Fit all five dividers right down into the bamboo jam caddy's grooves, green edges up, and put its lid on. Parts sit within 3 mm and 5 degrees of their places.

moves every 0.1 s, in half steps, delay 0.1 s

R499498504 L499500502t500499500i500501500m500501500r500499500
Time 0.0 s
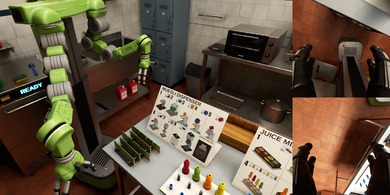C535 R434660344500600500539500592126t518426647i518574647m482574647r482426647e408609415 L496659540500600500461500408126t518574647i518426647m482426647r482574647e431624573

R495498512 L497500503500494500500t500494500i500506500m500506500r500494500
R489498526 L495502504500484500500t500488500i500512500m500512500r500488500
R482498550 L491504505500466500500t500489500i500511500m500511500r500489500
R472500571 L487508504499448498500t500491500i500511500m500511500r500489500
R470502578500500500500 L485508505498444499500t500494500i500511500m500511500r500489500
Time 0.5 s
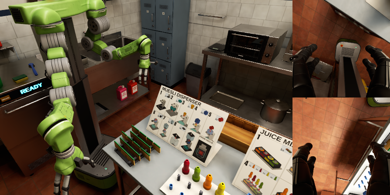C535 R431660352500600500539500592126t518426647i518574647m482574647r482426647e405621422 L494660540500600500483500402105t518560647i518440647m482440647r482560647e430626574

R473500569 L485508505498452501500t500495500i500511500m500511500r500489500
R477500561 L487506504501456502500t500495500i500511500m500511500r500489500
R478500559 L489506504500458500500t500493500i500511500m500511500r500489500
R475502568 L489506504500452500500t500492500i500511500m500511500r500489500
R466502588 L484510503500436500500t500492500i500512500m500512500r500488500
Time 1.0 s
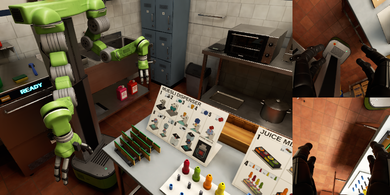C535 R425660366500600499539501592126t518426647i518574647m482574647r482426647e401626433 L492662541500600500520500402080t518552647i518455647m482455647r482545647e428627575

R460502602 L480512504500428500500t500491500i500512500m500512500r500488500
R461500600 L479512506500428500500t500491500i500512500m500512500r500488500
R469500583 L483508505498440501500t500492500i500512500m500512500r500488500
R478500559 L489506504498456501500t500489500i500513500m500513500r500487500
R486502536 L494504500500474500500t500488500i500513500m500513500r500487500
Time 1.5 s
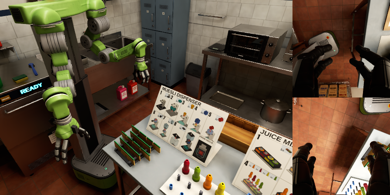C535 R416661390501600499539501592126t518426647i518574647m482574647r482426647e391627458 L487665541500600500573499432045t518536647i518475647m482475647r482525647e424631576

Lt500488500i500506500m500506500r500494500
L500500500500498500500t500487500i500506500m500506500r500494500
Lt500487500
Lt500492497i500515495m500515495r500485495
Lt500498499i500501499m500501499r500499499
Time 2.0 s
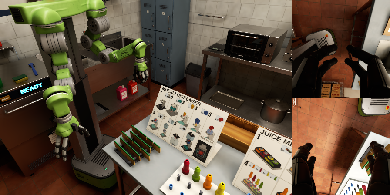C535 R415661391500600500539500592126t518426647i518574647m482574647r482426647e391627459 L487665541500600500576500435013t518516646i518487646m482487646r482513646e424631576

Lt500499500
R498496507 L497498505i500494502m500494502r500506502
R498496507 L497498505
hold
hold
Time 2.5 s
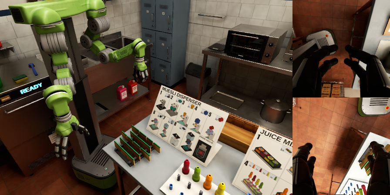C535 R415661392500600500539500592126t518426647i518574647m482574647r482426647e391626460 L487665542500600500576500435014t518515646i518485646m482485646r482515646e424631577

Re499492502
B500501498
B500503493
B500506486
B499509480
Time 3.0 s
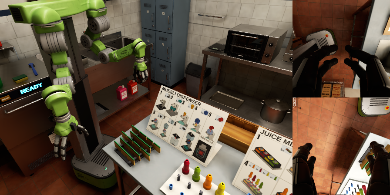C535 R413661392500600500540500591126t518426647i518574647m482574647r482426647e390625460 L487665541500600500575500434014t518515646i518485647m482485647r482515647e424631577

B499512473
B499515467
B499517460
B499520455
B499523449
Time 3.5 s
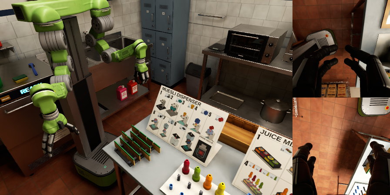C535 R399661397500600500551500586126t518426647i518574647m482574647r482426647e384625466 L489665536500600500567500426014t518515646i518485647m482485647r482515647e430630578

B500525444
B500527438
B499529433
B499531429
B499533425
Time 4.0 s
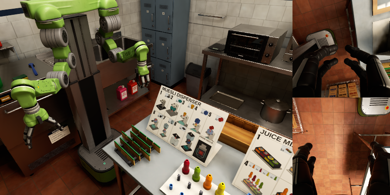C535 R370661410500600500570500571126t518426647i518574647m482574647r482426647e371625483 L491665523500600500547500412014t518515646i518485647m482485647r482515647e445630579

B500535422
B500536419
B500536417
B500537414
B500538413
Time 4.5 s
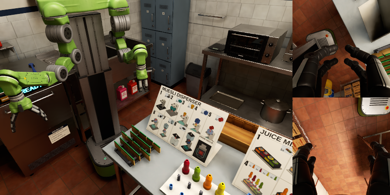C535 R340661436500600500588500548126t518426647i518574647m482574647r482426647e363625505 L489665509500600500519500402014t518515646i518485647m482485647r482515647e461630575

B500540411
B500539411
B500539411
B500539411
B500539412
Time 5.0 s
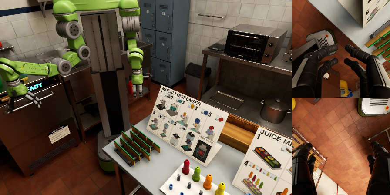C535 R318661473500600500598500518126t518426647i518574647m482574647r482426647e362625530 L482665495500600500487500401014t518515646i518485647m482485647r482515647e477630566

B500538413
B500537415
B499536418
B499535421
B499533424
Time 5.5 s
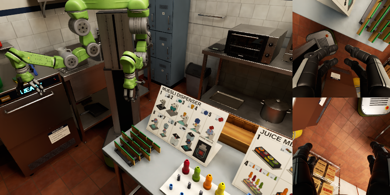C535 R309661512500600500599500487126t518426647i518574647m482574647r482426647e368625554 L472665483500600500458500409014t518515646i518485647m482485647r482515647e489630553

B500532428
B500530432
B500528437
B499525442
B499523447
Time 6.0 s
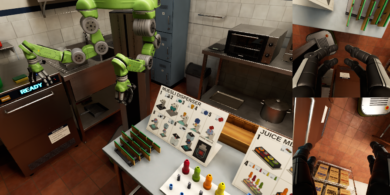C535 R310661540500600500594500466126t518426647i518574647m482574647r482426647e375625568 L463665477500600500439500421014t518515646i518485647m482485647r482515647e494630543

B499521453
B499518458
B499516464
B499513471
B500510478
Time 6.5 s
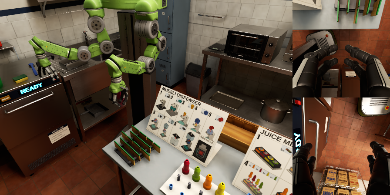C535 R315661561500600500588500452126t518426647i518574647m482574647r482426647e384625578 L456665474500600500428500431014t518515646i518485647m482485647r482515647e497630534

B500507484
B500504491
hold
hold
hold
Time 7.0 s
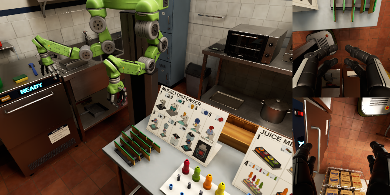C535 R316661566500600500586500448126t518426647i518574647m482574647r482426647e387625581 L454665474500600500425500434014t518515646i518485647m482485647r482515647e498630531

B501505500
B503514500
B504520500
B503515500
hold
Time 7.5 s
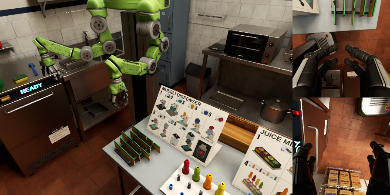C535 R320661562500600500586500448126t518426647i518574647m482574647r482426647e391625577 L458665470500600500425500434014t518515646i518485647m482485647r482515647e501631528

hold
hold
hold
hold
hold
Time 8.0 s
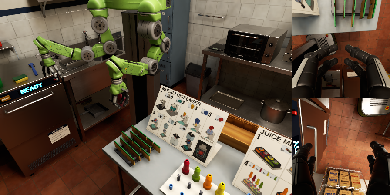C535 R320661563500600500586500448126t518426647i518574647m482574647r482426647e391625577 L458665471500600499425500434014t518515646i518485647m482485647r482515647e502630527

hold
hold
hold
hold
L494498495
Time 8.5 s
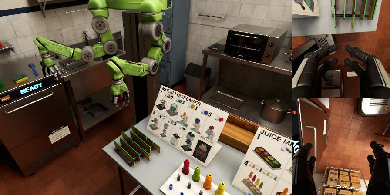C535 R321661561500600500586500448126t518426647i518574647m482574647r482426647e392625576 L459665469500600500425500434014t518515646i518485647m482485647r482515647e502630527

L490498482
L478500450e470492457
L469500420e455486434
L468500395e450478417
L479500383e454476412
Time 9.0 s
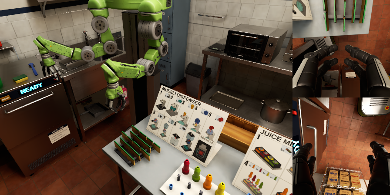C535 R321661562500600500586500448126t518426647i518574647m482574647r482426647e391625576 L453665454501600501425501434014t518515646i518485647m482485647r482515647e494627514

L510502382e470482417
L546512390496498501500e492494431
L584536412
L608560436
L615576459
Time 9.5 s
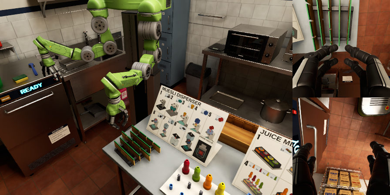C535 R321661561500600500586500448126t518426647i518574647m482574647r482426647e392625576 L463671430501600501425501433014t518515646i518485647m482485647r482515647e491625499

L606578476
L574558490498498501500
L541532498
L517512501
hold
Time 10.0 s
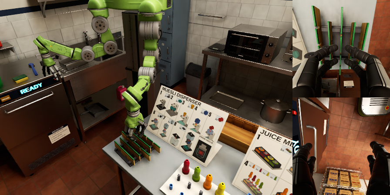C535 R321661561500600500586500448126t518426647i518574647m482574647r482426647e392625576 L482685426500600500426500433014t518515646i518485647m482485647r482515647e499633500

hold
hold
L501512502500502500500
L500526500
L500542500
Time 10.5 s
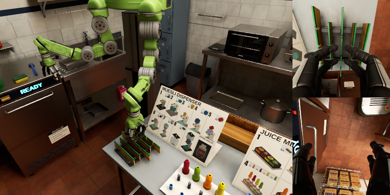C535 R321661562500600500586500448126t518426647i518574647m482574647r482426647e392625576 L482687426500600500426500433014t518515646i518485647m482485647r482515647e499634500

L500550500
L501548502
L502536501
R502498501 L502528501
L503524503t500498500i500503500m500503500r500497500
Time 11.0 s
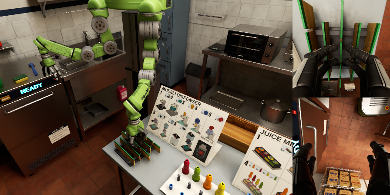C535 R321661561500600500586500448126t518426647i518574647m482574647r482426647e392625576 L482699425500600500425500433014t518515646i518485647m482485647r482515647e499638501

L502516501t500496500i500505500m500505500r500495500
L502508501t500496500i500505500m500505500r500495500
L501502502t500496500i500505500m500505500r500495500
Lt500496500i500505500m500505500r500495500
Lt500496500i500505500m500505500r500495500
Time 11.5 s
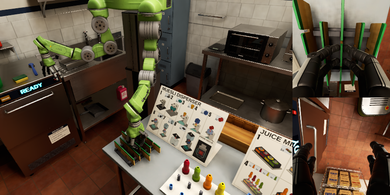C535 R321661561500600500586500448126t518426647i518574647m482574647r482426647e392625576 L482701425500600500425500433003t518510647i518491647m482491647r482509647e499639501

L502498501t500499500i500502499m500502499r500498499
L502490501t500487493i500520489m500520489r500479489
L502476501t500475484i500537474m500537474r500463474
L502452499500498500500t500468476i500545462m500545462r500455461
L508432498500496500500t500469478i500544463m500544463r500456463
L515412489500488500500t500470479i500544464r500457464
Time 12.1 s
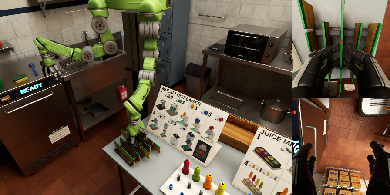C535 R321661561500600500586500448126t518426647i518574647m482574647r482426647e392625576 L482694425500600500426500433000t518507645i518493646m482493646r482507645e499636501

L528400483500478500500m500544464r500457465
L543396476500470500500
L559402474502466499500
L582414473502462499500
L599426474502462499500
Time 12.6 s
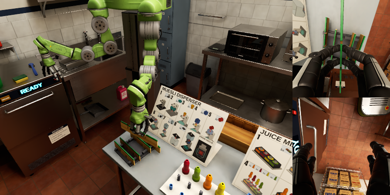C535 R321661561500600500586500448126t518426647i518574647m482574647r482426647e392625576 L492670420500600499443499418000t518507645i518493646m482493646r482507645e502625494

L614440478502462499500
L623450479500464500500
L630458481499464498500
L632462481499466498500
L632464479499468498500
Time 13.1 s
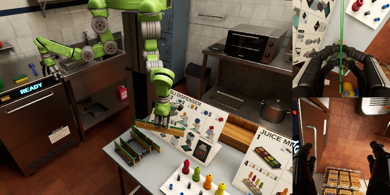C535 R321661561500600500586500448126t518426647i518574647m482574647r482426647e392625576 L519657415500600500470500405000t518507645i518493646m482493646r482507645e511618488

L633464478499468498500
Re499502498 L633464482499466498500e560450465
L632462487499464498500
L629462492499462498500
L629464498498460499500
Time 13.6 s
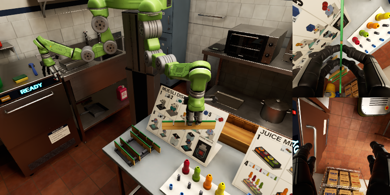C535 R321661561500600500586500448126t518426647i518574647m482574647r482426647e391625576 L553648410500600501500501400000t518507645i518493646m482493646r482507645e526606479

L626466503498458499500
L626470510499454498500
L622476515499446498500
L616484523498440499500
L607496534497436497500
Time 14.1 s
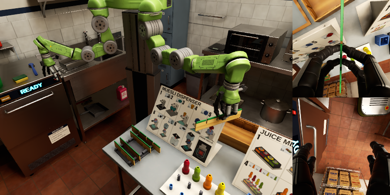C535 R321661561500600500586500448126t518426647i518574647m482574647r482426647e391625576 L587641412499600501540501408000t518507645i518493646m482493646r482507645e545596473

L599506543499432496500
L585520558499432498500
L572532570499434498500
L559546582499438498500
L547554586499442498500
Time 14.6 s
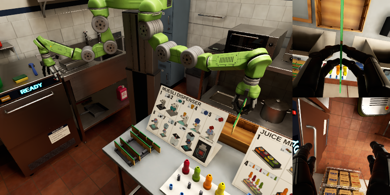C535 R321661561500600500586500448126t518426647i518574647m482574647r482426647e391625576 L611644424500600501584501446000t518507645i518493646m482493646r482507645e558598478

L538560584500442500500
L533564580500440500500
L530566572500438500500
L528568565500434500500
L528566556500430500500
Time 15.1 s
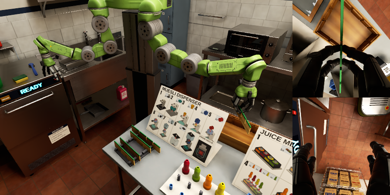C535 R321661561500600500586500448126t518426647i518574647m482574647r482426647e391625576 L622662446500600500600500504000t518507645i518493646m482493646r482507645e561616492

L526566551502428499500
L527558542499430498500
L525552534499434498500
L520540525499446498500e510518512
L517530520500456500500
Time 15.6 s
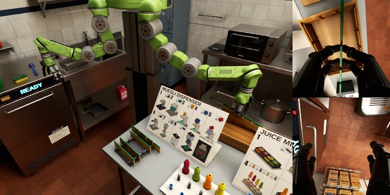C535 R321661561500600500586500448126t518426647i518574647m482574647r482426647e391625576 L628677456500600500582500557000t518507645i518493646m482493646r482507645e563622496

L510520514500470500500
L509508508499482498500
hold
hold
L499498502
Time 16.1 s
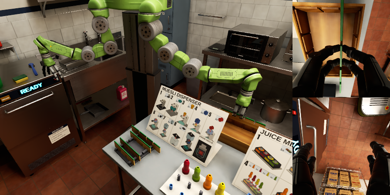C535 R321661561500600500586500448126t518426647i518574647m482574647r482426647e391626576 L631682459500600500566500575000t518507645i518493646m482493646r482507645e565623498

Lt500471480i500544463m500544463
hold
L496502501498500501500
L494506500
L496514499498500501500
L498520501
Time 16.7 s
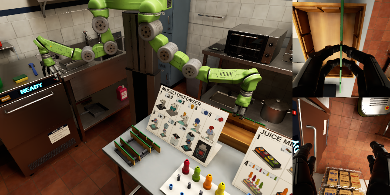C535 R321661561500600500586500448126t518426647i518574647m482574647r482426647e391626576 L631684459500600500566501575000t518507645i518493646m482493646r482507645e564624498

L499526502
L499528502
L501530502
L499534502
L499540502
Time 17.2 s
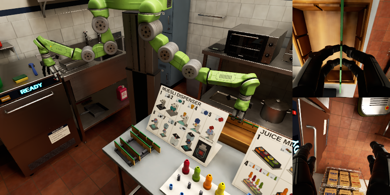C535 R321661561500600500586500448126t518426647i518574647m482574647r482426647e391626576 L631691459499600499566501575000t518507645i518493646m482493646r482507645e564624498

L499542502
L499534502
L499526504
L501516504
L499508502
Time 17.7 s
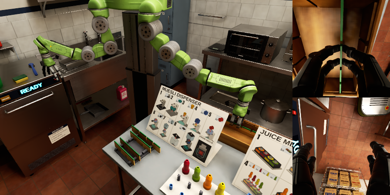C535 R321661561500600500586500448126t518426647i518574647m482574647r482426647e391626576 L630700459499600499566501575000t518507645i518493646m482493646r482507645e565624497

L499504502
hold
hold
Lt500477486i500536474m500536474r500465476
Lt500492496i500514494m500514494r500487494
Lt500501500i500500501m500500501r500500501
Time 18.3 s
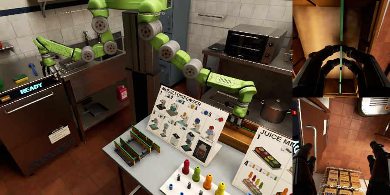C535 R321661561500600500586500448126t518426647i518574647m482574647r482426647e391626576 L631701459500600499566501575000t518507645i518493646m482493646r482507645e565624497

Lt500501500i500499500m500499500r500501500
Lt500501500i500499500m500499500r500501500
Lt500501500i500499499m500499499r500501499
Lt500503499i500497499m500497499r500502499
Lr500502499
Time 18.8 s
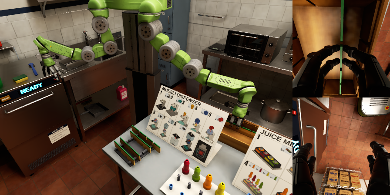C535 R321661561500600500586500448126t518426647i518574647m482574647r482426647e391626576 L631702459500600499566501575004t518510645i518490646m482490646r482510646e565624497

hold
Lt500501501i500498501m500497501r500503501
L499496502t500502502i500498501r500503501
L499486502i500498501
L498472501
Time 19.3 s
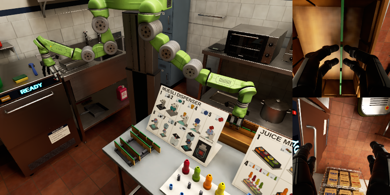C535 R321661561500600500586500448126t518426647i518574647m482574647r482426647e391626576 L630701459500600499566501575011t518514646i518487646m482486646r482514646e565624497

L496452501t500501500m500499500
L494434500t500501500i500499500
L481416493
L467404487
L450400480502500501500
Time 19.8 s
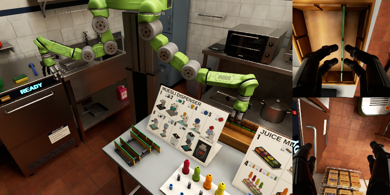C535 R321661561500600500586500448126t518426647i518574647m482574647r482426647e391626576 L629688458500600499566501575013t518515646i518485647m482485646r482514646e562626498

L439400473r500501500
L431402467
L429404465501502502500
L427406466501504502500
L425406466501504502500
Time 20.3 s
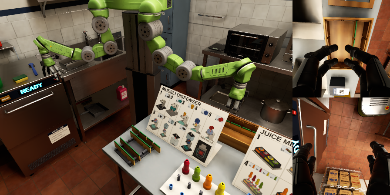C535 R321661561500600500586500448126t518426647i518574647m482574647r482426647e391626576 L612661450501600499567500575014t518515646i518485647m482485646r482515646e553623494

L419410466501506504500
L414418466501506504500
L409436469501506502500
L405456470501506502500
L390480469503506503500
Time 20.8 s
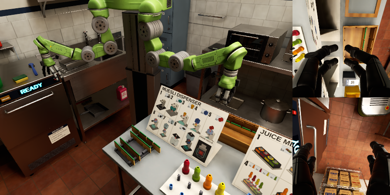C535 R321661561500600500586500448126t518426647i518574647m482574647r482426647e391626576 L591641440501600499570500571014t518515646i518485647m482485646r482515646e540607493

Re500502500 L377500467503506503500e432476510
L369516469501504502500
L363522471
L364528473501502502500
L365530474
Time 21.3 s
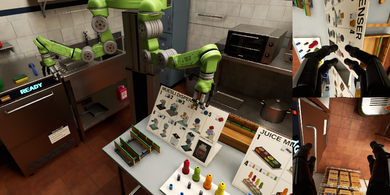C535 R321661561500600500586500448126t518426647i518574647m482574647r482426647e391626576 L562642432501600499572500569014t518515646i518485647m482485646r482515646e526607495

L365532476
L366532478501502502500
L368536484
L370540494499502502500
L378548512e458542521
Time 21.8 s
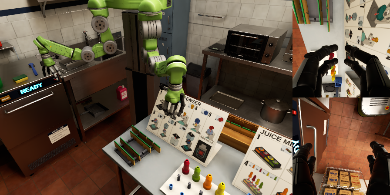C535 R321661561500600500586500448126t518426647i518574647m482574647r482426647e391626576 L527651426501600500573499568014t518515646i518485647m482485646r482515646e513615496

L392554531e466538540
L407564551501502502500e473540556
L419570564
L431578569
L444584563
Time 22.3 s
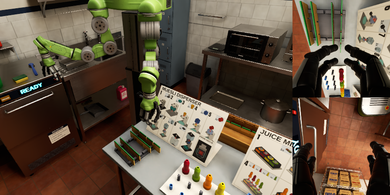C535 R321661561500600500586500448126t518426647i518574647m482574647r482426647e391626576 L500666434501600500574500567014t518515646i518485647m482485646r482515646e504627507

L460586548e499550551
L476582532
L488570516
L498556507
L501538502
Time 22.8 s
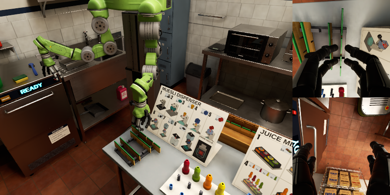C535 R321661561500600500586500448126t518426647i518574647m482574647r482426647e391626576 L489688445500600500574500567014t518515646i518485647m482485646r482515646e503641519

L502522501
hold
L502502501
hold
hold
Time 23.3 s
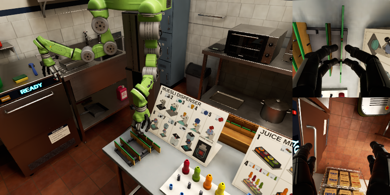C535 R321661561500600500586500448126t518426647i518574647m482574647r482426647e391626576 L489693445500600500574500567014t518515646i518485647m482485646r482515646e503642520

hold
hold
L501500502
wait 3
L504506499
L508514498
L508522500
L504528501
L502528501
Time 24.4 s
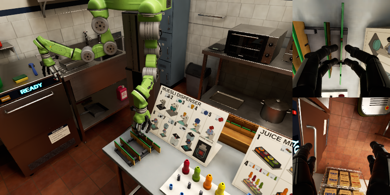C535 R321661561500600500586500448126t518426647i518574647m482574647r482426647e391626576 L490695445500600500574500567014t518515646i518485647m482485646r482515646e504643520

L502524501t500498500i500503500m500502500r500498500
L502516501t500496500i500505500m500505500r500496500
L501508502t500496500i500505500
Lt500496500i500505500m500505500r500496500
L502500501t500496500i500505500m500505500r500496500
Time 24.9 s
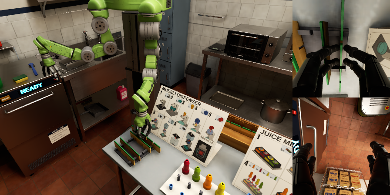C535 R321661561500600500586500448126t518426647i518574647m482574647r482426647e391626576 L490701445500600500574500567006t518511646i518490647m482489647r482512646e504645520

Lt500496500i500505500m500505500r500496500
L502498499t500501500i500501500m500500499r500498500
L502490499t500487494i500519490m500519490r500482491
L502478501t500474484i500536475m500535476r500465477
L502454501t500466476i500545462m500545463r500456464
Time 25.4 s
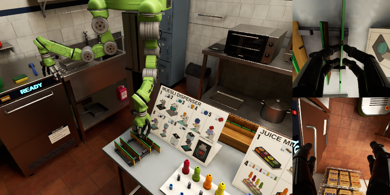C535 R321661561500600500586500448126t518426647i518574647m482574647r482426647e391626576 L490699444500600500574500567000t518509646i518493646m482493646r482508646e504645520

L502434499
L506412492500502500500t500468478m500543465
L512400486t500469478
L527398471500502500500
L544406459
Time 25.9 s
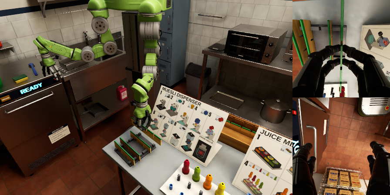C535 R321661562500600500586500448126t518426647i518574647m482574647r482426647e391626576 L492679442500600499575501566000t519507645i518493646m482494645r482507645e503636515

L570420456
L594430459
L612438470500498500500
L623442477500494500500
L629446484499492498500
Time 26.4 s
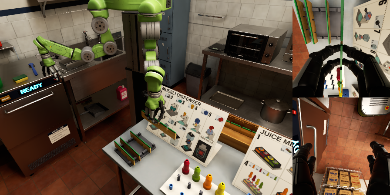C535 R321661561500600500586500448126t518426647i518574647m482574647r482426647e391626576 L514661433499600500575501567000t519507645i518493646m482494645r482507645e509622505

L629444486499492498500
L629446486499494498500
L629446486499494498500
L630448487499492498500
L633448489499492498500
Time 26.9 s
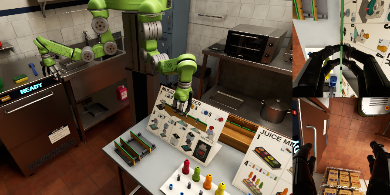C535 R321661561500600500586500448126t518426647i518574647m482574647r482426647e391626576 L547647429499600500570501571000t519507645i518493646m482494645r482507645e522609495

L633448489499494498500
L631448489499494498500
L631452491499494498500
L630458494499494496500e575450465
L621468499497494497500e571458472
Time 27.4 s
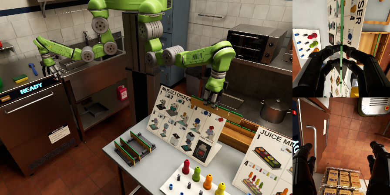C535 R321661561500600500586500448126t518426647i518574647m482574647r482426647e391626576 L578636426498600501566501575000t519507645i518493646m482494645r482507645e537598486

L606482503
L589504510497500497500
L576524516
L566554526499504496500
L559578534499506498500
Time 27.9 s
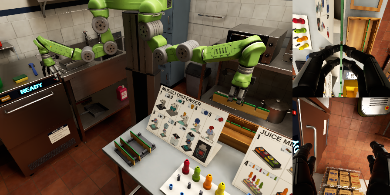C535 R321661561500600500586500448126t518426647i518574647m482574647r482426647e391626576 L606635429499600500565500576000t519507645i518493646m482494645r482507645e555593482

L543596539498506499500
L534606544
L528608544
L524606545499498498500
L521598542
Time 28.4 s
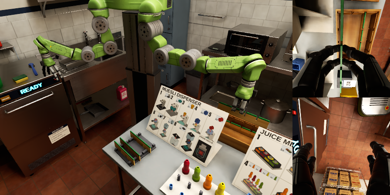C535 R321661561500600500586500448126t518426647i518574647m482574647r482426647e391626576 L617660439499600500567501574000t519507645i518493646m482494645r482507645e559609489

L518590538499498498500
L516574531
L511556524
L507536517
L504522511499498498500
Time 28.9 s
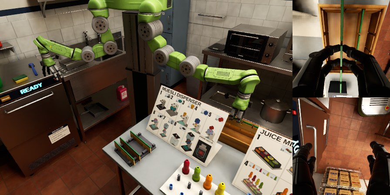C535 R321661561500600500586500448126t518426647i518574647m482574647r482426647e391626576 L621679447499600500566500575000t519507645i518493646m482494645r482507645e559617492

hold
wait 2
L499498502
hold
L497498505
hold
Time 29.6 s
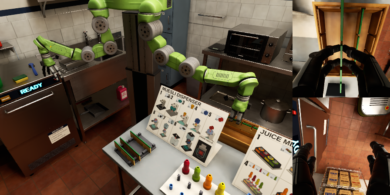C535 R321661561500600500586500448126t518426647i518574647m482574647r482426647e391626576 L622682448500600500566500575000t519507645i518493646m482494645r482507645e559619493

hold
L499498502
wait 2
L499502502498502501500
L496506501
L497514503499502502500
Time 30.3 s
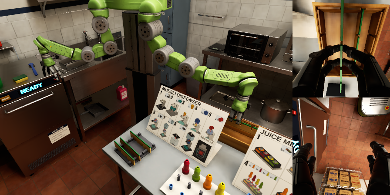C535 R321661561500600500586500448126t518426647i518574647m482574647r482426647e391626576 L621682448500600500566500575000t519507645i518493646m482494645r482507645e559619493

L499520502
L501526502
L501528502
L501530502
L499534502
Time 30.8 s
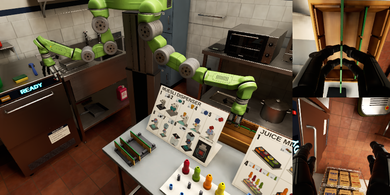C535 R321661561500600500586500448126t518426647i518574647m482574647r482426647e391626576 L621689448499600499567501574000t519507645i518493646m482494645r482507645e560621493

L499540502
L499540502
L499534502
L499524502
L499516502
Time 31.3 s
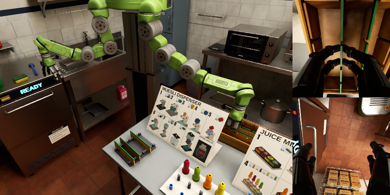C535 R321661561500600500586500448126t518426647i518574647m482574647r482426647e391626576 L621699448499600499567501574000t519507645i518493646m482494645r482507645e560622492

L499508502t500470479i500545461
L499504502
hold
hold
hold
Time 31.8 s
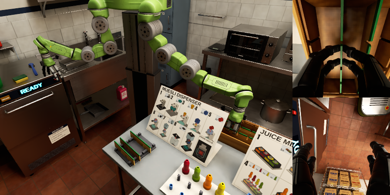C535 R321661561500600500586500448126t518426647i518574647m482574647r482426647e391626576 L621701448499600499567501575000t519507645i518493646m482494645r482507645e560623492

Lt500483491i500526484m500525486r500475486
Lt499500500i500501500m500501500r500499500
Lt500501500i500499500m500499500r500501500
Lt500501500i500499500m500499500r500501500
Lt500501499i500499499m500499499r500501499
Lt500502499i500498499m500498499r500501499
L501498502t500503500i500497500m500497500r500503500
hold
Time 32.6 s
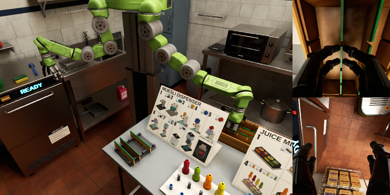C535 R321661561500600500586500448126t518426647i518574647m482574647r482426647e391626576 L621702448499600499567501574004t518511645i518490646m482491645r482511645e560623492

L499490502t500501500i500497500m500497500
L497480503501500498500t500501501m500497501
L496462501t500502501i500498501r500502501
L494444500i500498501m500498501
L487424500501502502500
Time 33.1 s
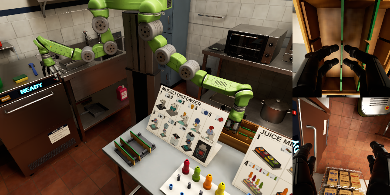C535 R321661561500600500586500448126t518426647i518574647m482574647r482426647e391626576 L621698448500600500567500574011t518513646i518486646m482486646r482513646e559623493

L477406499
L468396497500504500500
L461392495
L455390495501504502500
L451392492
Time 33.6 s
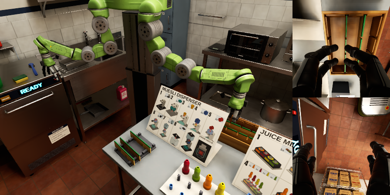C535 R321661561500600500586500448126t518426647i518574647m482574647r482426647e391626576 L615674447501600499568500573013t518514646i518485647m482486647r482514646e554621494

L448394489503504503500
L443398486503504503500
L437408479
L430422475501502502500
L422444470
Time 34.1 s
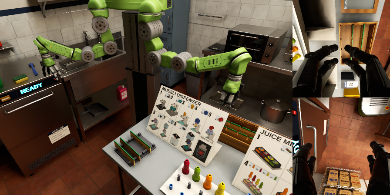C535 R321661561500600500586500448126t518426647i518574647m482574647r482426647e391626576 L599646442500600499570500571013t518514646i518485647m482486647r482515646e545607493

L414466464
L399490458
L385510453501502502500
L375522453501504502500
L373530455
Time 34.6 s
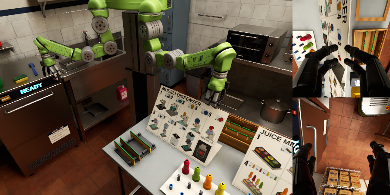C535 R321661561500600500586500448126t518426647i518574647m482574647r482426647e391626576 L577641432500600499571500570013t518514646i518485647m482486647r482515646e535606491

L373536459501502502500
L373540461501502502500
L374542463501504502500
L376542463
L376544463499502502500
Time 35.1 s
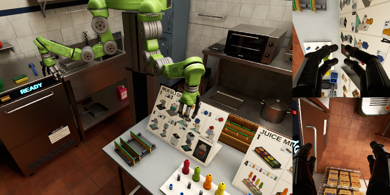C535 R321661561500600500586500448126t518426647i518574647m482574647r482426647e391626576 L541652419500600501573499568013t518514646i518485647m482486647r482515646e518618487

L376544465499502502500
L377548468
L379552474498504501500
L382558482
L388564490
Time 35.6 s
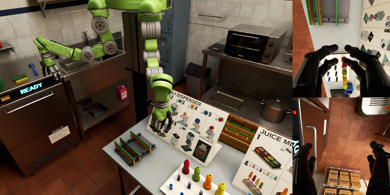C535 R321661561500600500586500448126t518426647i518574647m482574647r482426647e391626576 L512663411500600501574499567013t518514646i518485647m482486647r482515646e508627483

L393568497
L394570503
L402568507
L412564512
L425556515
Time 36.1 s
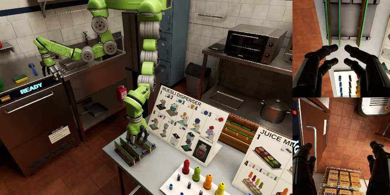C535 R321661561500600500586500448126t518426647i518574647m482574647r482426647e391626576 L481683410501600501575499566013t518514646i518485647m482485647r482515646e495639483

L440544514
L459530510
L475520508
L489512504
L496504501
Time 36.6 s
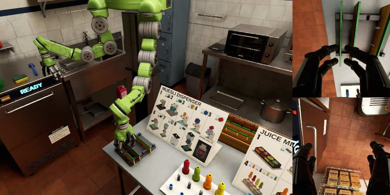C535 R321661561500600500586500448126t518426647i518574647m482574647r482426647e391626576 L469692412500600500575500566013t518514646i518485647m482486647r482515646e491641485

hold
hold
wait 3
L504498501
L506498500
hold
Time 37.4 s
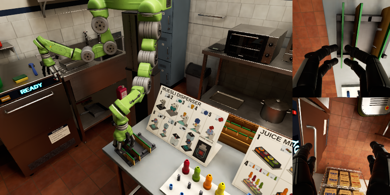C535 R321661561500600500586500448126t518426647i518574647m482574647r482426647e391626576 L468692412500600500575500566013t518514646i518485647m482486647r482515646e491641485

hold
hold
L501506502
L501514504
L503522503
L502528501
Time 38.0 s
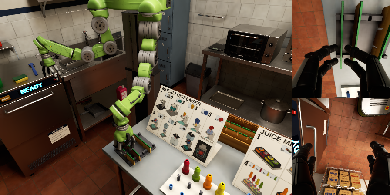C535 R321661561500600500586500448126t518426647i518574647m482574647r482426647e391626576 L468694412500600500575500566013t518514646i518485647m482486647r482515646e491642485

L502528501
L501522502500498500500t500498500i500503500m500503500r500497500
L501514502t500496500i500505500m500505500r500495500
L501508502t500496500i500506500m500505500
Lt500496500i500506500m500505500r500495500
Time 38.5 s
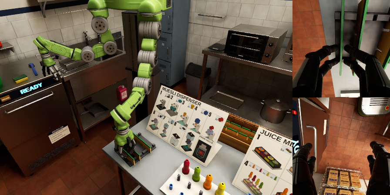C535 R321661561500600500586500448126t518426647i518574647m482574647r482426647e391626576 L468700412500600500574500567009t518512646i518487647m482488647r482512647e491643485

Lt500496500i500506500m500505500r500495500
L502500501t500500501i500501500m500503500r500499500
L502498501t500488494i500519490m500519490r500481490
L502490501t500475485i500536475m500535476r500465476
L502478501t500467476i500545461m500544462r500455462
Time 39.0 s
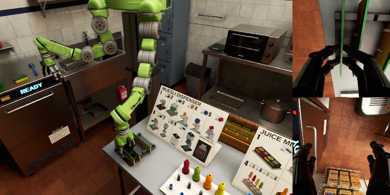C535 R321661561500600500586500448126t518426647i518574647m482574647r482426647e391626576 L468701412500600500574500567001t518509647i518492647m482492647r482509647e491643486

L504458501i500544463m500543464r500456464
L512440498t500469478
L529428498501502502500r500457465
L551428497502504499500
L577428493502504499500
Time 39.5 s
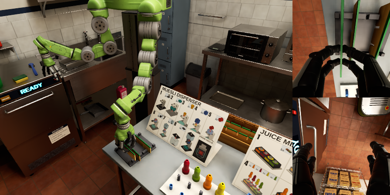C535 R321661561500600500586500448126t518426647i518574647m482574647r482426647e391626576 L471689412500600500575501567000t518507645i518493646m482493646r482507645e492641485

L600428491502504499500
L614430490500506500500
L619434493500506500500
L620436497502506499500
L621436501
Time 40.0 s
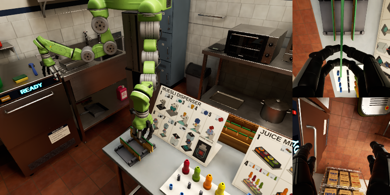C535 R321661561500600500586500448126t518426647i518574647m482574647r482426647e391626576 L496671410499600499577501563000t518507645i518493646m482493646r482507645e502635483

L622438502501504498500
L623440506
L624440510
L624442515500502500500
L623444519
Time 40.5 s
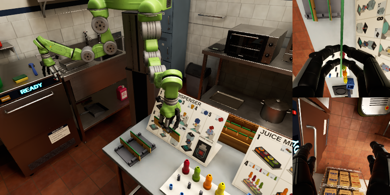C535 R321661561500600500586500448126t518426647i518574647m482574647r482426647e391626576 L530654411499600500579500561000t518507645i518493646m482493646r482507645e518618482

L623444521499502498500
L624444523501502498500
L624446523
L625448525499502498500
L623450527499504498500
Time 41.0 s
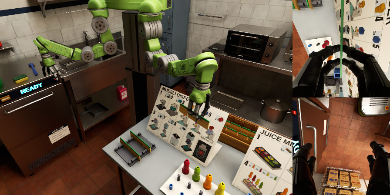C535 R321661561500600500586500448126t518426647i518574647m482574647r482426647e391626576 L562640417499600500580500559000t518507645i518493646m482493646r482507645e532604481

L624452529499506498500
L620456530500508500500
L609472534499514498500
L592488533499520498500
L571512535499528498500
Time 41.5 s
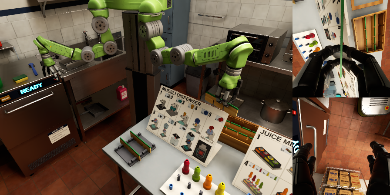C535 R321661561500600500586500448126t518426647i518574647m482574647r482426647e391626576 L590631423499600501584501554000t518507645i518493646m482493646r482507645e546594480

L559530536498536499500
L546554542498546499500
L539568545499552498500
L531578547499556498500
L526580544499556498500
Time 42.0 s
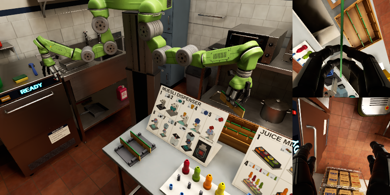C535 R321661561500600500586500448126t518426647i518574647m482574647r482426647e391626576 L606641433499600501598501521000t518507645i518493646m482493646r482507645e553599485

L522582545499556498500
L520582544500554500500
L518584545500554500500
L517582543499554498500
L516576539499550498500
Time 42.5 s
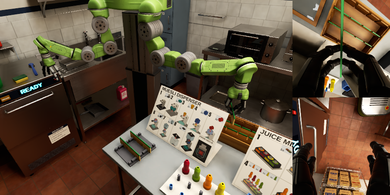C535 R321661561500600500586500448126t518426647i518574647m482574647r482426647e391626576 L612663444499600501596501472000t518507645i518493646m482493646r482507645e553611492

L513568536500544500500
L511554530498536501500
L508542525498528499500
L507526517499520498500
L504516511500512500500
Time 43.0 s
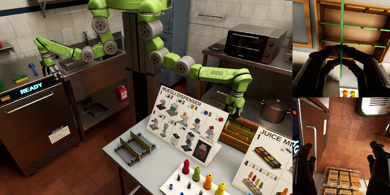C535 R321661561500600500586500448126t518426647i518574647m482574647r482426647e391626576 L615681452500600500578500437000t518507645i518493646m482493646r482507645e553620498

Le499468502
L499502504
L499498502499500498500
Le499474498
Le501472498
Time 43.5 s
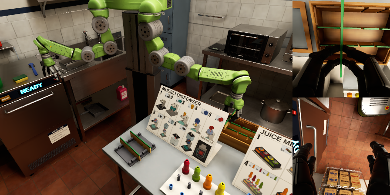C535 R321661561500600500586500448126t518426647i518574647m482574647r482426647e391626576 L615682453500600500575500434000t518507645i518493646m482493646r482507645e553619498

hold
hold
L499502502502500499500
L497506503502500501500
L497514503
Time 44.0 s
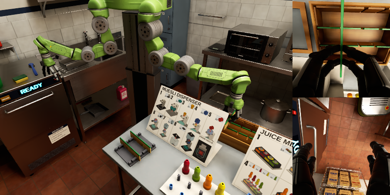C535 R321661561500600500586500448126t518426647i518574647m482574647r482426647e391626576 L615683453500600501575501434000t518507645i518493646m482493646r482507645e553618498

Re500502500 L499520502e502490499
L499528504e502494499
L501528502e502504499
L499534502e500516500
L501534502e500512500
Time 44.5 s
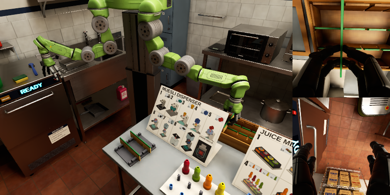C535 R321661561500600500586500448126t518426647i518574647m482574647r482426647e391626576 L615690453499600501575501434000t518507645i518493646m482493646r482507645e553619497

L499538502
L499538502
L499534502
L501526502
L501516502
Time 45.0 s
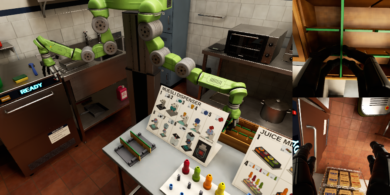C535 R321661561500600500586500448126t518426647i518574647m482574647r482426647e391626576 L615699453499600501575502434000t518507645i518493646m482493646r482507645e554621497

L499510502
hold
hold
hold
hold
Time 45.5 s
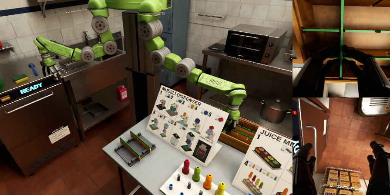C535 R321661561500600500586500448126t518426647i518574647m482574647r482426647e391626576 L615701453500600501575501434000t518507645i518493646m482493646r482507645e554622497

Lt500483491i500526485m500525485r500475486
Lt500501500i500501500m500501500r500499500
Li500499500m500499500r500501500
Lt500501500i500499500m500499500r500501500
Lt500501499i500499499m500499499r500501499
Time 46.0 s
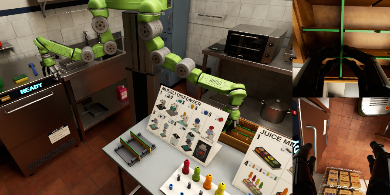C535 R321661561500600500586500448126t518426647i518574647m482574647r482426647e391626576 L615701453500600501575501434002t518509646i518491647m482491646r482509646e554622497

Lt500502500i500498500m500498500r500502500
Lt500503500i500497500m500497500r500503500
hold
Li500497500m500497500r500502500
Lt500501500i500497500m500497500r500502500
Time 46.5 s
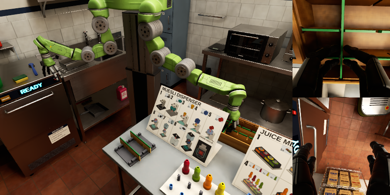C535 R321661561500600500586500448126t518426647i518574647m482574647r482426647e391626576 L615701453500600501575501434009t518513646i518488646m482488646r482513646e554622497

L501490502t500502501r500502501
L501480502498500499500
L499462502498498499500
L494442502498496501500
L488418495500492500500
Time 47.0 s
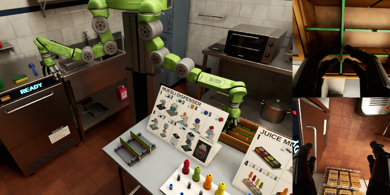C535 R321661561500600500586500448126t518426647i518574647m482574647r482426647e391626576 L615694453500600500576500435013t518514646i518485646m482485646r482515647e552621498

L480402489500484500500
L474394483501478502500
L469390480501476502500
L467390481501474502500
L466392479501472502500
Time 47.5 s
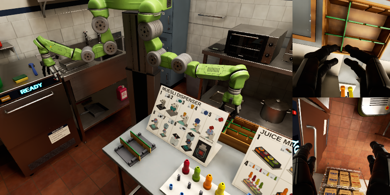C535 R321661561500600500586500448126t518426647i518574647m482574647r482426647e391626576 L608668449501600499587499450013t518515646i518485646m482485646r482515647e548613497

L464392478502470501500
L459394477502468501500
L453406475501468502500
L444422473501470502500
L429444474501472502500e467466493
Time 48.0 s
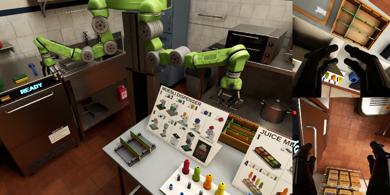C535 R321661561500600500586500448126t518426647i518574647m482574647r482426647e391626576 L597643442501600500597499475013t518515646i518485646m482485646r482515647e544602494

L410466473501476502500
L391488473501478502500e448510499
L374508472501482502500
L362522473501484502500
L359530478501488504500
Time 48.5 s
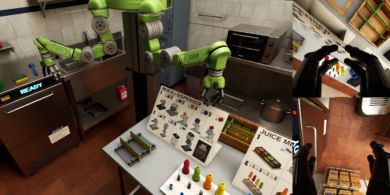C535 R321661561500600500586500448126t518426647i518574647m482574647r482426647e391626576 L569641434501600500600499494013t518515646i518485646m482485646r482515647e529605495

L361538484501490504500
L362540488501492502500
L362542492501492502500
L360544493501494502500
L362544494501494502500
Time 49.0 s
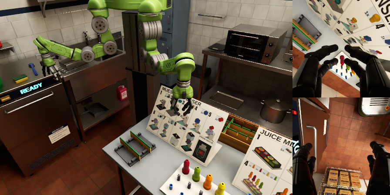C535 R321661561500600500586500448126t518426647i518574647m482574647r482426647e391626576 L533651430501600500600499501013t518515646i518485646m482485646r482515647e514616500

L365546495501492502500
L370550498501486504500e461538508
L377558500501478504500e465532509
L385564502499470502500
L396570502499464502500e471538507
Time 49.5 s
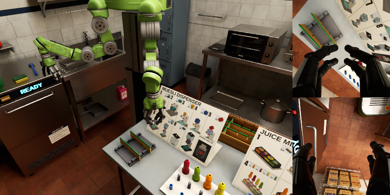C535 R321661561500600500586500448126t518426647i518574647m482574647r482426647e391626576 L500665429501600501599499517013t518515646i518485646m482485646r482515647e504626502

L404574502499458502500
L412578500499454502500
L418576498499454502500
L425568496499458502500
L436560495498464501500
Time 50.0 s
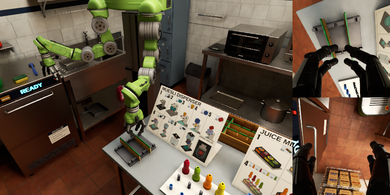C535 R321661561500600500586500448126t518426647i518574647m482574647r482426647e391626576 L477684428500600501585499553013t518515646i518485646m482485646r482515647e497637500

L448548493498470501500
L461534495499478502500
L476520497499486502500
L489512499
hold
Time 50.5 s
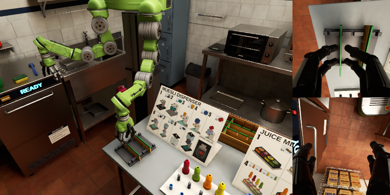C535 R321661561500600500586500448126t518426647i518574647m482574647r482426647e391626576 L468692427500600501574499567013t518515646i518485646m482485646r482515647e494640498

hold
hold
L502506501498498501500
L504514501
L504522501
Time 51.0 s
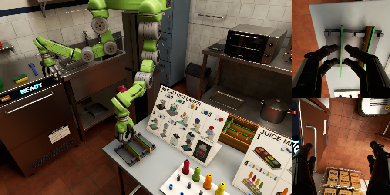C535 R321661561500600500586500448126t518426647i518574647m482574647r482426647e391626576 L468693427500600500574500567013t518515646i518485646m482485646r482515647e494641499

L504528499
L502528499
L502524501t500498500i500502500m500502500r500497500
L502516501t500495500i500505500m500504500r500495500
L502508501r500495500
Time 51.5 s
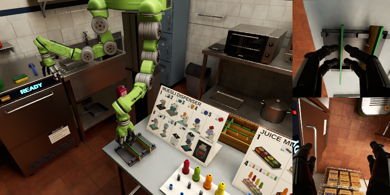C535 R321661561500600500586500448126t518426647i518574647m482574647r482426647e391626576 L468700426500600500574500567009t518512646i518487646m482487646r482513647e494643499

L501502502t500495500i500505500m500504500r500494500
Lt500495500i500505500m500504500r500494500
Lt500498500i500502500m500504500
L502498501t500494497i500510495m500509496r500490495
L502490501t500481489i500529483m500527484r500472482
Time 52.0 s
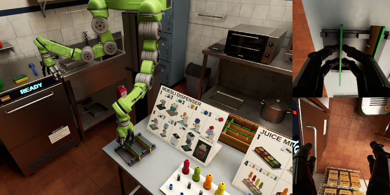C535 R321661561500600500586500448126t518426647i518574647m482574647r482426647e391626576 L468700426500600499574500567002t518508647i518490647m482490647r482508648e494643499

L502478501t500470480i500542468m500541469r500458467
L506456500t500468477i500544464m500544465r500456463
L513436500501498502500
L532420496501492502500m500543466
L555414496500486500500
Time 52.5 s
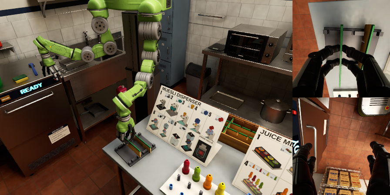C535 R321661561500600500586500448126t518426647i518574647m482574647r482426647e391626576 L470690426499600499573501568000t518506645i518492646m482492645r482506646e495641499

L577414491500480500500
L591416491502478499500
L603422489502476499500
L612430489501476498500
L620438488501476498500
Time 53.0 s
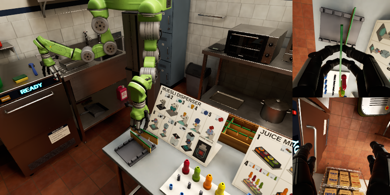C535 R321661561500600500586500448126t518426647i518574647m482574647r482426647e391626576 L494668424499600499558501582000t518506645i518492646m482492645r482506646e502630497

L624442487502478499500
L628448486502476499500
L629454486499476498500
L631458483499476498500
L632460481499474498500
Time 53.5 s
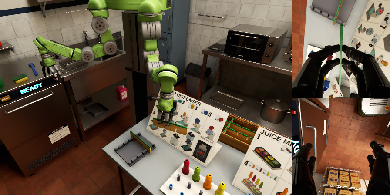C535 R321661561500600500586500448126t518426647i518574647m482574647r482426647e391626576 L523656421499600499541501591000t518506645i518492646m482492645r482506646e511622493

L632464481499472498500
L632466481499472498500
L630466481499470498500
L630464479499468498500
L631466483499466498500
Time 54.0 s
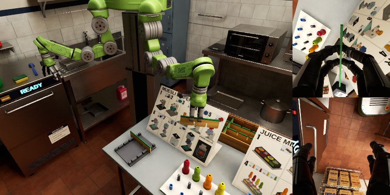C535 R321661561500600500586500448126t518426647i518574647m482574647r482426647e391626576 L561646415499600500514500599000t518506645i518492646m482492645r482506646e530610480

L630468487498464499500
L629474496498462499500
L627478505497460497500
L624486516499456496500
L621496526499454496500
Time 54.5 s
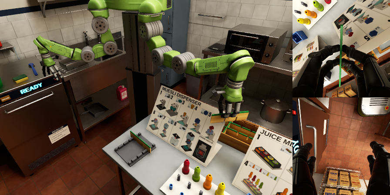C535 R321661561500600500586500448126t518426647i518574647m482574647r482426647e391626576 L591641414499600500483500599000t518506645i518492646m482492645r482506646e547603474

L608512540497454497500
L593528551497454497500
L578548564498456499500
L568558571498458499500
L556562573499462498500
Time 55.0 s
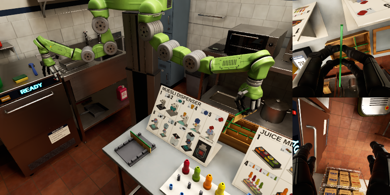C535 R321661561500600500586500448126t518426647i518574647m482574647r482426647e391626576 L618650428500600500443500582000t518506645i518492646m482492645r482506646e563605479

L548556567499466498500
L536546556499472498500
L528534544499478498500
L518524532500486500500
L510512520500492500500
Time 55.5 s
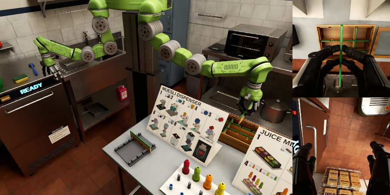C535 R321661561500600500586500448126t518426647i518574647m482574647r482426647e391626576 L627661441500600500425500567000t518506645i518492646m482492645r482506646e566612487

L504504511
hold
L499498502499500498500
Le496466501
Le498466501
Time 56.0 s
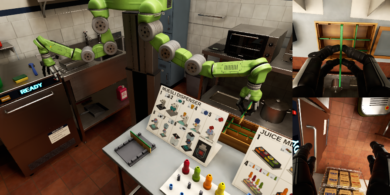C535 R321661561500600500586500448126t518426647i518574647m482574647r482426647e391626576 L628662442501600499424501565000t518506645i518492646m482492645r482506646e566613488

hold
hold
hold
L497496505
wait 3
R499504502 L499504502
R499516502e502514499 L499516502e500514500
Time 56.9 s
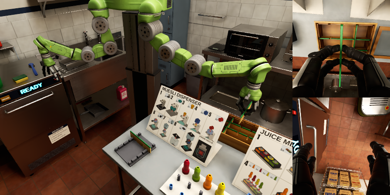C535 R321661561500600500586500448126t518426647i518574647m482574647r482426647e391626576 L627662443501600499424501566000t518506645i518492646m482492645r482506646e566613488

R499534502e502530499 L499532502t500470479i500544464m500543465r500457464e500530500
R501548502e502546499 L499544502e500542500
R501550502e502550499 L499548502e500544500
R499544502e500544500 L499542502e500542500
R499540502e500540500 L499536502e502540499
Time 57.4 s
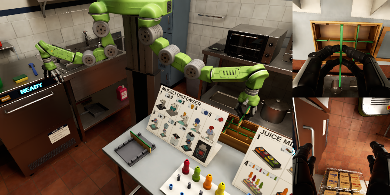C535 R321671561500600500586500448126t518426647i518574647m482574647r482426647e391637576 L627672443501600500424501566000t518506645i518492646m482492645r482506646e565623488

R499540504e500540500 L499536502e502540499
R499540504e500540500 L499536502e502540499
R499532502e500532500 L499530502e502538499
Re500518500 Le504524499
R501504502
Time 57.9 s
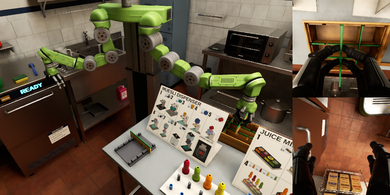C535 R321680561500600500586500448126t518426647i518574647m482574647r482426647e391645576 L627681443501600500424501566000t518506645i518492646m482492645r482506646e565632488

L501496504
hold
hold
L499502502
L497508503502498499500
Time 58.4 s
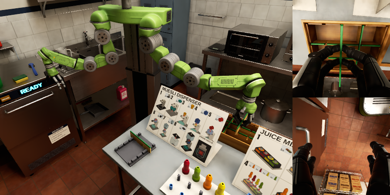C535 R321680561500600500586500448126t518426647i518574647m482574647r482426647e391645576 L627682443501600499424501566000t518506645i518492646m482492645r482506646e566633488

L497514503
L499522502
L501526502
L499528504
L499530504
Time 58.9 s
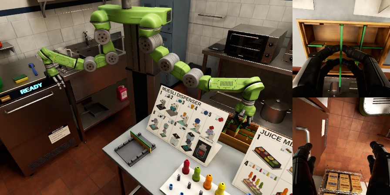C535 R321680561500600500586500448126t518426647i518574647m482574647r482426647e391645576 L627687443501600501424500565000t518506645i518492646m482492645r482506646e565635488

L499536502
L501542502
L499546502
L499538502
L499526502
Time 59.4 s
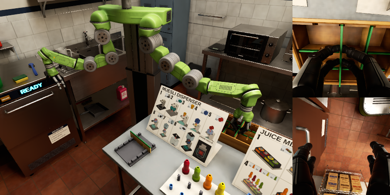C535 R321680561500600500586500448126t518426647i518574647m482574647r482426647e391645576 L627698443501600501424500565000t518506645i518492646m482492645r482506646e564637488

L499516502
L501508502
L499504502
hold
hold
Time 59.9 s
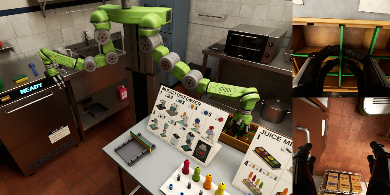C535 R321680561500600500586500448126t518426647i518574647m482574647r482426647e391645576 L627701443501600500424501565000t518506645i518492645m482492645r482506646e565637488

hold
Lt500484491i500526485m500525485r500475485
Lt500499500i500501500m500501500r500499500
Lt500501500i500499500m500499500r500501500
Lt500501500i500499500m500499500r500501500
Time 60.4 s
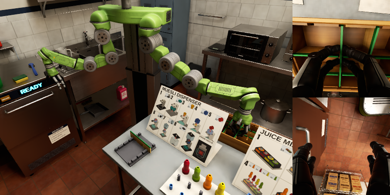C535 R321680561500600500586500448126t518426647i518574647m482574647r482426647e391645576 L627700443501600500424501565002t518508646i518490646m482490646r482508647e565637488

Lt500501499i500499499m500499499r500501499
Lt500502499i500498499m500498499r500502499
R499500502 Lt500504500i500497500m500497500r500503500
Lt500503500r500503500
Lt500502501r500504501
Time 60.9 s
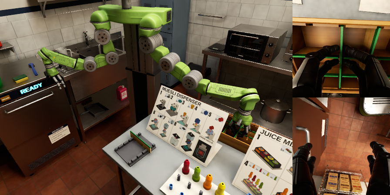C535 R321680561500600500586500448126t518426647i518574647m482574647r482426647e391645576 L627701443501600500424500565009t518512645i518487646m482487645r482511646e564637488

Lt500502501i500498501m500499501
L501494502m500499501r500503501
L501486502r500502500
L499476502t500501500i500499500m500499500
L499464502
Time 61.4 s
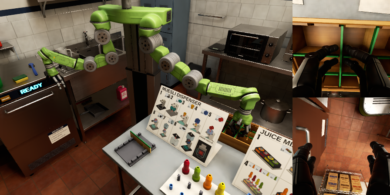C535 R321680561500600500586500448126t518426647i518574647m482574647r482426647e391645576 L627700443501600500424501565012t518514646i518486647m482486646r482514647e564637488

L499460502
L499462502
L499474504
hold
hold
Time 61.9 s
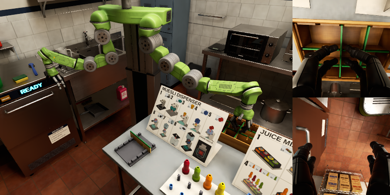C535 R321680561500600500586500448126t518426647i518574647m482574647r482426647e391645576 L627692443501600500424501565013t518515646i518485646m482485646r482515646e565636488

hold
R499496502 L499494502
R499486502e500484500 L499482502e502486499
R499470502e500468500 L499466502e502468499
R499452502e500454500 L499450502e502454499
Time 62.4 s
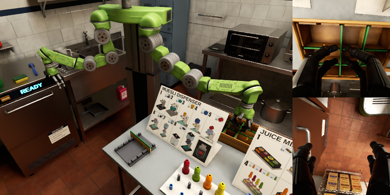C535 R321677561500600500586500448126t518426647i518574647m482574647r482426647e391642576 L627688443501600500424501565013t518515646i518485646m482485646r482515646e565633488

R501444504e500446500 L499444502e502450499
R499444504e500446500 L499444502e502450499
R499450502e500448500 L499446502e502450499
R499452502e500452500 L499450502e502452499
R501456502e502456499 L499454502e502454499
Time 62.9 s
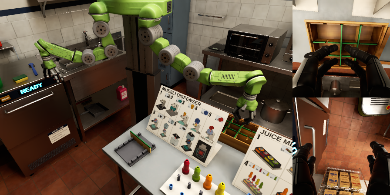C535 R321663561500600500586500448126t518426647i518574647m482574647r482426647e391628576 L627675443501600500424500565013t518515646i518485646m482485646r482515646e565620488

R499460502e502460499 L499458502e502456499
R499472502e500470500 L499470502e501460502
L499486502e501478502
hold
hold
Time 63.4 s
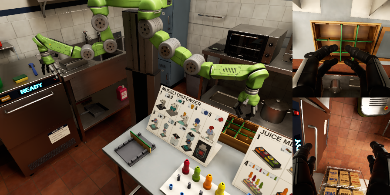C535 R321657561500600500586500448126t518426647i518574647m482574647r482426647e391623576 L627669443501600500424500565013t518515646i518485646m482485646r482515646e565613488

hold
hold
L494488502499504502500
L486478502499508502500
L474460497499514502500
L460444493500520500500
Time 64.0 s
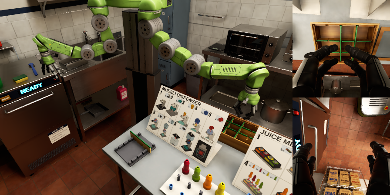C535 R321657561500600500586500448126t518426647i518574647m482574647r482426647e391623576 L625666443500600500426500568013t518515646i518485646m482485646r482515646e563614488

L445426490500528500500
R499500502 L434418489501532502500
L422414484501536502500
L415420482501538502500
L402432482502540501500
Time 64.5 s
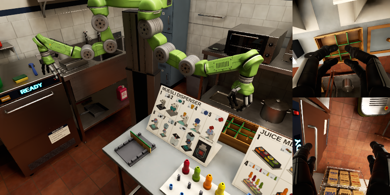C535 R321657561500600500586500448126t518426647i518574647m482574647r482426647e391623576 L612649439500600499444501583013t518515646i518485646m482485646r482515646e557613487

L394448482502542501500
L383470486503544503500
L376490490501544504500
L371510495501544504500
L372522497502544501500
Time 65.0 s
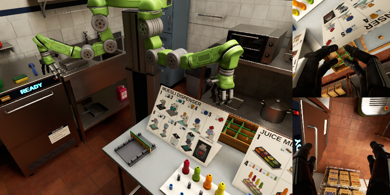C535 R321657561500600500586500448126t518426647i518574647m482574647r482426647e391623576 L580639434500600499482501598013t518515646i518485646m482485646r482515646e535605492

L372528499502544501500
Re500502500 L372530499502544501500e433508535
L370532500501542504500e439512533
L370532500501542504500e446524527
Re500498500 L370534500501540502500e452536521
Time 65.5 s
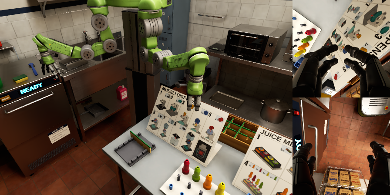C535 R321657561500600500586500448126t518426647i518574647m482574647r482426647e391623576 L551645433501600500517500599013t518515646i518485646m482485646r482515646e520609499

L372532499501540502500
L372532499501542502500
L372534499501542502500
L375536501501540502500
L379538499501538502500
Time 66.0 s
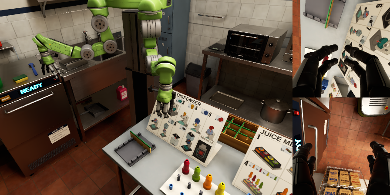C535 R321657561500600500586500448126t518426647i518574647m482574647r482426647e391622576 L514655432501600500555500584013t518515646i518485646m482485646r482515646e507618504

Re500498500 L396548501501532502500e473526500
L416558500501526502500
L442574501501518502500
L462586499499512502500
L481594500499508502500
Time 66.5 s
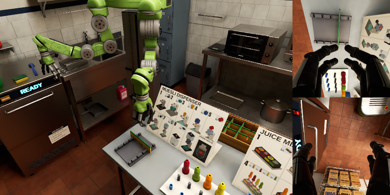C535 R321657561500600500586500448126t518426647i518574647m482574647r482426647e391622576 L491670431501600501573498568013t518515646i518485646m482485646r482515646e502628504

L494592500
L501578502
L501562502
L502542501
L502524501
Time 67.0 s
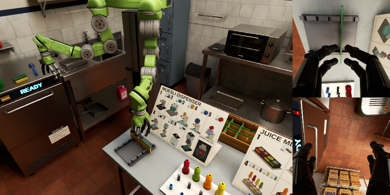C535 R321657561500600500586500448126t518426647i518574647m482574647r482426647e391622576 L489689431500600501575499566013t518515646i518485646m482485646r482515646e501636506

L502510501
hold
hold
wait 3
L504500499
hold
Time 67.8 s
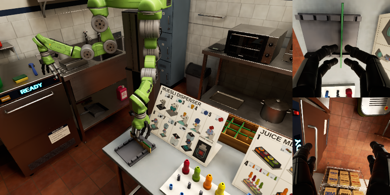C535 R321657561500600500586500448126t518426647i518574647m482574647r482426647e391622576 L489692431500600500575500567013t518515646i518485646m482485646r482515646e502638506

hold
hold
L502506501
L504516501
L504524501
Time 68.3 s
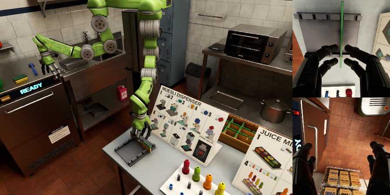C535 R321657561500600500586500448126t518426647i518574647m482574647r482426647e391622576 L490693431500600500575500567013t518515646i518485646m482485646r482515646e502638506

L502530501
L502528501
L501524502t500498500i500502500m500502500r500498500
L502516501t500496500i500505500m500504500r500495500
L501508502t500496500
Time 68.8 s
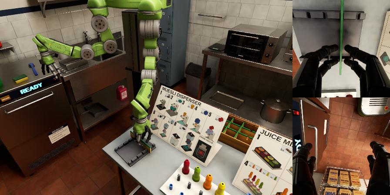C535 R321657561500600500586500448126t518426647i518574647m482574647r482426647e391622576 L490701431500600501575499567010t518513646i518487647m482486646r482513647e502641507

Lt500496500i500505500m500504500r500495500
Lt500496500i500505500m500504500r500495500
L502500501t500496500i500505500m500504500r500495500
L502498501t500501500i500500499m500505500r500499500
L502490501t500488494i500519490m500518491r500482490
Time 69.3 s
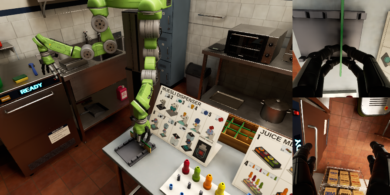C535 R321657561500600500586500448126t518426647i518574647m482574647r482426647e391622576 L490701431500600500575500567003t518509647i518490647m482490647r482509647e502641507

L502478499t500475485i500536476m500534477r500465476
L502458499t500466476i500545463m500543463r500454461
L502436501i500544464m500542465r500455463
L501414502t500468478r500456464
L502398501
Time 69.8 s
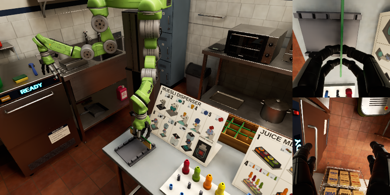C535 R321657561500600500586500448126t518426647i518574647m482574647r482426647e391622576 L490688431500600500575500567000t518507645i518493646m482493645r482507646e502637506

L506394498500504500500
L508398493500510500500
L517410487502518499500
L527424479502526499500
L543436468502538499500
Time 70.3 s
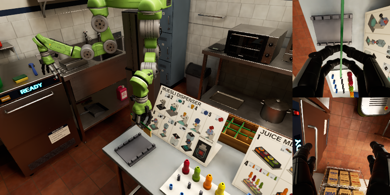C535 R321657562500600500586500448126t518426647i518574647m482574647r482426647e391622576 L492665429500600500580500559000t518507645i518493646m482493645r482507646e502627503

L557440460502550499500
L569442452500556500500
L577442449500558500500
L580442448500556500500
L579442451500556500500
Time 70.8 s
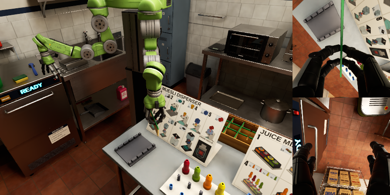C535 R321657561500600500586500448126t518426647i518574647m482574647r482426647e391622576 L511649416500600501599500513000t518507645i518493646m482493645r482507646e508608489

L577442451498556501500
L577442451498554499500
L571444453498550499500
L563450460498546499500e530452453
L553460467498538499500e525470459
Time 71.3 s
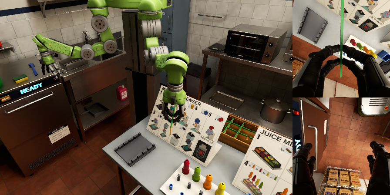C535 R321657561500600500586500448126t518426647i518574647m482574647r482426647e391622576 L528636404499600501596501470000t518507645i518493646m482493645r482507646e515595478

L540468475498530499500e521480466
L526478484498520499500e514490477
Re499498498 L514486492498512499500e508498485
L508494498
hold
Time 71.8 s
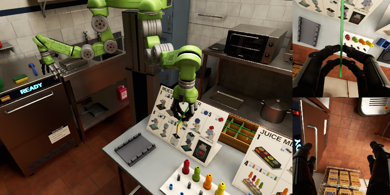C535 R321657561500600500586500448126t518426647i518574647m482574647r482426647e392622576 L536630399500600500587500451000t518507645i518493646m482493645r482507646e520589471

hold
hold
L499498502500500500500
hold
B495501500
B486502500
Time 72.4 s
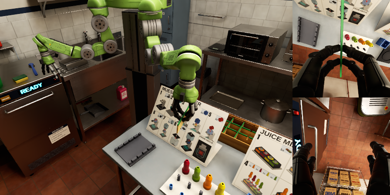C535 R321657561500600500586500448126t518426647i518574647m482574647r482426647e392622576 L536630399500600500587500451000t518507645i518493646m482493645r482507646e520589471

B475502500
L508494512 B465503500
B455504500
B447506500
B441506500
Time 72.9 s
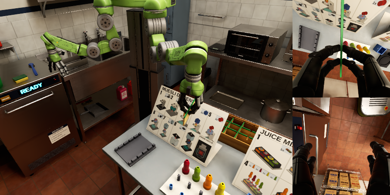C535 R333657577500600500586500448126t518426647i518574647m482574647r482426647e404622593 L548630415500600500587500451000t518507645i518493646m482493645r482507646e532589487

B436507499
B432507499
B429507500
B429507500
L501496504 B430507500
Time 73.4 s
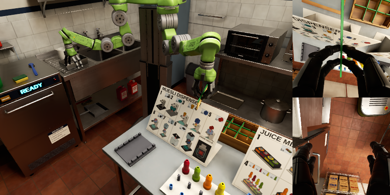C535 R354657605500600500586500448126t518426647i518574647m482574647r482426647e425622621 L569630443500600500587500451000t518507645i518493646m482493645r482507646e553589515

B433507499
B436506500
B442506500
Li500543466 B450505500
B459504499
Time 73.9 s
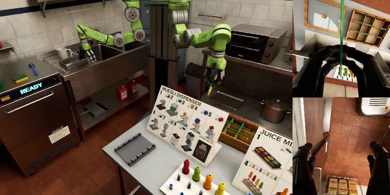C535 R374657632500600500585500448126t518426647i518574647m482574647r482426647e444622646 L589630469500600500587500451000t518507645i518493646m482493645r482507646e572589540

B468503500
B478502500
B488501500
B496503499
B498509497
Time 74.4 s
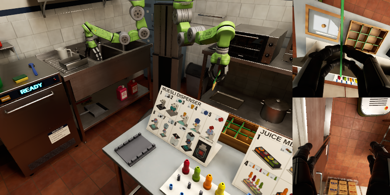C535 R380657640500600500585500448126t518426647i518574647m482574647r482426647e450622654 L595630477500600500587500451000t518507645i518493646m482493645r482507646e578589548

B497518494
B494527490
B492536487
B489544485
L511500503501500502500 B488551483
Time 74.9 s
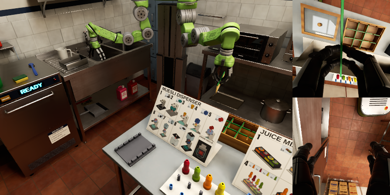C535 R391658640500600500584500445126t518426647i518574647m482574647r482426647e460622653 L600630470501600500586500448000t518507645i518493646m482493645r482507646e585589544

B487555480
B487559478
B487562478
B487563478
B486562478
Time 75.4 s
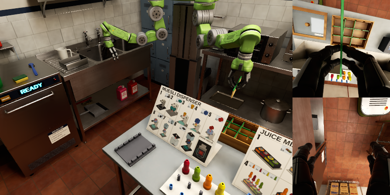C535 R423657640500600500579500439126t518426647i518574647m482574647r482426647e495622646 L617630453500600500581500442000t518507645i518493646m482493645r482507646e610589527

B486561478
B487558479
B488554481
B489547484
B491540486
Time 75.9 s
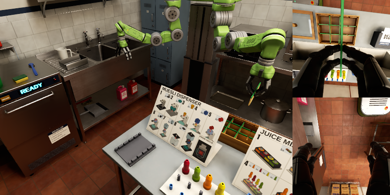C535 R449657638500600500575500434126t518426647i518574647m482574647r482426647e518622641 L631630439500600501577501436000t518507645i518493646m482493645r482507646e626589514

B493532488
L494496506 B495524491
B496515495
hold
hold
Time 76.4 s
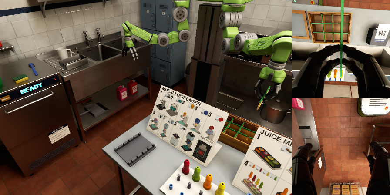C535 R461657636500600500572500431126t518426647i518574647m482574647r482426647e533622636 L637630431500600501575501434000t518507645i518493646m482493645r482507646e635589505

hold
hold
hold
hold
hold
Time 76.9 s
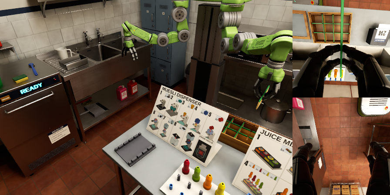C535 R460657636500600500573500431126t518426647i518574647m482574647r482426647e533622636 L636630432500600500575500434000t518507645i518493646m482493645r482507646e635589505

hold
hold
hold
L499504504
L501516504
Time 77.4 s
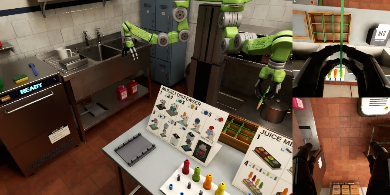C535 R461657636500600500573500431126t518426647i518574647m482574647r482426647e533622636 L636630431500600500575500434000t518507645i518493646m482493645r482507646e635589505

L503542503
L503566503
L502586508
L502594508
L505600509
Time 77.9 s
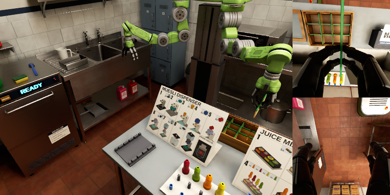C535 R461657636500600500573500431126t518426647i518574647m482574647r482426647e533622636 L636648432500600501575501434000t518507645i518493646m482493645r482507646e636603507

L505600509
L505598509
L502598508
L502590506
L502580506
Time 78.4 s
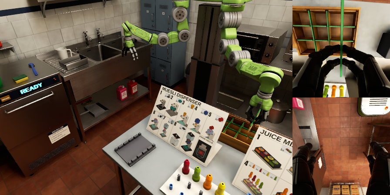C535 R461657636500600500573500431126t518426647i518574647m482574647r482426647e533622636 L637672434500600501575501434000t518507645i518493646m482493645r482507646e636615509

L501552504
L501528504
hold
L501502504498498499500
hold
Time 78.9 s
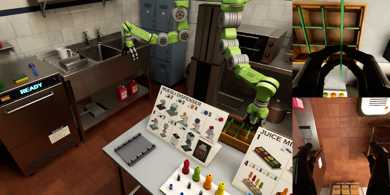C535 R461657636500600500573500431126t518426647i518574647m482574647r482426647e533622636 L637682434500600500575500434000t518507645i518493646m482493645r482507646e636622511

hold
hold
hold
L501496502
hold
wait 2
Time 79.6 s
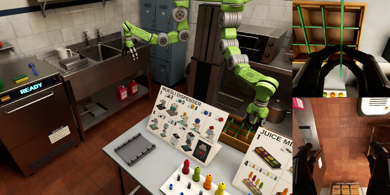C535 R461657636500600500573500431126t518426647i518574647m482574647r482426647e533622636 L637682434501600500576499435000t518507645i518493646m482493645r482507646e636622511

L500502500501502502500
L501508498503504503500
L502514499
L501522502500500500500
L501526502
L501528502
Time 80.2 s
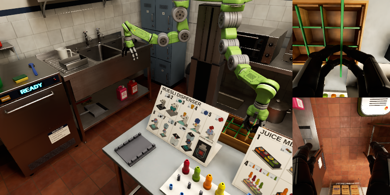C535 R461657636500600500573500431126t518426647i518574647m482574647r482426647e533622636 L637686434499600501575501433000t518507645i518493646m482493645r482507646e636623510

L501530502
L501536504
L501542504
L501544502
L499536502
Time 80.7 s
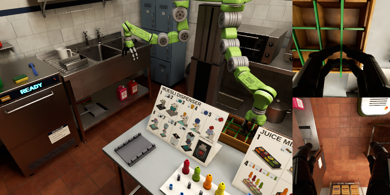C535 R461657636500600500573500431126t518426647i518574647m482574647r482426647e533622636 L637695434500600501575501434000t518507645i518493646m482493645r482507646e636626510

L499526502
L501516502
L501510504
hold
hold
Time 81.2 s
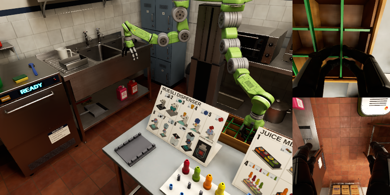C535 R461657636500600500573500431126t518426647i518574647m482574647r482426647e533622636 L637701433500600501575501434000t518507645i518493646m482493645r482507646e636627509

hold
L501504502t500475484i500535477m500534476r500464475
Lt500491496i500513494m500513494r500486494
Lt500501500i500500501m500500501r500500501
Lt500501500i500499500m500499500r500501500
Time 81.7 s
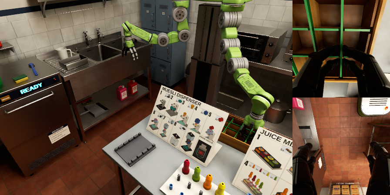C535 R461657637500600500573500431126t518426647i518574647m482574647r482426647e533622636 L637701433500600501575501434000t518507646i518492646m482492646r482508646e636626509

Lt500502500i500499500m500499500r500501500
Lt500502500i500499499m500499499r500501499
Lt500503499i500497499m500497499r500503499
L501498504i500497499m500497499r500503499
Lt500501500i500498500
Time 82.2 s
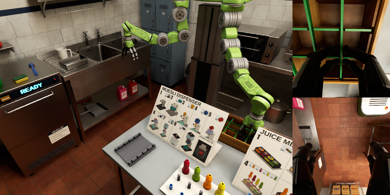C535 R461657636500600500573500431126t518426647i518574647m482574647r482426647e533622636 L637702433500600501575501433005t518511646i518489646m482490646r482510646e636627509

Lt500502501i500498501m500498501r500503501
L501494502i500498501m500498501
L500484500t500502501m500498501
L501470502498500501500t500504500i500496500m500496500r500504500
Re498502501 L499454502t500509500i500491500m500491500r500509500e498486507
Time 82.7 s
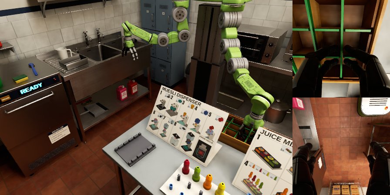C535 R461657636500600500573500431126t518426647i518574647m482574647r482426647e533622636 L637700434500600501575501433011t518514646i518486646m482486646r482514647e636627510

L498446507t500511500i500489500m500489500r500511500
L485456519
L467480537
L443494559i500498500
L427498577
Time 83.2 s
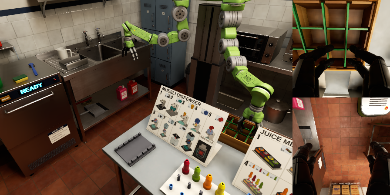C535 R461657636500600500572500431126t518426647i518574647m482574647r482426647e533622636 L634690437499600500575500433034t518525646i518475646m482475646r482525647e635626515

L416500588
L413500591
L413500591
L413502591
L412502590
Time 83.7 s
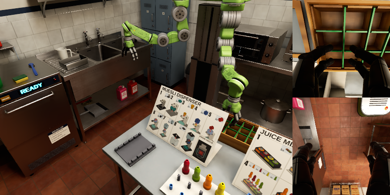C535 R461657637500600500573500431126t518426647i518574647m482574647r482426647e533622636 L610690460500600499575499434035t518526646i518474646m482474646r482526647e627635537

L413502591
L412500590
L415502591
L413504591
L414510589
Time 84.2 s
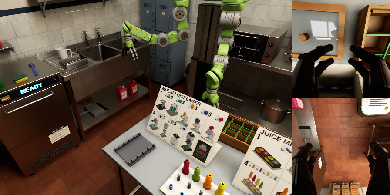C535 R461657636500600500573500431126t518426647i518574647m482574647r482426647e533622636 L587690483500600499575499434035t518526646i518474646m482474646r482526647e625639551

L422526580
L434542570
L454540549
L477528526
L492514509
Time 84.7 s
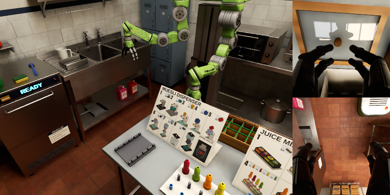C535 R460657637500600500573500431126t518426647i518574647m482574647r482426647e533622636 L571697499500600500575499433035t518526646i518474646m482474646r482526647e623642556

hold
L502500501
hold
hold
hold
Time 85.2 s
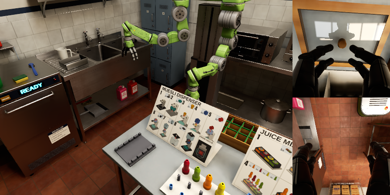C535 R461657637500600500573500431126t518426647i518574647m482574647r482426647e533622636 L570699501499600500575500433035t518526646i518474646m482474646r482526647e623643556

L502500499
hold
L504500499
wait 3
L502510499
L502520499499500498500
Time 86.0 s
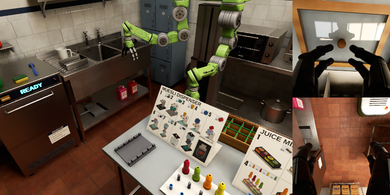C535 R461657637500600500573500431126t518426647i518574647m482574647r482426647e533622636 L570700500499600500575500433035t518526646i518474646m482474646r482526647e623643556

L502528499
L502528499
L502528501
L502524501
L504516501
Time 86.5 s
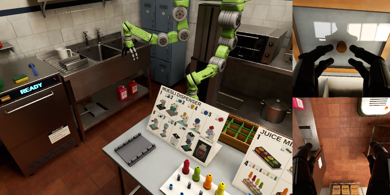C535 R460657637500600500573500431126t518426647i518574647m482574647r482426647e533622636 L570707500501600500575500433035t518526646i518474646m482474646r482526647e623645556

L502508499
L502502499
hold
Lt500498500i500502500m500502500r500497500
Lt500496500i500505500m500504500r500495500
Lt500496500r500495500
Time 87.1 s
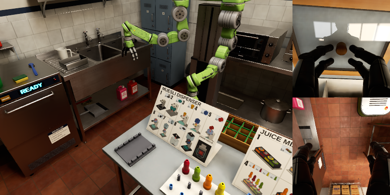C535 R461657637500600500573500431126t518426647i518574647m482574647r482426647e533622636 L570708500500600500575500433032t518524646i518476646m482476646r482524647e623645556

Lt500496500i500505500m500504500r500495500
Lt500496500i500505500m500504500r500495500
Lt500496500i500504500m500504500r500495500
Lt500496500i500505500m500504500r500495500
Lt500501500i500499500m500504500r500495500
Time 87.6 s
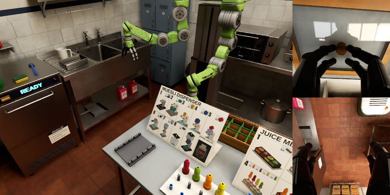C535 R461657637500600500573500431126t518426647i518574647m482574647r482426647e533622636 L570708500500600500575500433022t518519646i518481647m482481646r482517647e623645556

Li500499500m500504501r500495500
Lm500504501r500495500
Lm500505500r500495500
Lm500506500r500495500
Lm500506500r500495500
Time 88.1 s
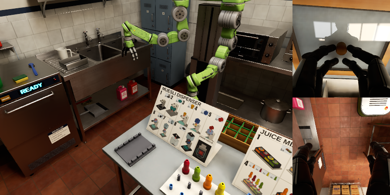C535 R461657637500600500573500431126t518426647i518574647m482574647r482426647e533622636 L570708500500600500575500433024t518520646i518480647m482488647r482509647e623645556

Lm500506500r500495500
Lm500506500
Lt500487495i500521492m500519490r500482490
Lt500498500i500503499m500504499r500498499
Lt500496499i500507498m500510496r500491496
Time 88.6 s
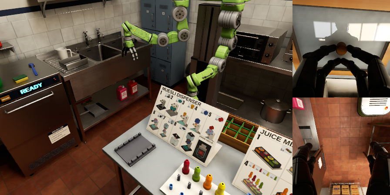C535 R461657637500600500573500431126t518426647i518574647m482574647r482426647e533622636 L570708500500600500575500433020t518519646i518482646m482494647r482506647e623645556

Lt500482493i500526488m500528484r500472484
Lt500470484i500542474m500542467r500458467
L502498499t500467480i500546467m500546460r500454460
L502488499t500467480i500546467
L502472499m500546460
L505440496
L514414490
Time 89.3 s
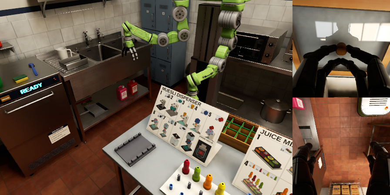C535 R460657636500600500573500431126t518426647i518574647m482574647r482426647e533622636 L570706500500600500575500433016t518516645i518484646m482495646r482504646e623645556

L531406472
L551420453
L566450436
L575476425
L579492422502498499500
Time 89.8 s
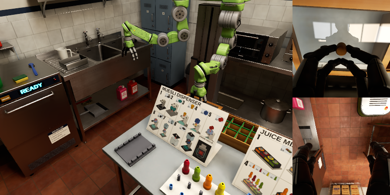C535 R461657637500600500573500431126t518426647i518574647m482574647r482426647e533622636 L579687491500600500575500433016t518516645i518484646m482495646r482504646e624639553

L579498424
L579498424499498498500
L579496424498496499500
L578496426
L579498424
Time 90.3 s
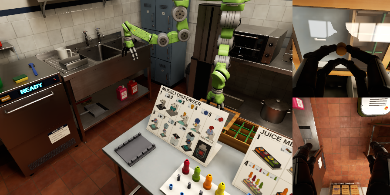C535 R461657636500600500573500431126t518426647i518574647m482574647r482426647e533622636 L601686469499600500576501435016t518516645i518484646m482495646r482504646e626636540

L579498424499498498500
L577496424
L571496430
L563496439
L544496459
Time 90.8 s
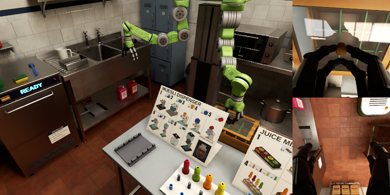C535 R461657636500600500573500431126t518426647i518574647m482574647r482426647e533622636 L621687450500600501577501436016t518516645i518484646m482495646r482504646e630631525

L525496480
L511496495
hold
hold
hold
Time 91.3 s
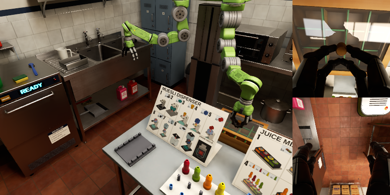C535 R461657636500600500573500431126t518426647i518574647m482574647r482426647e533622636 L626687446500600500577500436016t518516645i518484646m482495646r482504646e631630522

hold
hold
L501496502
L499496502
hold
hold
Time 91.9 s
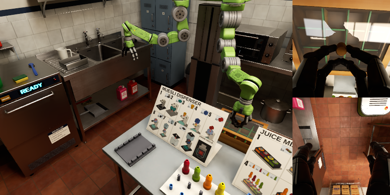C535 R461657636500600500573500431126t518426647i518574647m482574647r482426647e533622636 L625686446500600500577500436016t518516645i518484646m482495646r482504646e631630522

hold
L503500503501498502500
L503502503
L503506503501500502500
L501510502
L501514502
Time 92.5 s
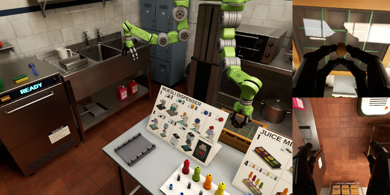C535 R461657636500600500573500431126t518426647i518574647m482574647r482426647e533622636 L625688446499600501577501436016t518516645i518484646m482495646r482504646e632631523

L501514502
L501512502
L501512502
L501510504
L503506503
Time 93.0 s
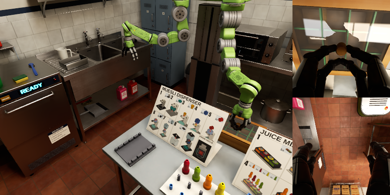C535 R461657636500600500573500431126t518426647i518574647m482574647r482426647e533622636 L625692446499600501577501436016t518516645i518484646m482495646r482504646e632632523

hold
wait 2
L501502502t500475488i500538478m500538473r500463473
Lt500491497i500514495m500515493r500486493
Lt500501500i500500501m500499500r500500501
Lt500501500i500499500r500501500
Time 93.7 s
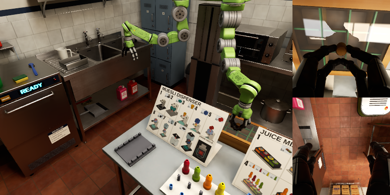C535 R461657637500600500573500431126t518426647i518574647m482574647r482426647e533622636 L625692446499600501577501436018t518517646i518483646m482494647r482505647e632632523

Lt500501499i500499499m500499499r500501499
Lt500501499i500499499m500499499r500502499
Lt500506500i500495500m500494500r500506500
Lt500509501i500493500m500486500r500513500
Lt500507501m500482500r500517500
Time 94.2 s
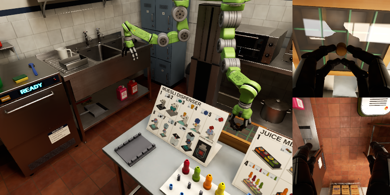C535 R461657636500600500573500431126t518426647i518574647m482574647r482426647e533622636 L625693446499600500577501436025t518520645i518480646m482492646r482507646e632632523

Lt500502501i500495501m500483500r500516501
Lt500503501i500494501m500484500r500517500
L502496501t500510501i500489501m500488500r500520500
L502488501t500513500i500487500m500494500r500519499
L502470501t500509500r500507500
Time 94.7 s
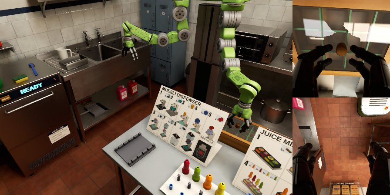C535 R461657636500600500573500431126t518426647i518574647m482574647r482426647e533622636 L626692446499600501577501436049t518533647i518468647m482467646r482534646e632632523

L501450502t501500500i500499500r500497501
L501432502t500495500i500504500m500501500r500493501
L500418500
L500416500
L501422502
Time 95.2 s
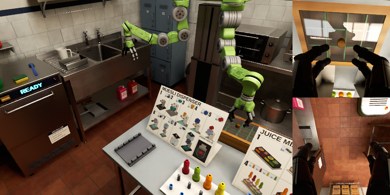C535 R461657636500600500573500431126t518426647i518574647m482574647r482426647e533622636 L626679446499600500577501436052t518534647i518465647m482467646r482534647e632628522

L501438502i500501500
L501458502
L500478500
hold
L502498501
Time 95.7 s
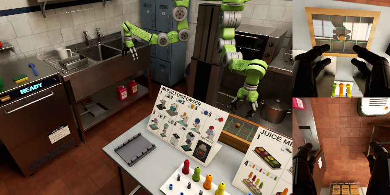C535 R461657636500600500573500431126t518426647i518574647m482574647r482426647e533622636 L625665446499600500577501436050t518533647i518467647m482467646r482533647e631621521

hold
hold
hold
hold
hold
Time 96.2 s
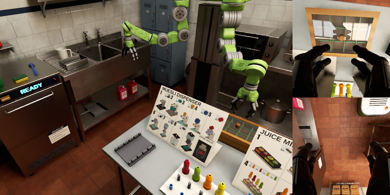C535 R461657636500600500573500431126t518426647i518574647m482574647r482426647e533622636 L626665446499600501577501436050t518533647i518467647m482467646r482533647e631621520

hold
hold
hold
hold
hold
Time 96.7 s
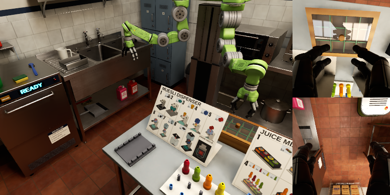C535 R461657636500600500573500431126t518426647i518574647m482574647r482426647e533622636 L626665446499600501577501436050t518533647i518467647m482467646r482533647e631621520

done
